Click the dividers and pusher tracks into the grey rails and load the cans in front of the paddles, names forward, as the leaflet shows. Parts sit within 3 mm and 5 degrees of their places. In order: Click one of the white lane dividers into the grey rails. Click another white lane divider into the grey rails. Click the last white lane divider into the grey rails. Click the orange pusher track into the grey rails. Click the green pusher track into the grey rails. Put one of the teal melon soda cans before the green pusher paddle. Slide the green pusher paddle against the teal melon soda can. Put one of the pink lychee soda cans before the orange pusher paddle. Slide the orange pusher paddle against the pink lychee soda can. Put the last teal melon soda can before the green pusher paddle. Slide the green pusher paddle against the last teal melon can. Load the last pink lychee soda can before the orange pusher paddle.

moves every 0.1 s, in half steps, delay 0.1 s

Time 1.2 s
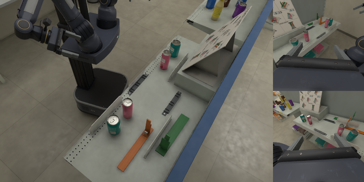C553 R436660432588546509507505400110e393611501 L509663546510542410400503490110e439615636

hold
B502497498
B506490494
B511481488
B517471482
B522462476
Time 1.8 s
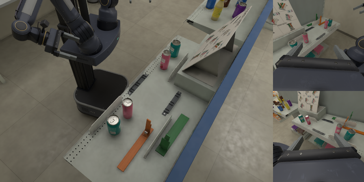C553 R434660426588546506505505400110e393611497 L510663538508542409400503493110e441615631

B526455472
R500500498 L500500498 B530449468
B532445466
B533442464
B532442464
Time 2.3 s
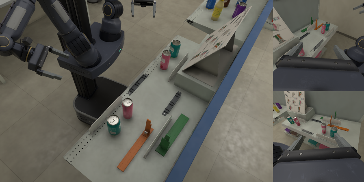C553 R426660395589546496493505400110e392611473 L514663498497542409400502504110e455615601

B532443465
B530447468
B528451469
B525457473
B521465478
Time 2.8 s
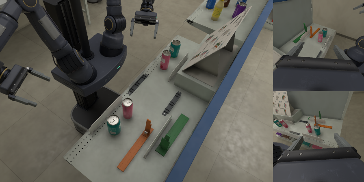C553 R411660363587546486481505402110e388611444 L511663454486542410401503517110e466615563

B516473483
B510483489
B504493495
hold
hold
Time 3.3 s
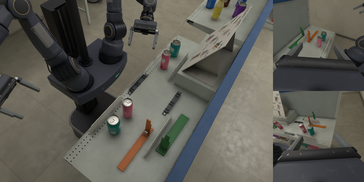C553 R405660352587546482477505403110e385611432 L509663439482542411402502521110e470615546

hold
hold
hold
hold
hold
L504508500500502496500
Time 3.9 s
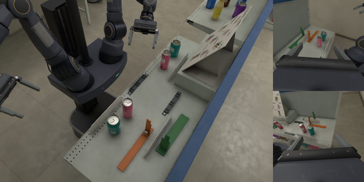C553 R405660353587546482477505403110e385611432 L509663439482542411402503521110e470615547

L510518499503504490460
L516532495503506482460
L521542489503508478460
L509546480503508480500
L492544468503508482500
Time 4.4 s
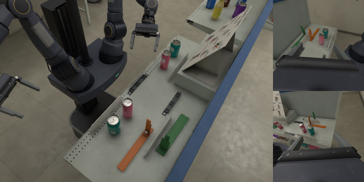C553 R405660353587546482477505403110e385611432 L512670438483546413404513526110e474614543

L465534450501508490460
L443528437498508498460
L432524432498508502460
L426524430498508504468
L426522428498508504500
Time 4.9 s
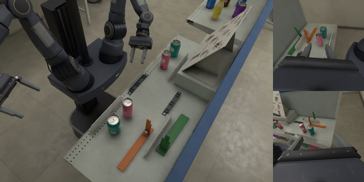C553 R405660353587546482477505403110e385611432 L502679424480547414408520533041e485611535

L428522428498510504500
L426522428498510504500
L426522428498508504500
L426522428498508504500
L428522430498508504500
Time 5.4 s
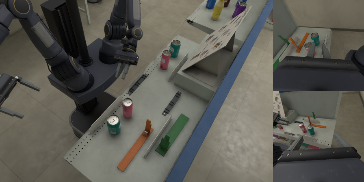C553 R405660353587546482477505403110e385611432 L482686404471546416410518541024e498609514

L430524430498508502500
L435526434500508502500
L453530449506506498500
L474536467514504493500
L493544486521504487500
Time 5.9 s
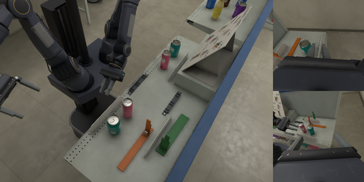C553 R405660353587546482477505403110e385611432 L465694386464547419413516547024e499611488

L506552498527504483500
L514550501527502481500
L518544499525502481500
L512546503523502483500
L508550504521502485500
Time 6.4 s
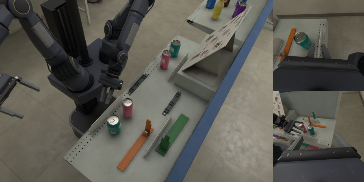C553 R405660353587546482477505403110e385611432 L466707384471569433417517554024e515622479

L502540502513502491500
L502526502506502496500
L502512504
L502504504
hold
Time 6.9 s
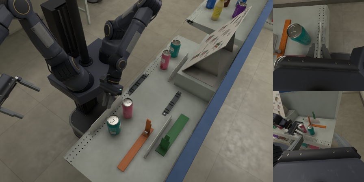C553 R405660353587546482477505403110e385611432 L467716384475578442420517557024e518627472

hold
hold
hold
L500498504
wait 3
L500506500
L498516496
L494528492
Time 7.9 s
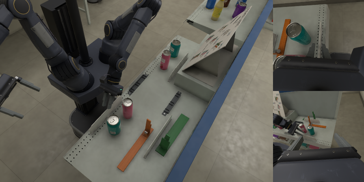C553 R405660353587546482477505403110e385611432 L467717384475578442420517557024e518627472

L493536490
L495538490
L496534492
L496526496
L498518498e469492484
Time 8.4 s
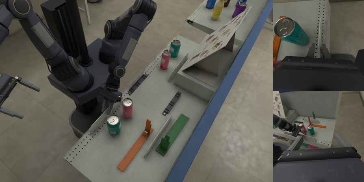C553 R405660353587546482477505403110e385611432 L465727381475578442420517557024e512628464

hold
hold
hold
L500498502500500500476
hold
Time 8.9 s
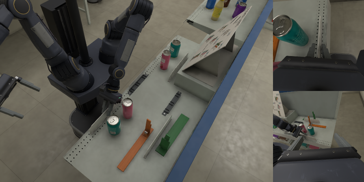C553 R405660353587546482477505403110e385611432 L465728381475578442420517557024e508627462

L500500502
hold
hold
hold
L500494502
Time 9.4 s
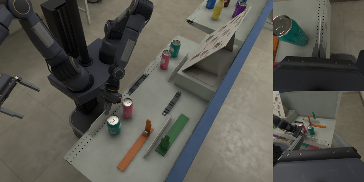C553 R405660353587546482477505403110e385611432 L465728380475578442420517557002e508627462

L498484502
L498468504
L496454506
L494452508
L494462506
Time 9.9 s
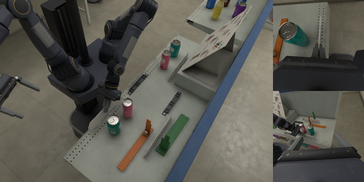C553 R405660353587546482477505403110e385611432 L465721381475578442419517557002e513628466

L496476504
hold
hold
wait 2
L504484506500494500500
L509468511500488500500
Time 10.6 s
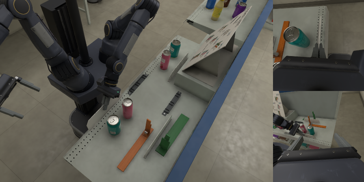C553 R405660353587546482477505403110e385611432 L464717381475578442420517557002e515627468

L515446519500478502500
L521426525502468502500
L524414529502464502500
L524412529502464504500
L530414530502462504500
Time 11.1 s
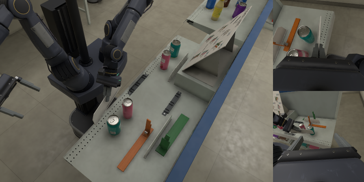C553 R405660353587546482477505403110e385611432 L468702386488578439409515538002e510618481

L535426528500462504500
L543450526500462504500
L551470523500462504500
L557484521500462504500
L559492521500460504500
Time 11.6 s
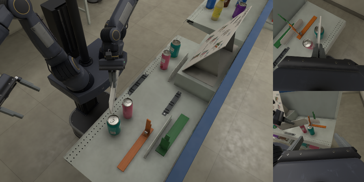C553 R405660353587546482477505403110e385611432 L479686393507578438401511503002e504612496

L561496521500462504500
L563496521500462504500
L563494523500462504500
L561496523498462502500
L563508523498460502500
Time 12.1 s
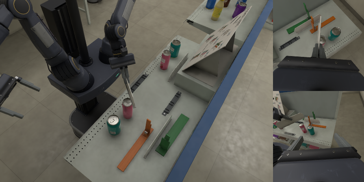C553 R405660353587546482477505403110e385611432 L495684398525579444406507468002e501610502

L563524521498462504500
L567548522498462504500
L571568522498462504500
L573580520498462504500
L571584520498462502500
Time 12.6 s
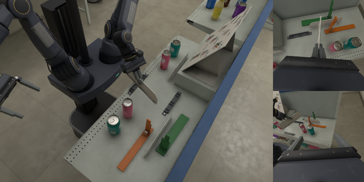C553 R405660353587546482477505403110e385611432 L512694404541579454423503436002e502611499

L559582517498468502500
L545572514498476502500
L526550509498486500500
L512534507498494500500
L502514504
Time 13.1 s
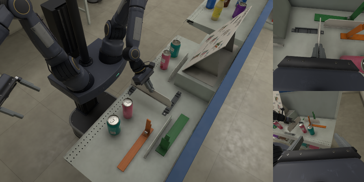C553 R405660353587546482477505403110e385611432 L527713407550579464442500419002e506615486

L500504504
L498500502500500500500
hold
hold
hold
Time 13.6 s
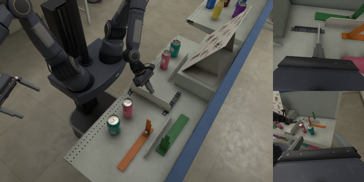C553 R405660353587546482477505403110e385611432 L527716408550579464442500418000e506615484

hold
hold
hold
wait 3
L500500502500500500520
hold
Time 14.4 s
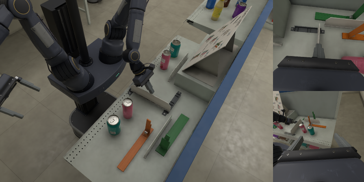C553 R405660353587546482477505403110e385611432 L527716408550579464442500418000e506615484

hold
hold
hold
hold
hold
L500506502498500498500
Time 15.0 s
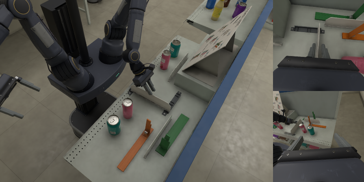C553 R405660353587546482477505403110e385611432 L527716408550579465442500418020e506615484

L500516502
L500528502496498498500
L500534502496498496500
L500536502
L500532502
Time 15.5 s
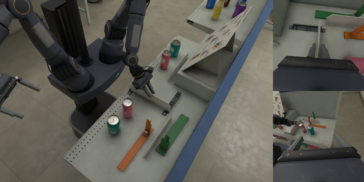C553 R405660353587546482477505403110e385611432 L527722408553577463443500418020e507617479

L500522502
L500512502
hold
hold
L500500504498500500480
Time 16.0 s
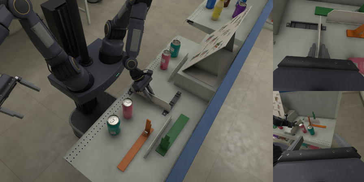C553 R405660353587546482477505403110e385611432 L527727407553577463443500418020e508619475

hold
hold
hold
hold
hold
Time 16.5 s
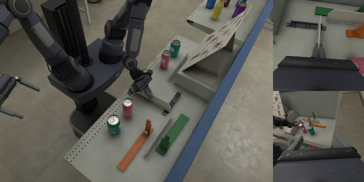C553 R405660353587546482477505403110e385611432 L527727408553576463443499418003e508619475

hold
L500496502
L500492502
L502484502502500500500
L500478500504500502500
L500478500502500504500
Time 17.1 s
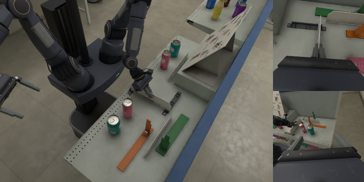C553 R405660353587546482477505403110e385611432 L527725408553577464443500418002e507619476

L498484500502502504500
L500490502
L500496502500500502500
hold
hold
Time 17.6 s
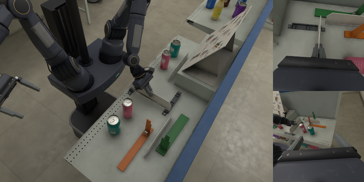C553 R405660353587546482477505403110e385611432 L527722407550579464442500418002e507617479

R502504498498504502500 L498504504
R506510494498510502460 L496512506
R511520487498520504460 L494520506
R513528481496526506460 L494524506
R515532477496530508460 L496526506
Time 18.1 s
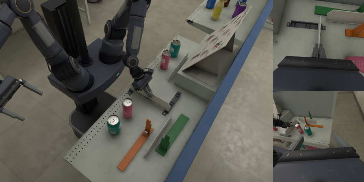C553 R407664350583548472467503406098e385611435 L526725408550579464442500418002e507618478

R517534473496532508460 L500528504
R517536473496534508460 L500524502
R515536475496534508460 L500528504502500502500
R515536475497532510472 L500530504
R517534473497532510500
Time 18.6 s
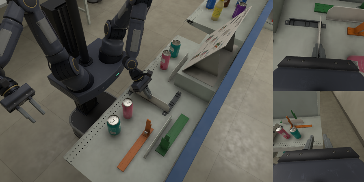C553 R411674343568552447440496420026e389611442 L526728408551578464442500418002e508620474

R517534473497534510500
R515534475497534510500
R513534475499534510500
R513536475499534510500
R513536475499534510500
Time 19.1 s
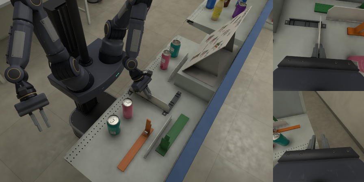C553 R416684335541556428418488444020e391611444 L526728408551578464442500418002e508620474

R513534477500534508500
R513536477502534508500
R513536477503534510500
R513536477503534510500
R513534479501534510500
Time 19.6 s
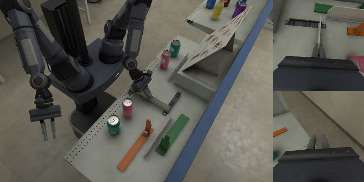C553 R419693329515560421407483469020e384611434 L526728408551578464442500418002e508620474

R513534479501534510500
R515532479504534508500
R525526481506530508500
R539516486508526508500
R563500489512520507500
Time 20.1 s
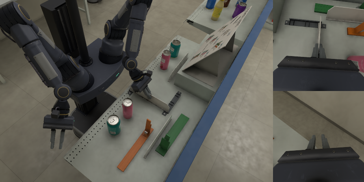C553 R424702324487563423403476496020e391609410 L526728408551578464442500418002e508620474

R584484495516514507500
R596476499518510507500
R604472500518510505500
R606470500518510505500
R606470500518508505500
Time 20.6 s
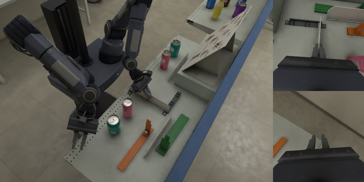C553 R448697323474572436405470505020e404611394 L526728408551578464442500418002e508620474

R606470500518508505500
R604472500518508505500
R604470500518510505500
R606468498518510503500
R604468498518510503500
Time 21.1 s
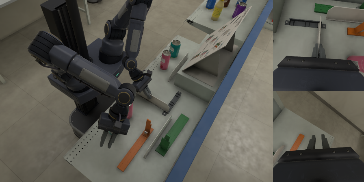C553 R476689323465580452407464507020e426618381 L526728408551578464442500418002e508620474

R602470499516510505500
R602474503514510503500
R598482507510512499500
R583500518504514494500
R568522532495516490500
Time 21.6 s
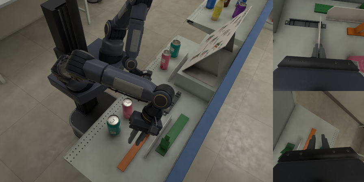C553 R503683325460586467408461511020e453632376 L526728408551578464442500418002e508620474

R554536541487518485500
R551546549483518485500
R547548549481518485500
R549550551479520485500
R547548551479520485500
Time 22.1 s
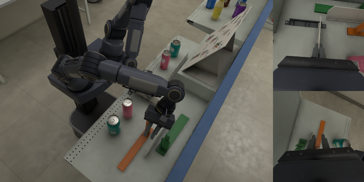C553 R518695336465586462408476530020e463637380 L526728408551578464442500418002e508620474

R547550551479522487500
R545548549479522489500
R545550551479522489500
R540550544480520491500
R532548536484516493500
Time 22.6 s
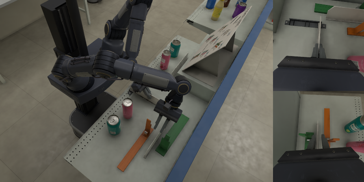C553 R530708350466581452414494551020e474642387 L526728408551578464442500418002e508620474

R521540523490510495500
R509526513
R502512504498502500500
hold
R498500500
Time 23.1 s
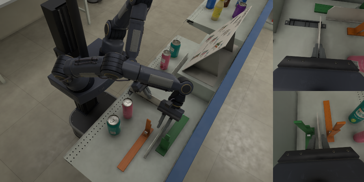C553 R534716354464578449418500557020e481649392 L526728408551578463442500418002e508620474

hold
L500524504
L500512504
L500498504
L500496504
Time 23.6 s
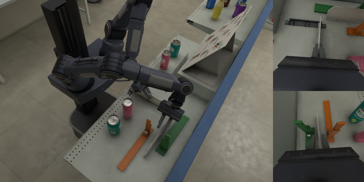C553 R534716354464579449418500557020e480649391 L526728408551578464442500418002e508620474

hold
hold
hold
L500494504502500504515
hold
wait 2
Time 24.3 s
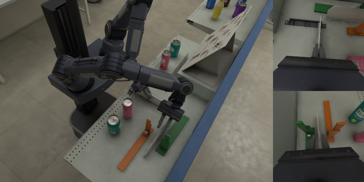C553 R534716354464579449418500557020e480648391 L526728408551578464442500418002e508620475

hold
L498500502
R500502500 L498500500
R498508498 L498488500
R496516498 L500472502
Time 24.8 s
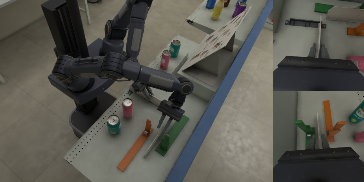C553 R535716354464579449418500557020e480648391 L526727408550579464442500418017e508619476

R494528496 L502454498498502504500
R494538494 L506446496498504508507
R492540494 L516450493495508518500
R492538494 L523460489493512526500
R494528496 L527464485491514528500
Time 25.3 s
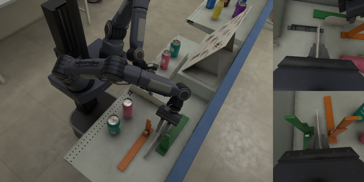C553 R533725352464578449418500557020e481651390 L528715407540582460439491421018e508615487

R496518498500500498480 L527468483490516530500
L527468483490518530500
L527468485492520530500
L525468487493520528500
L521470491495522526500
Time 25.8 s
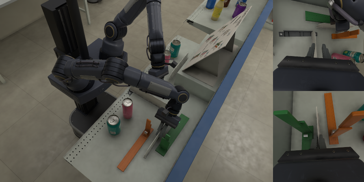C553 R533728352465579449418500557002e481652389 L536707403510586450434468432024e521620501

L512476499497524518500e563554529
L504484506498528508500e553550527
L497490514500530498500e537538522
L491494520500530492500e523526517
R498488500 L489498521501530488500
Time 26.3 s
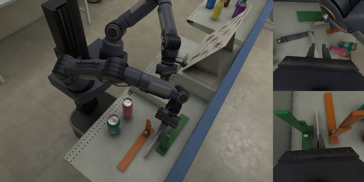C553 R533728352465579449418500557002e481652389 L539702404490585448422461451024e534632509

R498476500 L489498521501530488500
R498460500 L489496521501530488500
R496452502 L487496519499532490500
R496456502 L487498521499532490500
R498470500 L489498521497530490500
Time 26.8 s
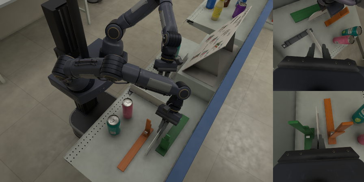C553 R533720352465579449418500557002e479649389 L536701409484586452408470476024e537635514

R498484500 L489496519497530490500
R498494500 L491496520497530490500
L491498522497530490500
L495498526495532490500
L506502538495530488500
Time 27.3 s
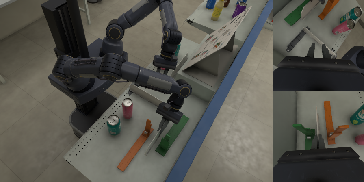C553 R533717352465579449418500557002e479648389 L534701415479586454402479504024e538638519

L523508553497526484500
L544512572497526482500
L556516583497524480500
L563520590495522478500
L563520590495522478500
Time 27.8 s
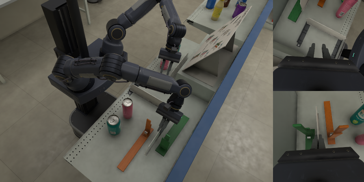C553 R533717352465579449418500557002e479648389 L544704433483588455404495528024e537642533

L565520592495522478500
L565518592493522478500
L565518592491522477500
L562518585491522479500
L554524577493520482500
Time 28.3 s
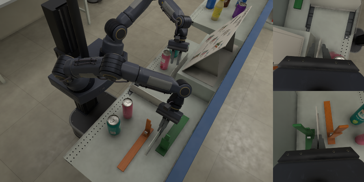C553 R533717352465579449418500557002e479648389 L563709458491587452413517547024e531650553

L545526562493516486500
L528524542497510490500
L513520521498506494500
L502510506
hold
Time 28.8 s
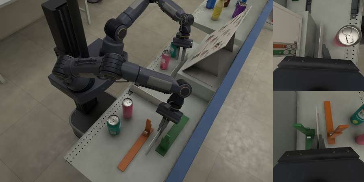C553 R533717352465579449418500557002e479648389 L571716470494586449421528555024e528659562

L498498500
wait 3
R496498500 L494498498
R494496500 L494498496
hold
hold
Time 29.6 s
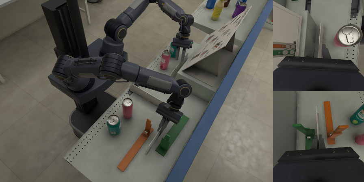C553 R533717352465579449418500557002e479647389 L571716469494586449421527555024e528660562

hold
R498488508500494500500 L496506498
R495472518500488500500 L496516494
R494450534500478500500 L496526492
R496432546500468500500 L499536490
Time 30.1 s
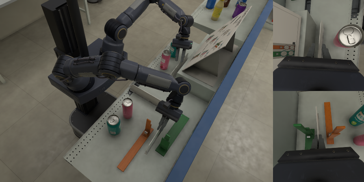C553 R532714353467579448416500554002e477644390 L571718469494586449421527555024e529660562

R495422554500464500500 L497538490
R493420556502464500500 L497536490
R495430556502462500500e455446526 L496526494
R499446556500462500500e461456524 L496516496500500500476
R503470558500462500500
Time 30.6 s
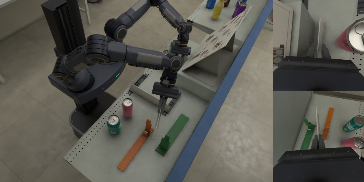C553 R532695367486579440403500523002e464628396 L571727466494586449421527555024e532665561

R505490556500464500500 L498500498
R507498558500462500500
R509500557500462500500
R509502559502462500500
R509504559502462500500
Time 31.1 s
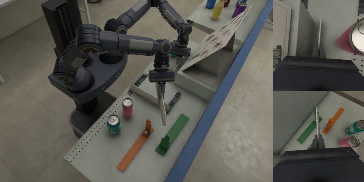C553 R534692383507579439401500488002e457621399 L571728466494586449421527555002e532666561

R507506558500462500500
R505508558500462500500
R503516558500462500500 L496488502
R499526558502462500500 L492476504
R495536558502462500500 L488460505
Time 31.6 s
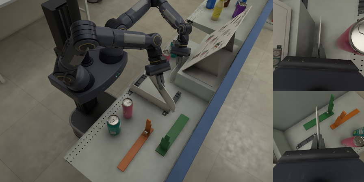C553 R536694399528579445411499454002e454619400 L571728466494586449421527555002e532665561

R493544556500462498500 L486450507
R493548556500460498500 L488454507
R493546554502462500500 L492470504
R494550546502468502500 L494482500
R494554534500478500500
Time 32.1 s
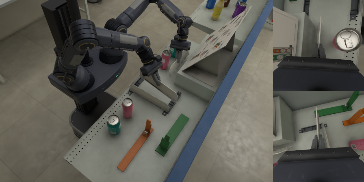C553 R535706415546579459434500425002e454619400 L569718468494586449421527555002e528660562

R495556520500488500500
R496552508500494500500
R496540502 L498498500
R496524500
R496510500
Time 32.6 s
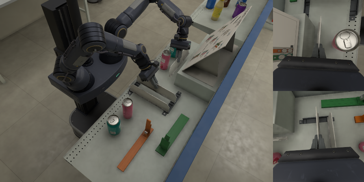C553 R535720420550579465443500418002e460622402 L568717468494586449421527555002e528659562

hold
hold
R496504500
R494512502500500498500
R494520502
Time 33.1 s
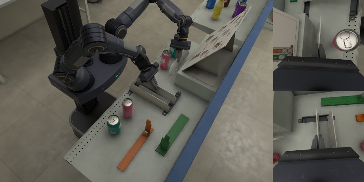C553 R535723420550579465442500418002e461623402 L568717468494586449421527555002e528659562

R494524502
R496524502
R496526500
R498528498
R496526498
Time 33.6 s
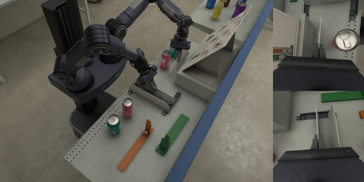C553 R534728420551579464442500418002e465625403 L568717468494586449421527555002e528659562

hold
hold
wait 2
R496510498
R496498498
R496494498
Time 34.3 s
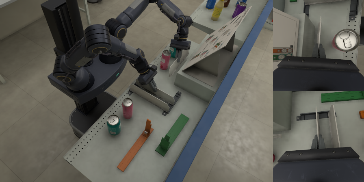C553 R534728420551578464442500418002e465625403 L568717468494586449421527555002e528660562

hold
hold
hold
R496494500500500500516 L494484496500496500500
L489464489500492500500
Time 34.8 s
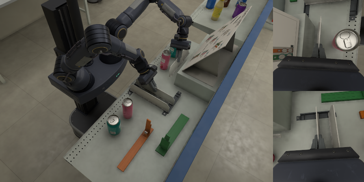C553 R534728420551579464442500418002e465625404 L569717468494586449421527555002e528659562

L481436479502488500500e483448485
R496496500 L473416473502484502500e477434477
L472408466502480504500
L474414467502476504500
L480436469502472504500
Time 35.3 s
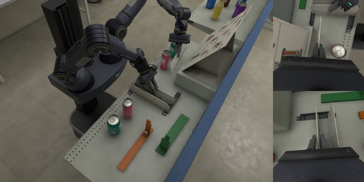C553 R534727420551579464442500418018e464625403 L564700462499586449414525544002e523646558

R498498500 L484460471502468506500
R498486500 L487480473502464506500
R498472500 L489490473500462506500
R496448496 L489492473500462506500
R496428492500500500508 L489492473500462506500
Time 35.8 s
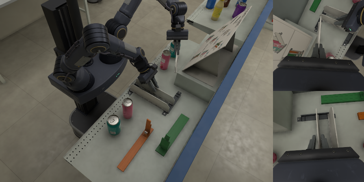C553 R534725420551579464442500418018e463624403 L561690454510587452403519516002e516632550

R497418482 L489490473500462506500
R496414470 L489490475500462506500
R489428449 L489492475500462506500
R483442435498500498500 L489492473500462506500
R476458417 L489492473498462506500
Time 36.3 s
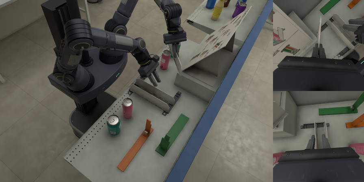C553 R533704413550579464443500418026e448617398 L559688448520588457403513481002e510622540

R473470408 L489494475498462506500
R471474406 L487502475498462506500
R471474404500500498500 L485512473496462506500
R471474406 L481534473496462506500
R471474406 L477554473496462506500
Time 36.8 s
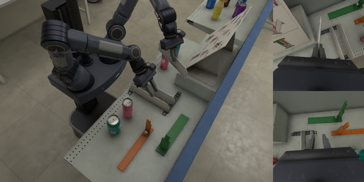C553 R527696389552578464443500418026e430613391 L556689440529589464415507448002e510618532

R471476404 L473570473496462506500
R473482410498500498500 L471574474496462504500
R472496420 L475576477496466504500
R477510437 L481574481496474504500
R484518461 L489568489
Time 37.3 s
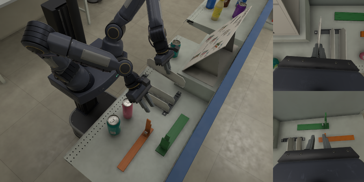C553 R520691365552577464443500418026e418613388 L550707433536589472437502423002e521621520

R491520483 L494558498498494500500
R496512498 L496542502
R498504502 L496526502
L498510502
hold
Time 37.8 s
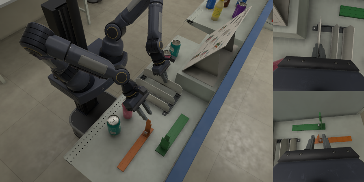C553 R518695359552577463443500418026e418614387 L549721431538589473442500418002e528626512

hold
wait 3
R500498502 L500498504
L502498504
L500498502
hold
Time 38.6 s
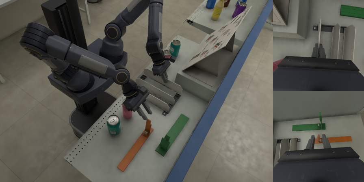C553 R518695360552577463443500418026e418614387 L549722432538589473442500418002e528626512

hold
R500508500 L496504502
R504518500 L494510504
R508532498 L492518506
R508540496 L492524504
R508544494 L494526502e521518491
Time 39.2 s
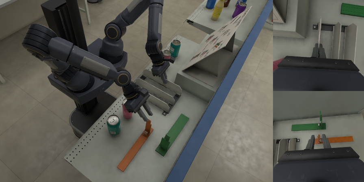C553 R519699359552577463443500418026e421614386 L548724432538589473442500418002e528627512

R508540494 L496526502e521518491
R506528496 L498524502
R502518498 L496524502500500502500
R500508498 L496524502
hold
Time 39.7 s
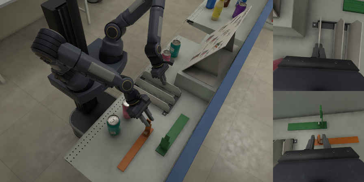C553 R521708358552577463443500418026e427617383 L548728432538589473442500418002e531629510

hold
R500498500500500500474
hold
hold
hold
hold
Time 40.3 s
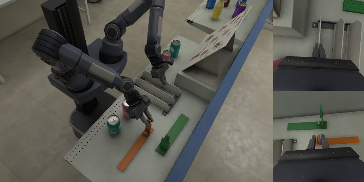C553 R521709358552577463443500418012e428617383 L548728432538589473442500418002e531629510

hold
R500496500
R500488500
R498476500
R498462500
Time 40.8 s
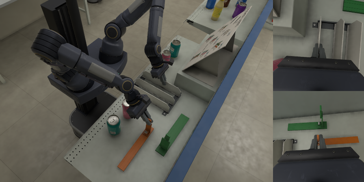C553 R521707358552577464443500418006e427617383 L548728432538588473442500418002e531629510

R498450500
R500456500
R500468500
R500484500
hold
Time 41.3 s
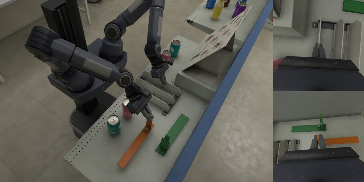C553 R521697358552577464443500418006e422615385 L548728432538588473442500418002e531629510

R500498500498500500500
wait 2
R498500500
hold
R498500498
hold
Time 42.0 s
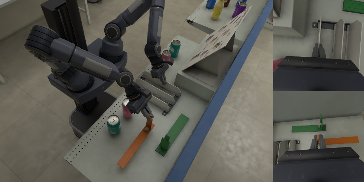C553 R521697358553577463443500418006e422615385 L548728432538588473442500418002e531629510

R500500498
hold
hold
hold
L496510502
L496496502
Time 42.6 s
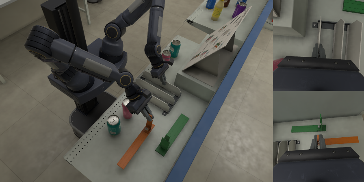C553 R521697357553577463443500418006e422615385 L548728432538588473442500418002e531629510

L496494502
hold
hold
hold
R495490514500494500500 L496494500500500500516
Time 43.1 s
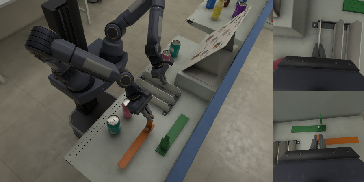C553 R522697357552577463443500418006e422615385 L548728432538589473442500418002e531629510

R494478530500488500500
R491462552500478500500
R490452568500470500500
R490444580500464500500
R492442584500462500500
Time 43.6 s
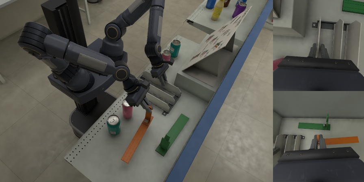C553 R520690367558577472456500410006e415613388 L547727432538589473442500418018e530628511

R492448580500462500500
R492458570500462500500 L500498502
R495470564500460500500 L500488502
R495478556500462500500 L498474502
R495482550500464500500 L498454502
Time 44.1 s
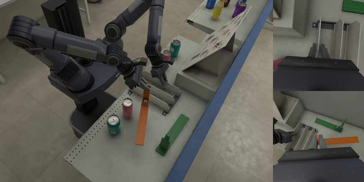C553 R518678387564577493490500401006e405611393 L548726432537589473442500418018e530628511

R495484548498464500500e495506488 L500436502498500498500
R495486548498464500500e498514470 L506424504496502496500
R493484550500462500500e498520456 L514412509494506492500
R493480552500462500500e503524450 L521412515491508487500
R491480554500462500500e509526448 L527418521487510483500
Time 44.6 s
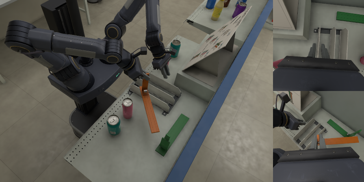C553 R517674400562577515523500403006e404614388 L549709433540587471441500419018e519621519

R493482554500462500500e515532441 L525434521487508483500
R491484552500462500500e526540431 L519454515491506487500
R491486550500462500500e534548430 L510476507
R491490552500462500500e542554430
R489508551500464500500e550558435 L498498502
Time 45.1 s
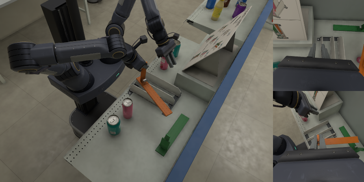C553 R515670414553577535556500417006e409623372 L555694437547579461436500423018e505614528

R487534551500466500500e554566435
R485562549500470500500e555574437
R484582545500472500500e551570449
R486586535500480500500
R489584523500488500500
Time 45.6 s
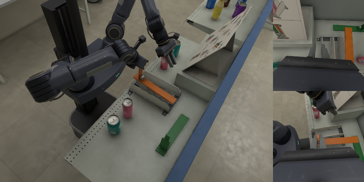C553 R512681427540577550578500437006e423641356 L555694437547579461436500423018e504614528

R493568512500494500500
R496558504
R498544502
R498528500
R498514500
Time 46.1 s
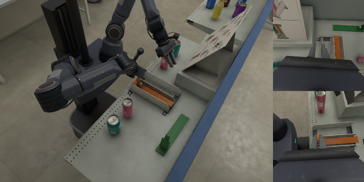C553 R511700430536577552582501442006e428648352 L555694437547579461436500423018e504614528

hold
R498498500500500498500
hold
hold
R498500502
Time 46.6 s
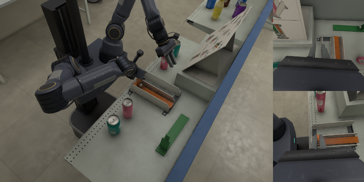C553 R511702430537577552582500442006e428649351 L555694437547579461436500423018e504614528

R498504504
R496510506
R494516506
R494520504
R498518502
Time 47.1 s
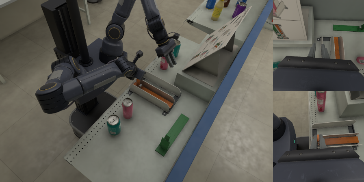C553 R510704431537577552582500442006e428649351 L555694437547579461436500423018e504614528

R498516502
R498510502498500500500
R506504496
R517500489
R531500476
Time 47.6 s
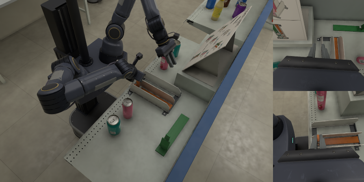C553 R511708431536577552582500443006e430650351 L555694437547579461436500423018e504614528

R546500466
R554500461
R554500461
R546504466
R538510472
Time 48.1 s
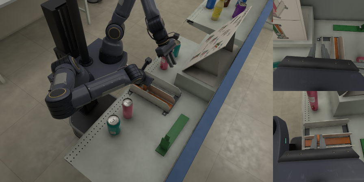C553 R522708423536577552582501443006e435656350 L555694437547579461436500423018e505614528

R525516481
R511522491
R504522498
hold
hold
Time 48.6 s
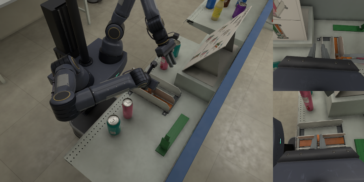C553 R527708419537577552582500443006e438659349 L554694437547579461436500423018e505614528

R502508500
R500496500
R500494500
hold
R500492502
hold
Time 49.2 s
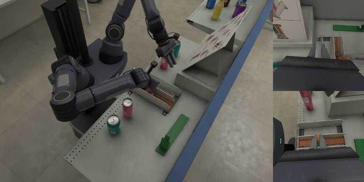C553 R527708419537577552582500443006e438659349 L555694437547579461436500423018e505614528

hold
R492494508
R481494515
R465494526
R452496535
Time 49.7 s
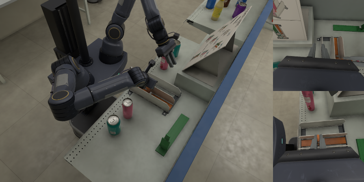C553 R524708421537577552582500442006e437657349 L555694437547579461436500423018e504614528

R444496541
R446498541
R458498532
R473498521500500500514
R487498511
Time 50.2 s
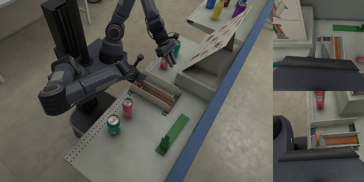C553 R511708430537577552582500442006e430651351 L555694437547579461436500423018e505614528

hold
hold
R498498500
R498486500
R498470500
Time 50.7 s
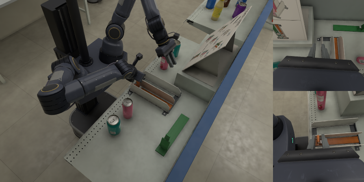C553 R511708431537577552582500442020e429650351 L555694437547579461436500423018e505614528

R496448502500504500500
R494432500500510500500
R490422497498518500500
R486424497500526502500 L498498500
R482430497500534502500 L497498486
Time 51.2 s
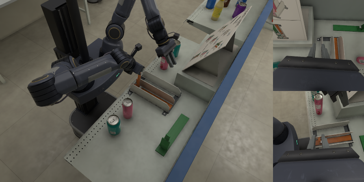C553 R509692430542577548576499434020e423642355 L555694437547579461436500423018e504614528

R476438497500538500500e429428560 L492498466498500498508
R470454498500536500500e429442558 L487498437
R464464498500536500500e435462547 L483496413498498498500
R462474496500538502500e438472543 L480496395498498498500
R458480498500538502500e442476543 L478494391496498496500
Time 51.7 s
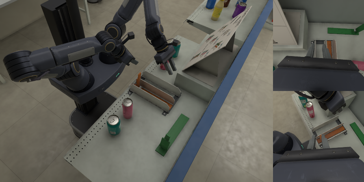C553 R502678429555578531549500413020e405627368 L552693422548578460436500423026e516618520

R456482500498538502500 L478494391
R454484500498536500500e463498514 L478494391496498496500
R456488500500534500500e480512493 L480496393
R458490500502532500500e493514486 L480496391
R466494502500526502500e501510488 L480496391498500496500
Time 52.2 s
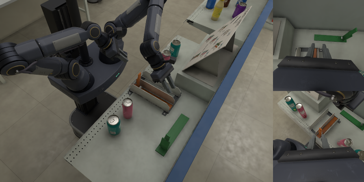C553 R490674428561578510517500401020e394625374 L547693392551576459438500422026e528627493

R476496503500516502500e502504494 L478494391496498496500
R488498503500508500500e502502496 L478494393496498496500
L480494393496500496500
L480496393496500496500
L481496397496498498500
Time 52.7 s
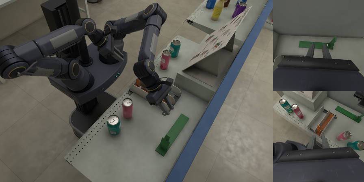C553 R486674428562579504506500400020e394626372 L542692361553574459439500421026e525637465

L483500407496498498500
L486506423
L491512449
L497514478
L502506496
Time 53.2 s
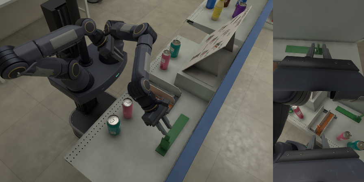C553 R486674428562579504506500400020e394626372 L538694341555573459440500420026e513650444

hold
L500498502498500498500
hold
hold
hold
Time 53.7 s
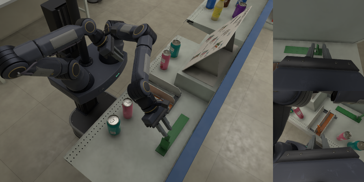C553 R486674428562579504506500400020e394626372 L538695340556572458440500420026e513651443

hold
R500498506 L500498504
R500498508
hold
R500498504 L500498504
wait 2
L502506504
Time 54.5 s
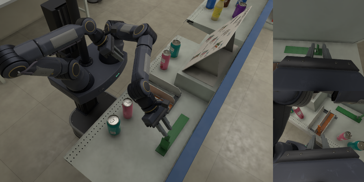C553 R486674429562579504506500400020e394626373 L538695341556572458440500420026e513650443

L504516502
L506532500
L508542496
L510542497
L510540497
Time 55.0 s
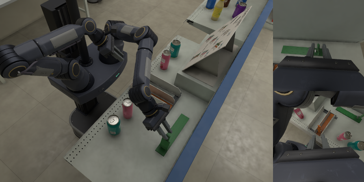C553 R486674429562579504506500400020e394626373 L540703340555572458440500420026e514653442

L508528498
L504516500
L502506500
hold
hold
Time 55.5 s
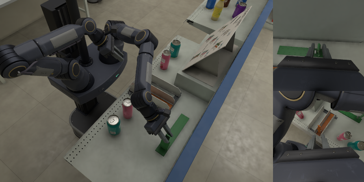C553 R486674429562579504506500400020e394626373 L541709339556572458440500420026e515657441

L498498504500502500474
hold
hold
hold
hold
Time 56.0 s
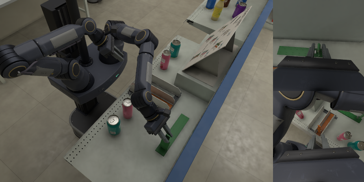C553 R486674429562579504506500400020e394626373 L541709339555572458439500421016e515657441

hold
L500496504
L500488504
L500476502
L500458502
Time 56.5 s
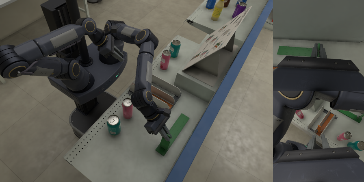C553 R486674429562579504506500400020e394626373 L541707339555572458439500421006e515656442

L498448504
L498454504
L498468502
L500484502
hold
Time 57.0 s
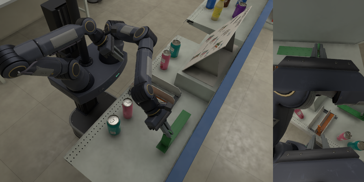C553 R486674429562579504506500400020e394626373 L541698339555572458439500421006e513653442

hold
R499504490500506502500e505506490 L495484510500504500500
R495510474500512504540e505514480 L489464519500508500500
R492518454500520504540 L482438531500514500500
R490524433500528506540 L474420539500522500500
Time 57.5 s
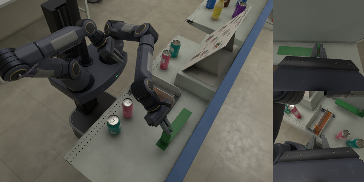C553 R486675424560580501500500400020e395627371 L540693341553572455436500423006e515650444

R488528421500534506540 L469410548500526500500
R488530417500536506540 L471416557500528500500
R487532413502538508535 L478432569502532500500
R487532413502538508500e472504508 L486454581502536500500
R488530417502536506500e475498515 L491472592500538500500
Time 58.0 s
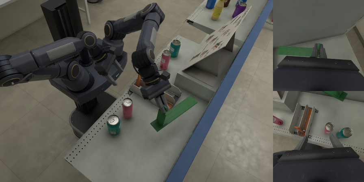C553 R483683402553583483469501405083e389632368 L533673355540572443418500443006e522636463

R486530417502536506500e479496515 L493480598500538500500
R486530419502536506500e485494517 L495484600502538500500
R486530417502536506500e491488520 L495486600502538500500
R485530415504538506500 L494486604500540500500e530510616
R484528421504536506500 L493484602500540500500
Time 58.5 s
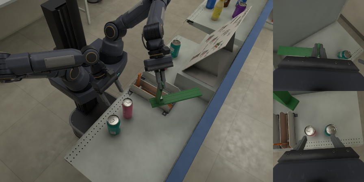C553 R480692379540587470439500420083e383631371 L531668381518572433403500475006e532631495

R488532427504532504500 L495484602502540500500
R489534443502526504500 L495484600502538500500
R492530464500518502500 L495484602500538500500
R497520486500508500500 L494484604500540500500
R498510496 L492484606500540502500
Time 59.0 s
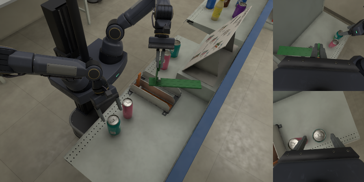C553 R477701363529589465422500437083e385627375 L529664408493572431401501510006e537637522

L493486600500538502500
L489500596500538500500
L486518583500536500500
L477550561500530500500
L468578544500526500500
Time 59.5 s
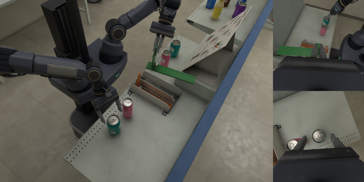C553 R477702363529589465422500437083e386627375 L525667433470573438411501545006e542656541

L464594532500522500500
L467594526500518502500
L475588519500512500500
L483580511500508500500
L492568506
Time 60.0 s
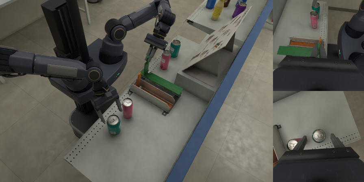C553 R477702363529589465422500437083e386627375 L518690439461572443418500557006e544670546

L498554504
L500538502
L500524502
L498512500
L498502500
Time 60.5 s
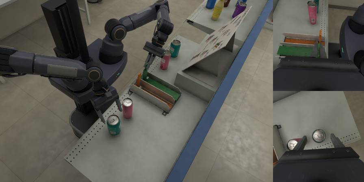C553 R477702363529589465422500437083e386627375 L518702439460572444418500558006e545677548

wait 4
R498500500 L498498500
R498500498
L498498500
hold
hold
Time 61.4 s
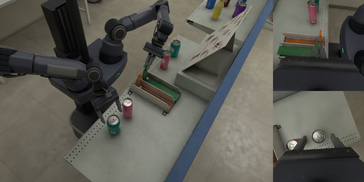C553 R477702362529589465422500437083e386627375 L518702439460572444418500558006e545677548

R498508502 L496502502
R500520500 L494506504
R504538498 L494512506
R506550494 L494516506
R506552494 L496518504
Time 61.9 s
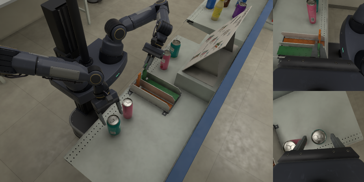C553 R478708362529589465422500437083e388626375 L517704440460572444418500558006e544678549

R504546494 L496518502
R502534496 L498514502
R500522498500500500475 L500508500
R500510500 L508504494
L521500485
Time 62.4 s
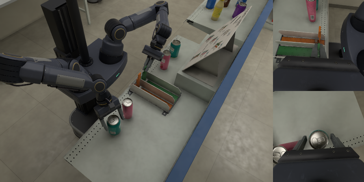C553 R479718361528589465422500437083e394630368 L517708440460572443418500558006e544680550

L537502474
L548502465
L554502461
L552502463
L544508468
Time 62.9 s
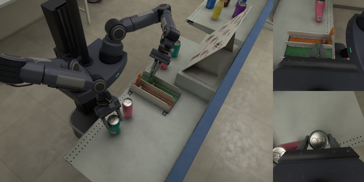C553 R480718361528589465422500437065e394630368 L528708432459572444419499558006e548681542

R498498502500500500493 L533514476
R498490502 L519520487
R500478500 L506524494e504522492
R500460498 L500526498e502520500
R500450498
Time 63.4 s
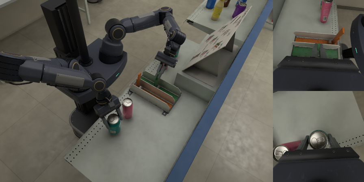C553 R479715361528589465422500437065e394629369 L534708428460572443418500558006e551683538

R500452500498500500504
R500466502
R500482500500500500500
R502492500
hold
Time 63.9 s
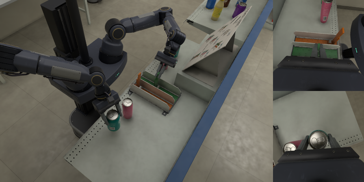C553 R479707361528589465422500437065e391625375 L534708428460572443418500558006e551683538

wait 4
R500498498
R500500496
hold
hold
hold
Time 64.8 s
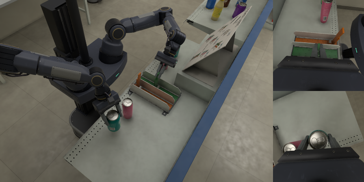C553 R479707361528589465422500437065e391625375 L534708428460572443418500558006e551683538

L498510496
L498498496
R500496500 L498494496
hold
hold
hold
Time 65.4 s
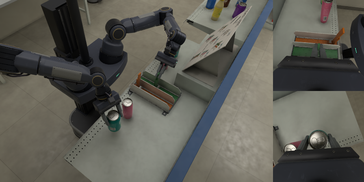C553 R480707360528589465422500437065e391625375 L534708428460572443418500558006e551683538

hold
L490494503
L477494511
L461496524
L446496533
L440498539
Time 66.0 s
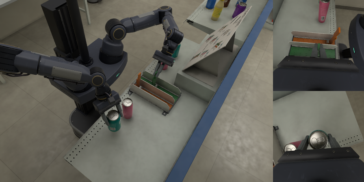C553 R480707360528589465422500437065e391625375 L530708431460572443418500558006e549682541

L442498537
L454498528
L469500516502502500514
L484500507
hold
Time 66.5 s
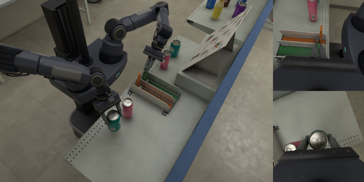C553 R480707360528589465422500437065e391625375 L517708440460572443418500558006e544681550

hold
L496498500500500498500
hold
hold
L498488502
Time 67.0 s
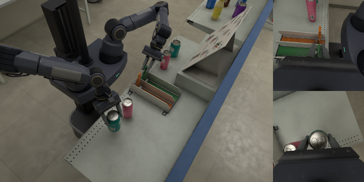C553 R480707360528589465422500437065e391625375 L517708440460572443418500558020e544680549

L498472502
L500454502502500498500
L500442502506500496503
L502442504515500491500
L502450508519500487500
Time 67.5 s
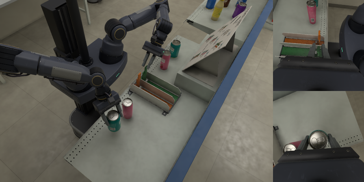C553 R480707360528589465422500437065e391625375 L517699440461574445418500558020e544674548

L502464508521500485500
L502484508519500487500
L502512504513500491500
L502536504508500494500
L500548502
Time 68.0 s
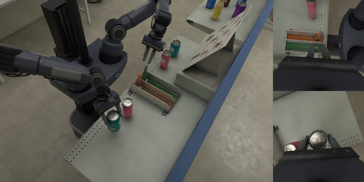C553 R480707360528589465422500437065e391625375 L518693441470586458418500558023e543659542

R500494502 L498546502
R502482508500496500500 L498534502
R503464514500488500500 L498520502500500500477
R505436522500478500500e470512500 L498510502
R508414530500470498500e467526488
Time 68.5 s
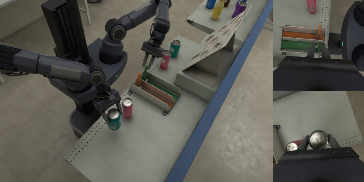C553 R480703362529589466425500434065e389625376 L518703441471587460418499558023e544663542

R510402537500466498500e473530479
R514398541500464500500
R518410547500462500500
R523432551500462500500
R529456560500462498500
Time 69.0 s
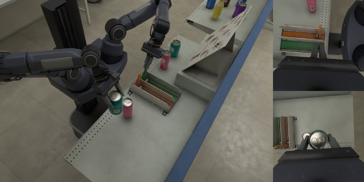C553 R484680371538589477448500414065e384631371 L518704441471587460418499558006e544663542

R535478566500462498500 L500498500
R536488568500462498500 L510498495
R536490568500462500500 L523498483
R536492568500462500500e542486498 L546500468
R536492570500462500500 L564498455
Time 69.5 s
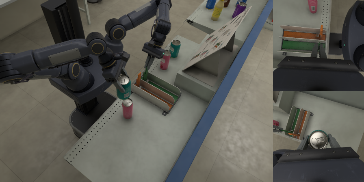C553 R493673388544589492481500402065e393630368 L520704440471587460418499558006e545663541

R534492568500462498500 L575498448
R534492568500462498500 L579498444e525520445
R534492570500462500500 L581498444e523520441
R534490570500462500500 L579498444e519516441
R532490570500462500500 L577498446e517516437
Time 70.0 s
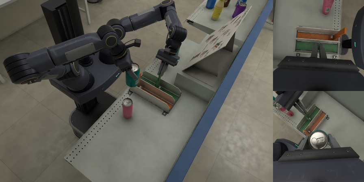C553 R503672407544589508517500401065e408628367 L539704427470587460419499558006e551667527

R532492568500462498500 L573498450e513514441
R532492568500462498500 L556498461
R532492568500462500500 L535498476
R530492568500462500500 L519498487
R530492568502462500500
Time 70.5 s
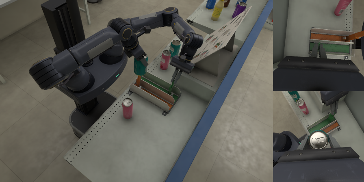C553 R512671425539589523551500414065e429631365 L554704416470587460419499558006e554670514

R529494564502464498500
R527500558500464498500
R518514543500462500500
R508530528500462500500
R499542516500462498500
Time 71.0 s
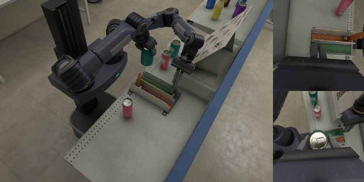C553 R520671441528589535577500437065e449638367 L555704415470587460418499558006e554670513

R496548508500462498500
R494554504502462500500
R494552504502462502500
R492554504500462500500
R494552504500464500500
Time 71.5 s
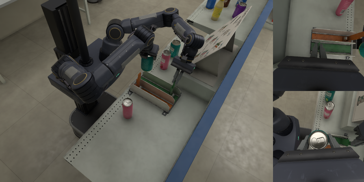C553 R520685444514589543595500468065e458650364 L555704415470587460418499558006e554670513

R494550504500470500500
R494548504500476500500
R496550502500484500500
R498550500e510536493
R496550500
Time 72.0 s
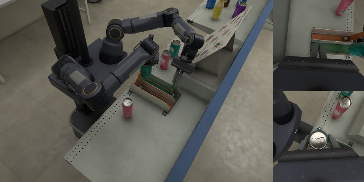C553 R519700444503589546600500493065e464661362 L555704415471587460418499558006e554670513

R496548500
R494544502
R494536502
R494526502
R496514502
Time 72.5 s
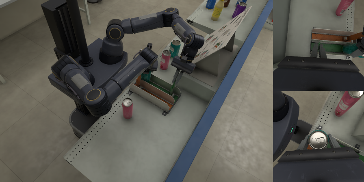C553 R518713445503589546600500494065e465668360 L555704415471587460418499558006e554670513

hold
R498500500
hold
hold
R498502500500500500510
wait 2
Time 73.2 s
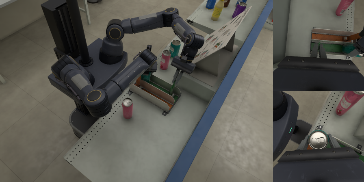C553 R518715445503589546600500494065e465669360 L555704415471587460418499558006e554670513

hold
hold
hold
R498492500
R498480500
R498458500
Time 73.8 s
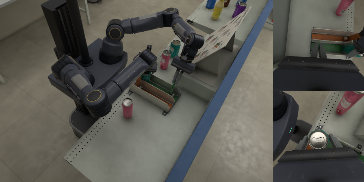C553 R518715445503589546600500494075e465669360 L555704415471587460418499558006e554670513

R496436498
R491422487500500498496
R483416475500502498500
R476422459502506500500
R471432444504510500500e445484471
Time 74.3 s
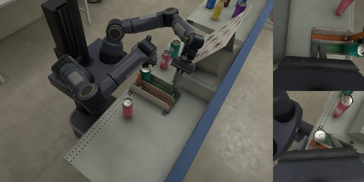C553 R516696441504589546600499492075e461661360 L555704415471587460418499558006e554670513

R464450428508516500500 L496498504
R460474418510520501500 L485498511
R459490410510524499500 L469498522
R459498408510526497500 L450498537
R459504406510524497500 L435498547
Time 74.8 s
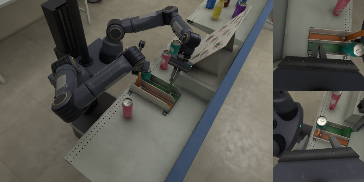C553 R507687420514585551597500475071e439660349 L550704419471587460418499558006e554669516

R461512404508522496500 L427498552
R465520406508520498500 L427498552
R465526406506516498500e421546486 L429498550
R469530412504514498500e432548490 L440498545
R474534424504512498500e442542495 L452498535
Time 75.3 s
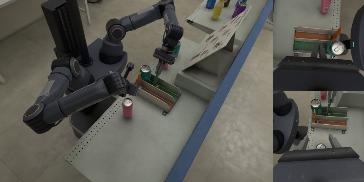C553 R497692394526580554590500457071e413669342 L532704432471587459418500557006e549665532

R481532447504508498500 L467498524
R488528469 L479498515
R495518488500502500500 L490498507500500500516
L496498504
hold
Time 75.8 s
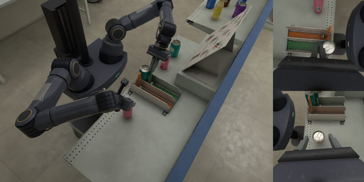C553 R494699383530578555588500452071e402678341 L525704436471587459418500558006e547664537

hold
hold
hold
L498492502
L498480502
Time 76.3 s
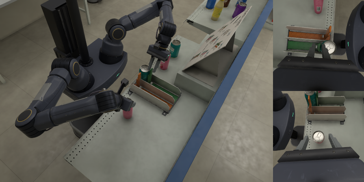C553 R494699383530578554588500452071e402678341 L525704436471587459418500558022e546663538

L498466502500498500500
L498454500502494498500
L496458498506486496512e491464487
L492474496510478495500
L494488496514472493500
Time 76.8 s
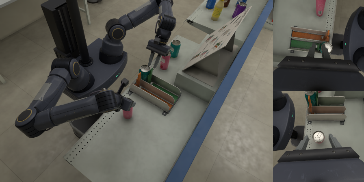C553 R494699383530578554588500452071e402677341 L525694436477589461413499549023e544655536

L492494496517470491500
L492496496516468493500
L492498496516468493500
L492500496516468495500
L490498497518468495500
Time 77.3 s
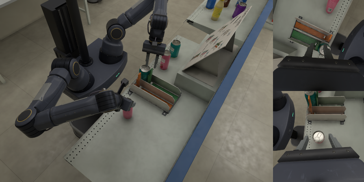C553 R494699383530578554588500452071e402677341 L523693434492595470403500525034e538642530

L490498497518468497500
L490496497518468499500
L490496497518468499500
L488498497518468499500
L488498497518468501500
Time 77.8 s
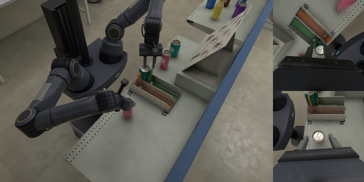C553 R494699383530578554588500452071e402677341 L521693433501599486400500494034e533632520

L488496499518468503500
L486496499516468505500
L486496497516468505500
L486498497518470505500
L484498497518470507500
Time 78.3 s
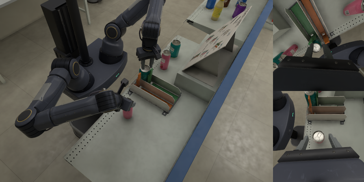C553 R493699383530578554588500452071e402677341 L518693432499600502406500465034e532629509

L484496497516468509500
L484496497516468509500
L484496497516468509500
L484496497513468511500
L484496495513468511500
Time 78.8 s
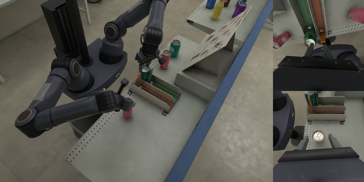C553 R493699383530578554588500452071e402677341 L514692430488598515421500439034e532630499

L484494495513468513500e509514478
L484498495511470513500
L486506497509474511500
L488512497506482508500
L494516500504490506500
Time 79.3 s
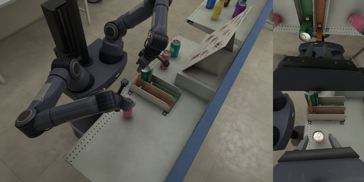C553 R493699383530578554588500452071e402677341 L510692428473594521440500420034e534632494

L498514502
L498506502500498500500
hold
hold
hold
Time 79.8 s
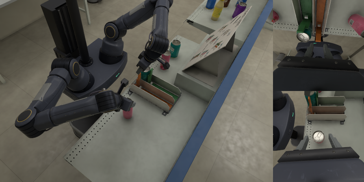C553 R493699383530578554588500452071e402677341 L509695428471593521443500418034e534634494

hold
L500500504
R500498506
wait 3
R500508506 L500504504
R501520510 L500512504
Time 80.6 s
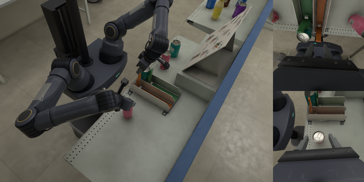C553 R494699383530578554588500452071e402677341 L509695428471593521443500418034e534634494

R503536512 L500524502
R507550514 L500532502
R507554516 L500538502
R505548514 L500536502
R503534512 L500526502
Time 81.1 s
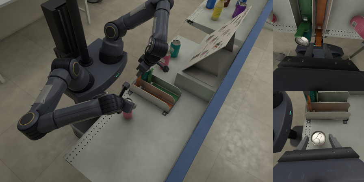C553 R495709386530578555588500452071e403682341 L510702428470593521443500418034e536636493

R502520508 L498516504
R502510504
L500502502
hold
R498498502498500500475 L500498502500500500466
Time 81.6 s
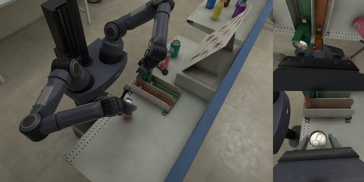C553 R496715388530578554588500452071e403685340 L510706428471593521443500418034e537637493

hold
hold
hold
hold
hold
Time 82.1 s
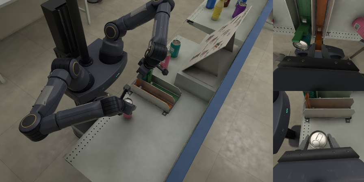C553 R496715388530579554588500452055e403685341 L510706428471593521443500418021e537637493

R500498504 L500500502
R500488504 L508500496
R500476502500500500492 L519500489
R500460502 L535500476
R500450502 L548500467
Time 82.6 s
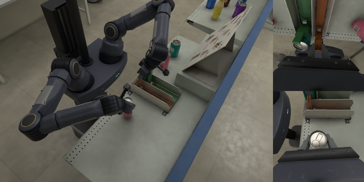C553 R496713388530579554588500452052e403683341 L511706427471593521443500418021e537638492

R500454502 L556500461
R498468500 L558500459
R498482502 L558500461
R500492502 L554500463
L544500470
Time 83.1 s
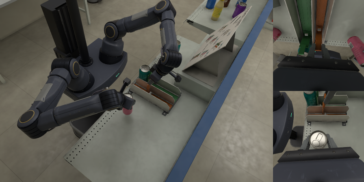C553 R495704388530579554588500452052e404678341 L525706417470593521442500418021e539644483

L529500482
hold
L504500498
hold
hold
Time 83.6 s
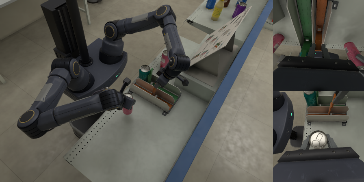C553 R496704388530579554588500452052e404678341 L532706413470593521442500418021e540647478

R503492514500502500500
R508484532500504500500
R517470557500510500500e526476501
R524462575500514500500
R527456590500520500500
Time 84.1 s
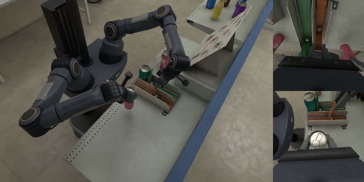C553 R498700396532579552585500447052e407675341 L532706413470593521442500418021e540647478

R527454592500526500500
R527454590500530498500
R527456590500534498500
R528476584500530500500
R526498577500526500500
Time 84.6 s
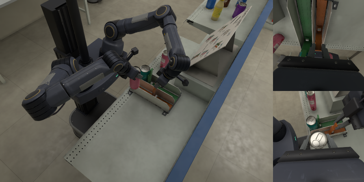C553 R506689420545579542569500427052e417654347 L532706413470593521442500418021e540647478

R523526561502518500500
R516546539
R509554521500504500500
R503552510
R498550504
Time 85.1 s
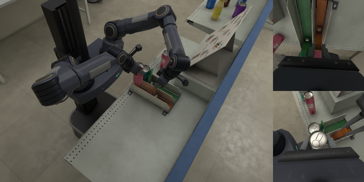C553 R511699432549579537560500420052e427642355 L532706413470593521442500418021e540647478

R496548502
R496544502
R496534502
R496524502
R496514502
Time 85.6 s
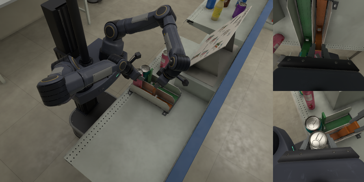C553 R510711432549579537560500420052e430643355 L532706413470593521442500418021e540647478

R498506502
hold
hold
hold
R498500502500500498510
hold
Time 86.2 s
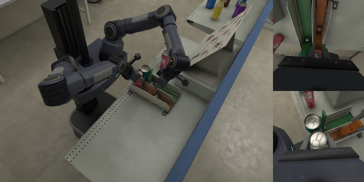C553 R510712433549579537560500420052e431643355 L532706413470593521442500418021e540647478

R498498500500500500500
hold
hold
hold
R500492502
R500480502
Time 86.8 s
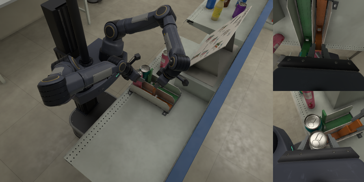C553 R510712432549579537560500420062e431643355 L532706413470593521442500418021e540647478

R496460502
R490438499500502500500
R474430499500504500500e454484506
R450438499500508500500e431478508
R426452498500512498500e407478511 L496500504
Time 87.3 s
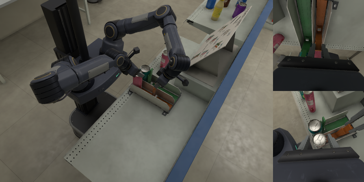C553 R506698432550579536558500419062e419639357 L532706413470593521442500418021e540647478

R412472495500514498500e395488510 L487500511
R416488496500514498500 L473500521
R438498497502510500500 L458500532e502486532
R464502500 L450500537
L448500539
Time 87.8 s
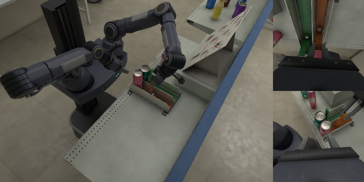C553 R488693431555578531550499413062e401638358 L526706417470593521442500418021e540645482

R496500502500500500500 L454500534
L465500526
L475500519
L485500513
R500498502 L492500508500500500513
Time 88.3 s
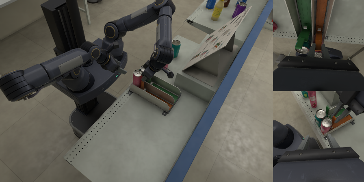C553 R486693431555578531549500413062e399640358 L515706424470593521443500418021e538640489

hold
hold
hold
hold
hold
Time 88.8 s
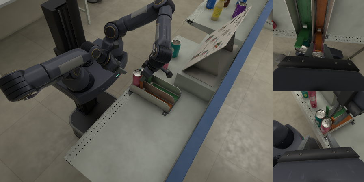C553 R486693431555578531549500413062e399640358 L514706425470593521443500418034e538639490

L498492502
L500480502
L500464502498498498500
L502450504496496496500
L507450512494490492540
L517460523491482485540
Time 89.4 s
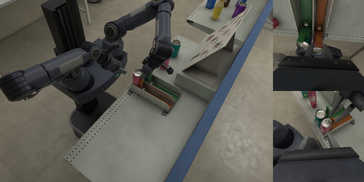C553 R486693431555578531549500413062e399640358 L515699425471594519444500417034e536636492

L528478540489478481540
L537492554489476479540
L547498567489474477540e461462590
L552500577489472475535
L554502579491474475500
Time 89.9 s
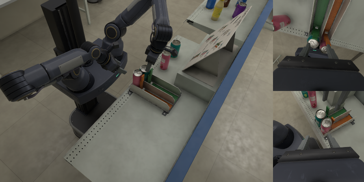C553 R486693431555578531549500413062e399640358 L523694436486599506462500408064e527626511

L554504581493474476500
L554502579495474476500
L556502581495474476500
L556502581497474474500
L554500581499476474500
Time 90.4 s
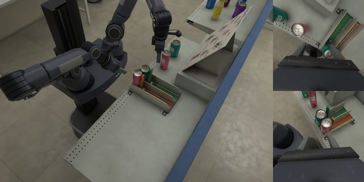C553 R486693431555578531549500413062e399640358 L538695458508600498486499401084e505615528

L554500583499474474500
L554500585499474474500
L554500583501474474500
L554500583503474476500
L554500585505474476500
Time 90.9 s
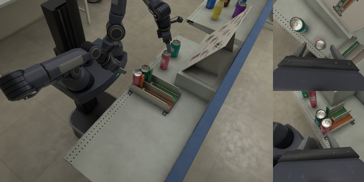C553 R486693431555578531549500413062e399640358 L553695480531595503510500400084e484609529

L552500585505474474500
L546506579505476476500
L539518566505480480500
L529526548505486486500
L517526527504492492500
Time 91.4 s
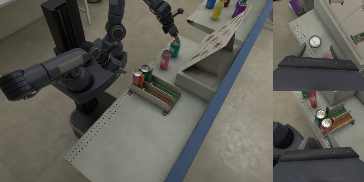C553 R486693431555578531549500413062e399640358 L566697501548586516532499405084e480608528

L505518512502496496500
hold
hold
hold
hold
hold
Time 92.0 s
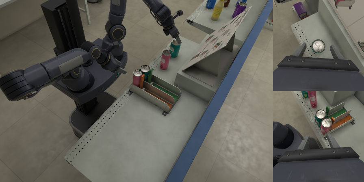C553 R486693431555578531549500413062e399640358 L569702504551584519535500406084e484609529

L498498500
R496500500
hold
L498500500
R500498502
R502498502
R514496505500496500500 L500508502
R534494508500488500460 L502520502
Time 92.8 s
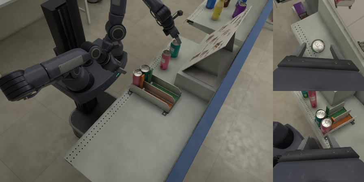C553 R486693431555578531549500413062e399640358 L569702504551584519535500406084e484609529

R563490511500480498500 L508538504
R587486515500472498500 L510552505
R601486517500468498500 L510554505
R607486520500466498500 L510550503e555524521
R599492519500468500500 L508534502e541520518
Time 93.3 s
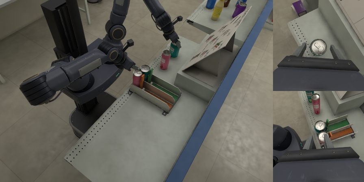C553 R505691434548577542566500425031e421643354 L571712505550584519536500407084e495612532

R589498517502470500500 L502522504500500498474
R561518511502478498500 L498508502
R536536506500488498500 L498500502500500500500
R514546503
R502548500500498498500 L498498500
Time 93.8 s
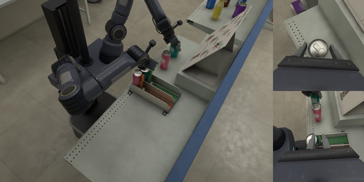C553 R525694438537577552582501442022e447656354 L572718505551584519535500406072e501615534

R496538500
R498524500
R498512500 L498498500500500500493
L498498500500500500504
hold
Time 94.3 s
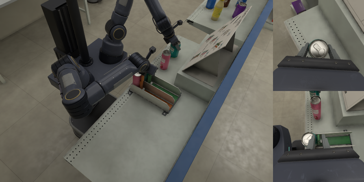C553 R526703438537577553582500443022e448660353 L572718505551584519536500407065e501615534

R496498500500500500478
hold
hold
hold
hold
hold
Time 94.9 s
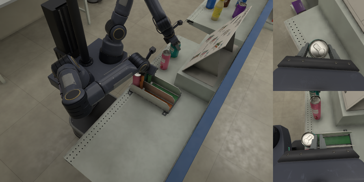C553 R526703438537577553582500443006e448660353 L572718505551584519536500407065e501615534

R498498500
R506498494 L498488500
R517500487 L498476500
R535498474 L498460502
R552498463 L498448500
R560498455 L498452498
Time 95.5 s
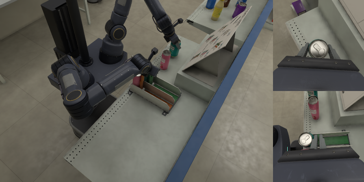C553 R530703435536577553582500443005e449662353 L572714506551584519535500407065e497613533

R565498453 L498466498
R565498453 L498482500
R565498453
R562498455
R558498457
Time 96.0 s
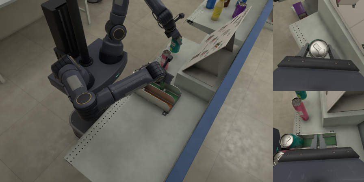C553 R546703424536577553582501443006e457668355 L572707505551584519535500406065e491611531

R544498468
R529498478
R515498489
R506498494
hold
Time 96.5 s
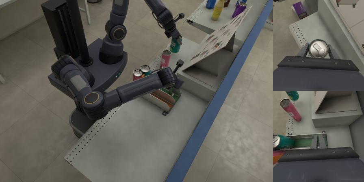C553 R556703417536577553582501443005e462670358 L572707505551584519535500407065e491611531

hold
L498484492500504500500
L499468480500508500500
L500446462500516498500
L501428446500522498500
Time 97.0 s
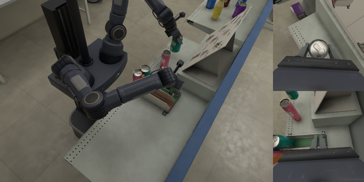C553 R556703417536577553582501443005e462670358 L572703502551584517531500405065e489610530

L501416436500524500500
L502412432500526500500
L500418432500528500500
L494428430500528500500
L482446419498530498500
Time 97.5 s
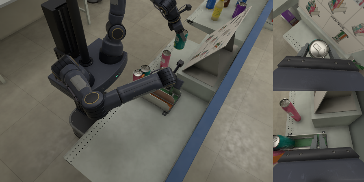C553 R556703417536577553582501443005e462670358 L573681485554584504508500400065e482609528

L469468412498532498500
L459482406500536500500
L455490403500536500500
L453492401500536500500
L451496405500536500500
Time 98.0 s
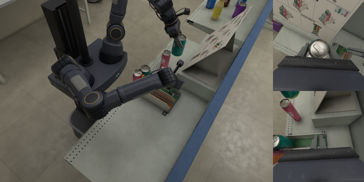C553 R556703417536577553582501443005e462670358 L564675460553584487476500403065e487610530

L449506411498534500500e558514499
L442518423498534500500e556516497
L435540438500532500500e544514494
L430556452500530500500
L426566458500530500500
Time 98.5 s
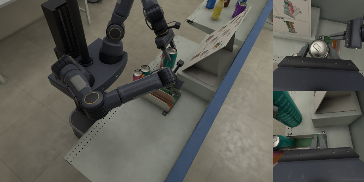C553 R556703417536577553582501443005e462670358 L549682439546584472448500415065e501613529

L430566462500528500500
L439564471500524500500
L455560480500518502500
L475554489
L490550497500504500500
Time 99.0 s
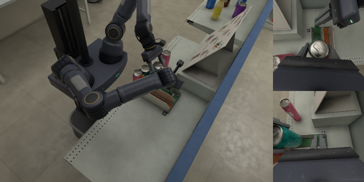C553 R556703417536577553582500443005e462670358 L534699431539584462431500428065e511617524

L494548502
L496546504
L496540502
L496534504
L494524504
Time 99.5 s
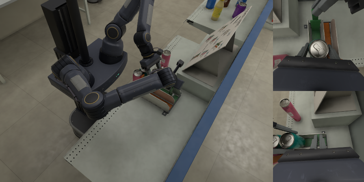C553 R556703417536577553582500443005e462670358 L534712430539584462430500429065e520621519

L496514504
L498504502
hold
hold
L498500500500500500510
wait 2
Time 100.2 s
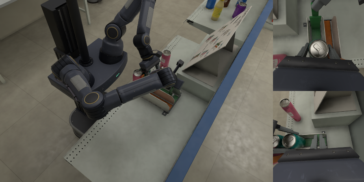C553 R556703417536577553582500443005e462670358 L533715431539584462430500429065e522622517

hold
hold
hold
L498490502
L498478502e491496514
L500458502500498500500
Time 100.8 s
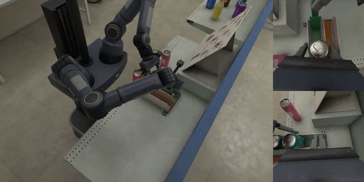C553 R556703417536577553582500443005e462670358 L533714431539584462430500429075e522622517

L500438504500496500500
L500430508498490500496
L501436516500480500500
L508450528500470500500
L516466541500466500500
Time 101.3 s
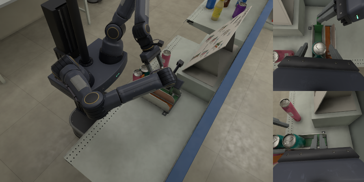C553 R556703417536577553582500443005e462670358 L534699433543584466438500421075e511616524

L523478555500462500500
L529488564500462500500
R496498502 L530492570500460500500
R488498507 L530492570500460500500
R475498519 L530492570502460500500
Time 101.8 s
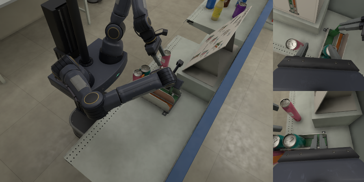C553 R555703417536577553582500443005e462670357 L541694449552584483470499405071e497612528

R458498528 L532492572502460500500
R452498533 L528494570500462498500
R450498535 L526494572500462498500
R456498530500500500500 L519502563500464500500
R467498524 L511512553500468500500
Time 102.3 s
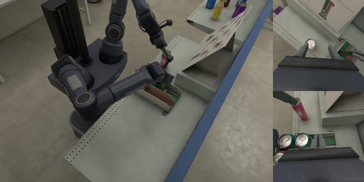C553 R544703425537577553582500443005e456667354 L549693468555584502505499400071e487610530

R479498515 L504518536502476500500
R485498509 L499520520500486500500
R492498506500500500516 L497516510
hold
hold
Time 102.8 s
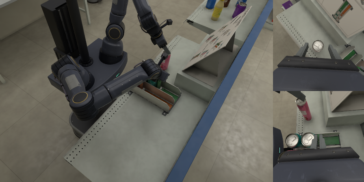C553 R540703428537577553582500442012e453665353 L550698475553584511520499402071e488610530

hold
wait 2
R498492502
R498480500
R498464500498502500500
R496454500496506502500e499472510
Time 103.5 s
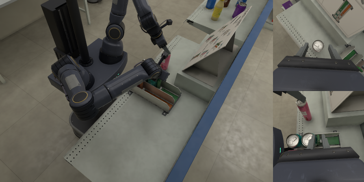C553 R540701428537577553582500442021e453664354 L550697475553584510520499402071e488610530

R492458500494514506512e495462514
R488474495489522509500
R484488495485528513500
R484496495483532515500
R482498493485532517500
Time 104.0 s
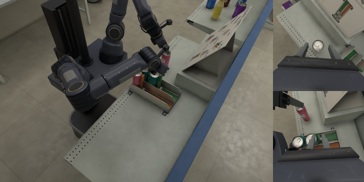C553 R538693427539583541572500431021e451652358 L550697475553584510520499402071e488610530

R482500493487532517500
R482500493487532517500
R480498495489532517500
R480498495489532519500
R480498495491530520500
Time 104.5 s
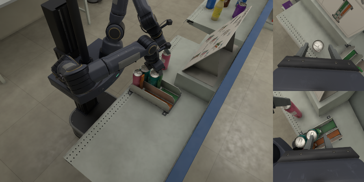C553 R533693425533592518548500412033e451640367 L550697475553584510520499402071e488610530

R480496497491530520500
R478498497493532520500
R478498499495532522500
R478496497497532522500
R478496499497532522500
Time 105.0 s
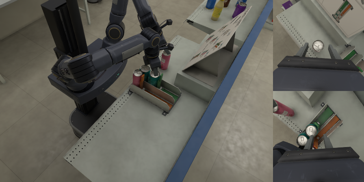C553 R528693424516599503517500401033e456634376 L550697475553584510520499402071e488610530

R478496499497532522500
R478498501499530522500
R478498501501532522500
R478496501503532520500
R478496501505532520500
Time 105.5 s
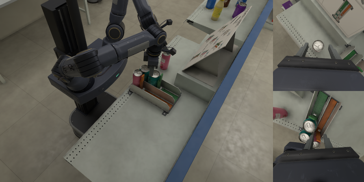C553 R523693424498600500490500401033e459633380 L550697475553584510520499402071e488610530

R478496503505532520500
R478496503505530520500
R478494503507530520500
R480494505509532521500
R482500505509530519500
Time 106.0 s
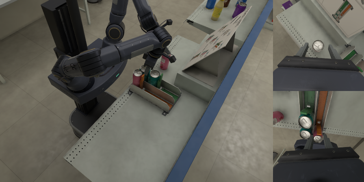C553 R518691424480598508461500408033e461634381 L550697475553584510520499402071e488610530

R482506503509526517500e503514484
R486510501507520510500
R492514502506512506500
R496512502
R496506502
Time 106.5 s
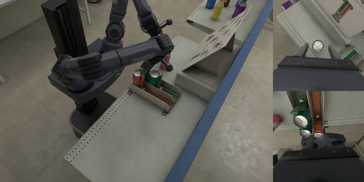C553 R514693425471593521443500418033e461637378 L550697475553584510520499402071e488610530

hold
hold
hold
R498504500 L500508500
R498512500 L502522500
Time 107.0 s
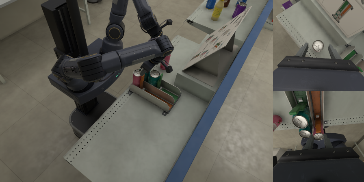C553 R514694425471593521443500418033e461637378 L550698475553584510520499402071e488610530

R498524500 L506538502
R498534500 L510550503
R498538500 L510554503e570522496
R498534500 L508548502e566524496
R498526502 L506534504e544520496
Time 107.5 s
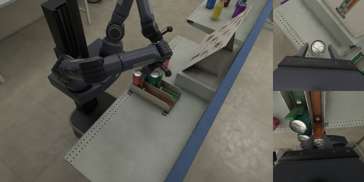C553 R514702425471593521443500418033e463639377 L552710475553584511520500402071e501613529

R498516500 L502520502e526514495
R498506500 L500510500e514506495
L498502500
hold
R496500500500500500466 L498498502502500500475
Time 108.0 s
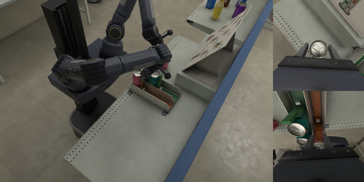C553 R514706425471593521443500418033e463641376 L553714475553584510520499402071e507616528

L498498500
R498498500
hold
hold
hold
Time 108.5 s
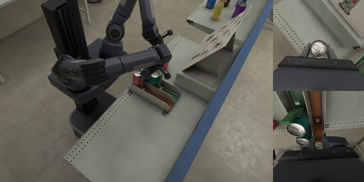C553 R514706425470593521443500418020e463641376 L553714475553584511520500402052e508616528

R500498500 L498496500
R508498494 L498488500498500500492
R523498485 L498476500
R544498468 L498460502
R560498457 L498448500
R571498450 L498452500
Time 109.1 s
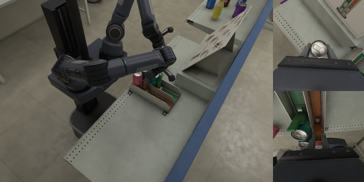C553 R521706421470593521443500418020e466643376 L553708475553584510520499402052e502614529

R575498448 L498468500
R573498450 L500484502
R569498452
R552498463
R533498476
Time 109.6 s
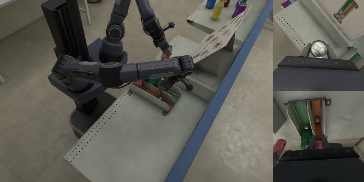C553 R539706408470593521443500418020e478653383 L553702475553584510520499402052e495611530

R517498489 L496498500
hold
hold
hold
L492484492500504500500
L487468481500510500500
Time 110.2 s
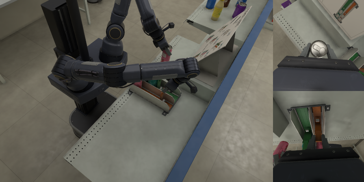C553 R542706406470593521443500418020e482656386 L553703475553584510520499402052e495611530

L478444469500520498500
L470426456500528498500
L463414446500532500500
L463414444500532500500
L465420438500534500500
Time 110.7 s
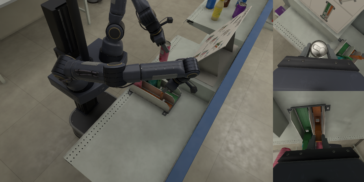C553 R542706406470593521443500418020e482656386 L547688466554584500501500400052e483609531

L467432434500536500500
L474454426500536500500
L478472421500536498500
L480486417498536498500
L481488413498538500500
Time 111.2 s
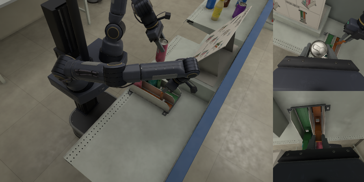C553 R542706406470593521443500418020e482656386 L540673447552584483468501405052e487610530

L481490413500538500500e594522467
L479490415500536500500
L479490415498536500500
L478494419498536500500
L480512433500534500500
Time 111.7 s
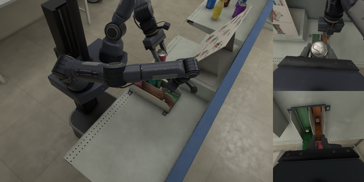C553 R542706406470593521443500418020e482656386 L535670421541584465435500424052e513616518

L481534451500532500500
L481562477498530500500
L480584497498526500500
L483588509500520500500e526518501
L487580509502514500500
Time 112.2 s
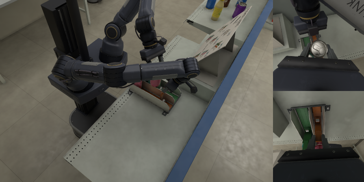C553 R542706406470593521443500418020e482656386 L530683412531584455418500443052e520620515

L492566506500508500500
L494556504
L496550502
L496550502
L498542502
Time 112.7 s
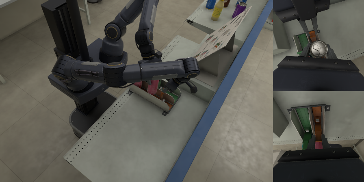C553 R542706406470593521443500418020e482656386 L529702413528584453414500449052e525624512

L498534502
L498526502
L498516502
hold
hold
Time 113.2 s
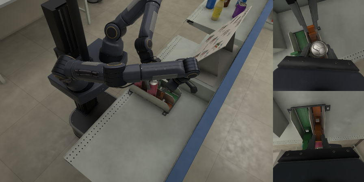C553 R542706406470593521443500418020e482656386 L529711413528584453414500449052e528626509

hold
L500500500500500500510
hold
L498498502
hold
hold
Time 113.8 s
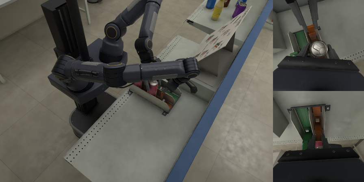C553 R542706406470593521443500418020e482656386 L529711413528584453414500449062e528626508

hold
L498492500
L498480500
L500462502
L500444502500500502500e487490527
L502436506498500508500e486492537
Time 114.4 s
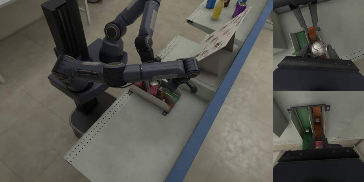C553 R542706406470593521443500418020e482656386 L529707413528584453414500449062e527625510

L505438510493502514500e487496547
L509448517491502520500
L511458521489502525500
L513462523489500527500
L515462525489500527500
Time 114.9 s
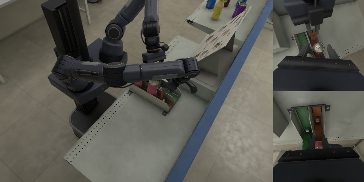C553 R542706406470593521443500418020e482656386 L531692416515584448415484450062e523624523

L518458531489498521500
L526454541493494512500
L531450554500488498500
L539444564505482486500
R496498504 L542440572509480480500
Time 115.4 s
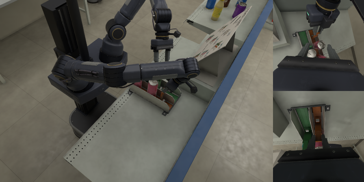C553 R542706406470593521443500418020e482656386 L537680426506581442420469448062e519626537

R487498509 L544440574513478479500e436478531
R475498519 L544446572513478479500e456492530
R458498530 L542454570511476481500
R450498537 L539468564509472482500
R450498537 L537482556505468484500
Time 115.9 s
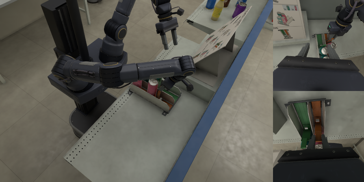C553 R536706409470593521443500418020e477652382 L549666445531583453428488431062e504622546

R456498532 L533494550503468486500
R467498524 L530498546503470488500
R475498519 L524498537504474492500
R483498511 L517498527502482494500e484494497
R492498506500500500513 L507498516502490496500
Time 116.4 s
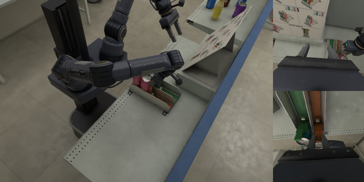C553 R526706417470593521443500418020e470646378 L558664458551580468449498414062e501623550

hold
hold
L498500500
hold
hold
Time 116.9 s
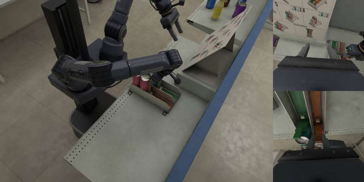C553 R525706417470593521443500418032e469646378 L559664460554579471453500412062e499623550

R496492500
R496478500
R498462498498500496500
R500448494496500494500
R503444484491500487500
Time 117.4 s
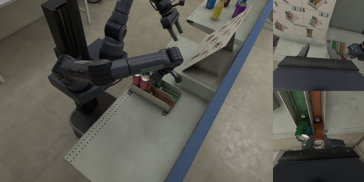C553 R525702417471594520443500418033e469644379 L559664460554579471453500412062e499623550

R505450472485500479500
R506462460481500473500
R501472448480500471500
R493484436480500471500
R486496421480500471500
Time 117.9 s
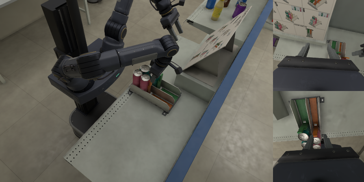C553 R527690409490599507443500418033e459634379 L559664460554579471453500412062e499623550

R481504411478498469500
R477506409478498469500
R473506408480500469500e411476481
R471506412480500471500e413478487
R470506418480500471500 L498498500
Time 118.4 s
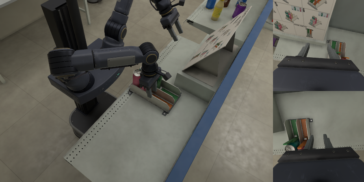C553 R523691385519597487443500418033e436626373 L559664460554579471453500412062e499623550

R468506422480500469500
R466506426480500471500
R466506432479498473500
R471504442483498475500
R480502459489500481500
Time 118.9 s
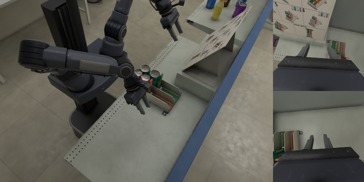C553 R514693365544585470444500417033e414620376 L559664460554579471453500412062e499622550

R489500479493500490500
R494500492
hold
hold
R498498502
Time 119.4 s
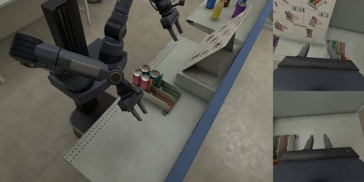C553 R512694358551579465444500417033e409618380 L559664460554579471453500412062e499622550

hold
hold
hold
hold
hold
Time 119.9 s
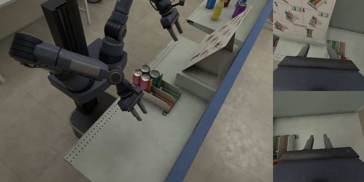C553 R512694359551579465444500417033e409618380 L559664460554579471453500412062e499622550

hold
hold
hold
hold
hold
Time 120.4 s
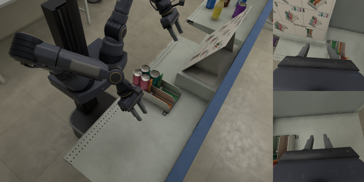C553 R512694359551579465444500417033e409618380 L559664460554579471453500412062e499622550

done
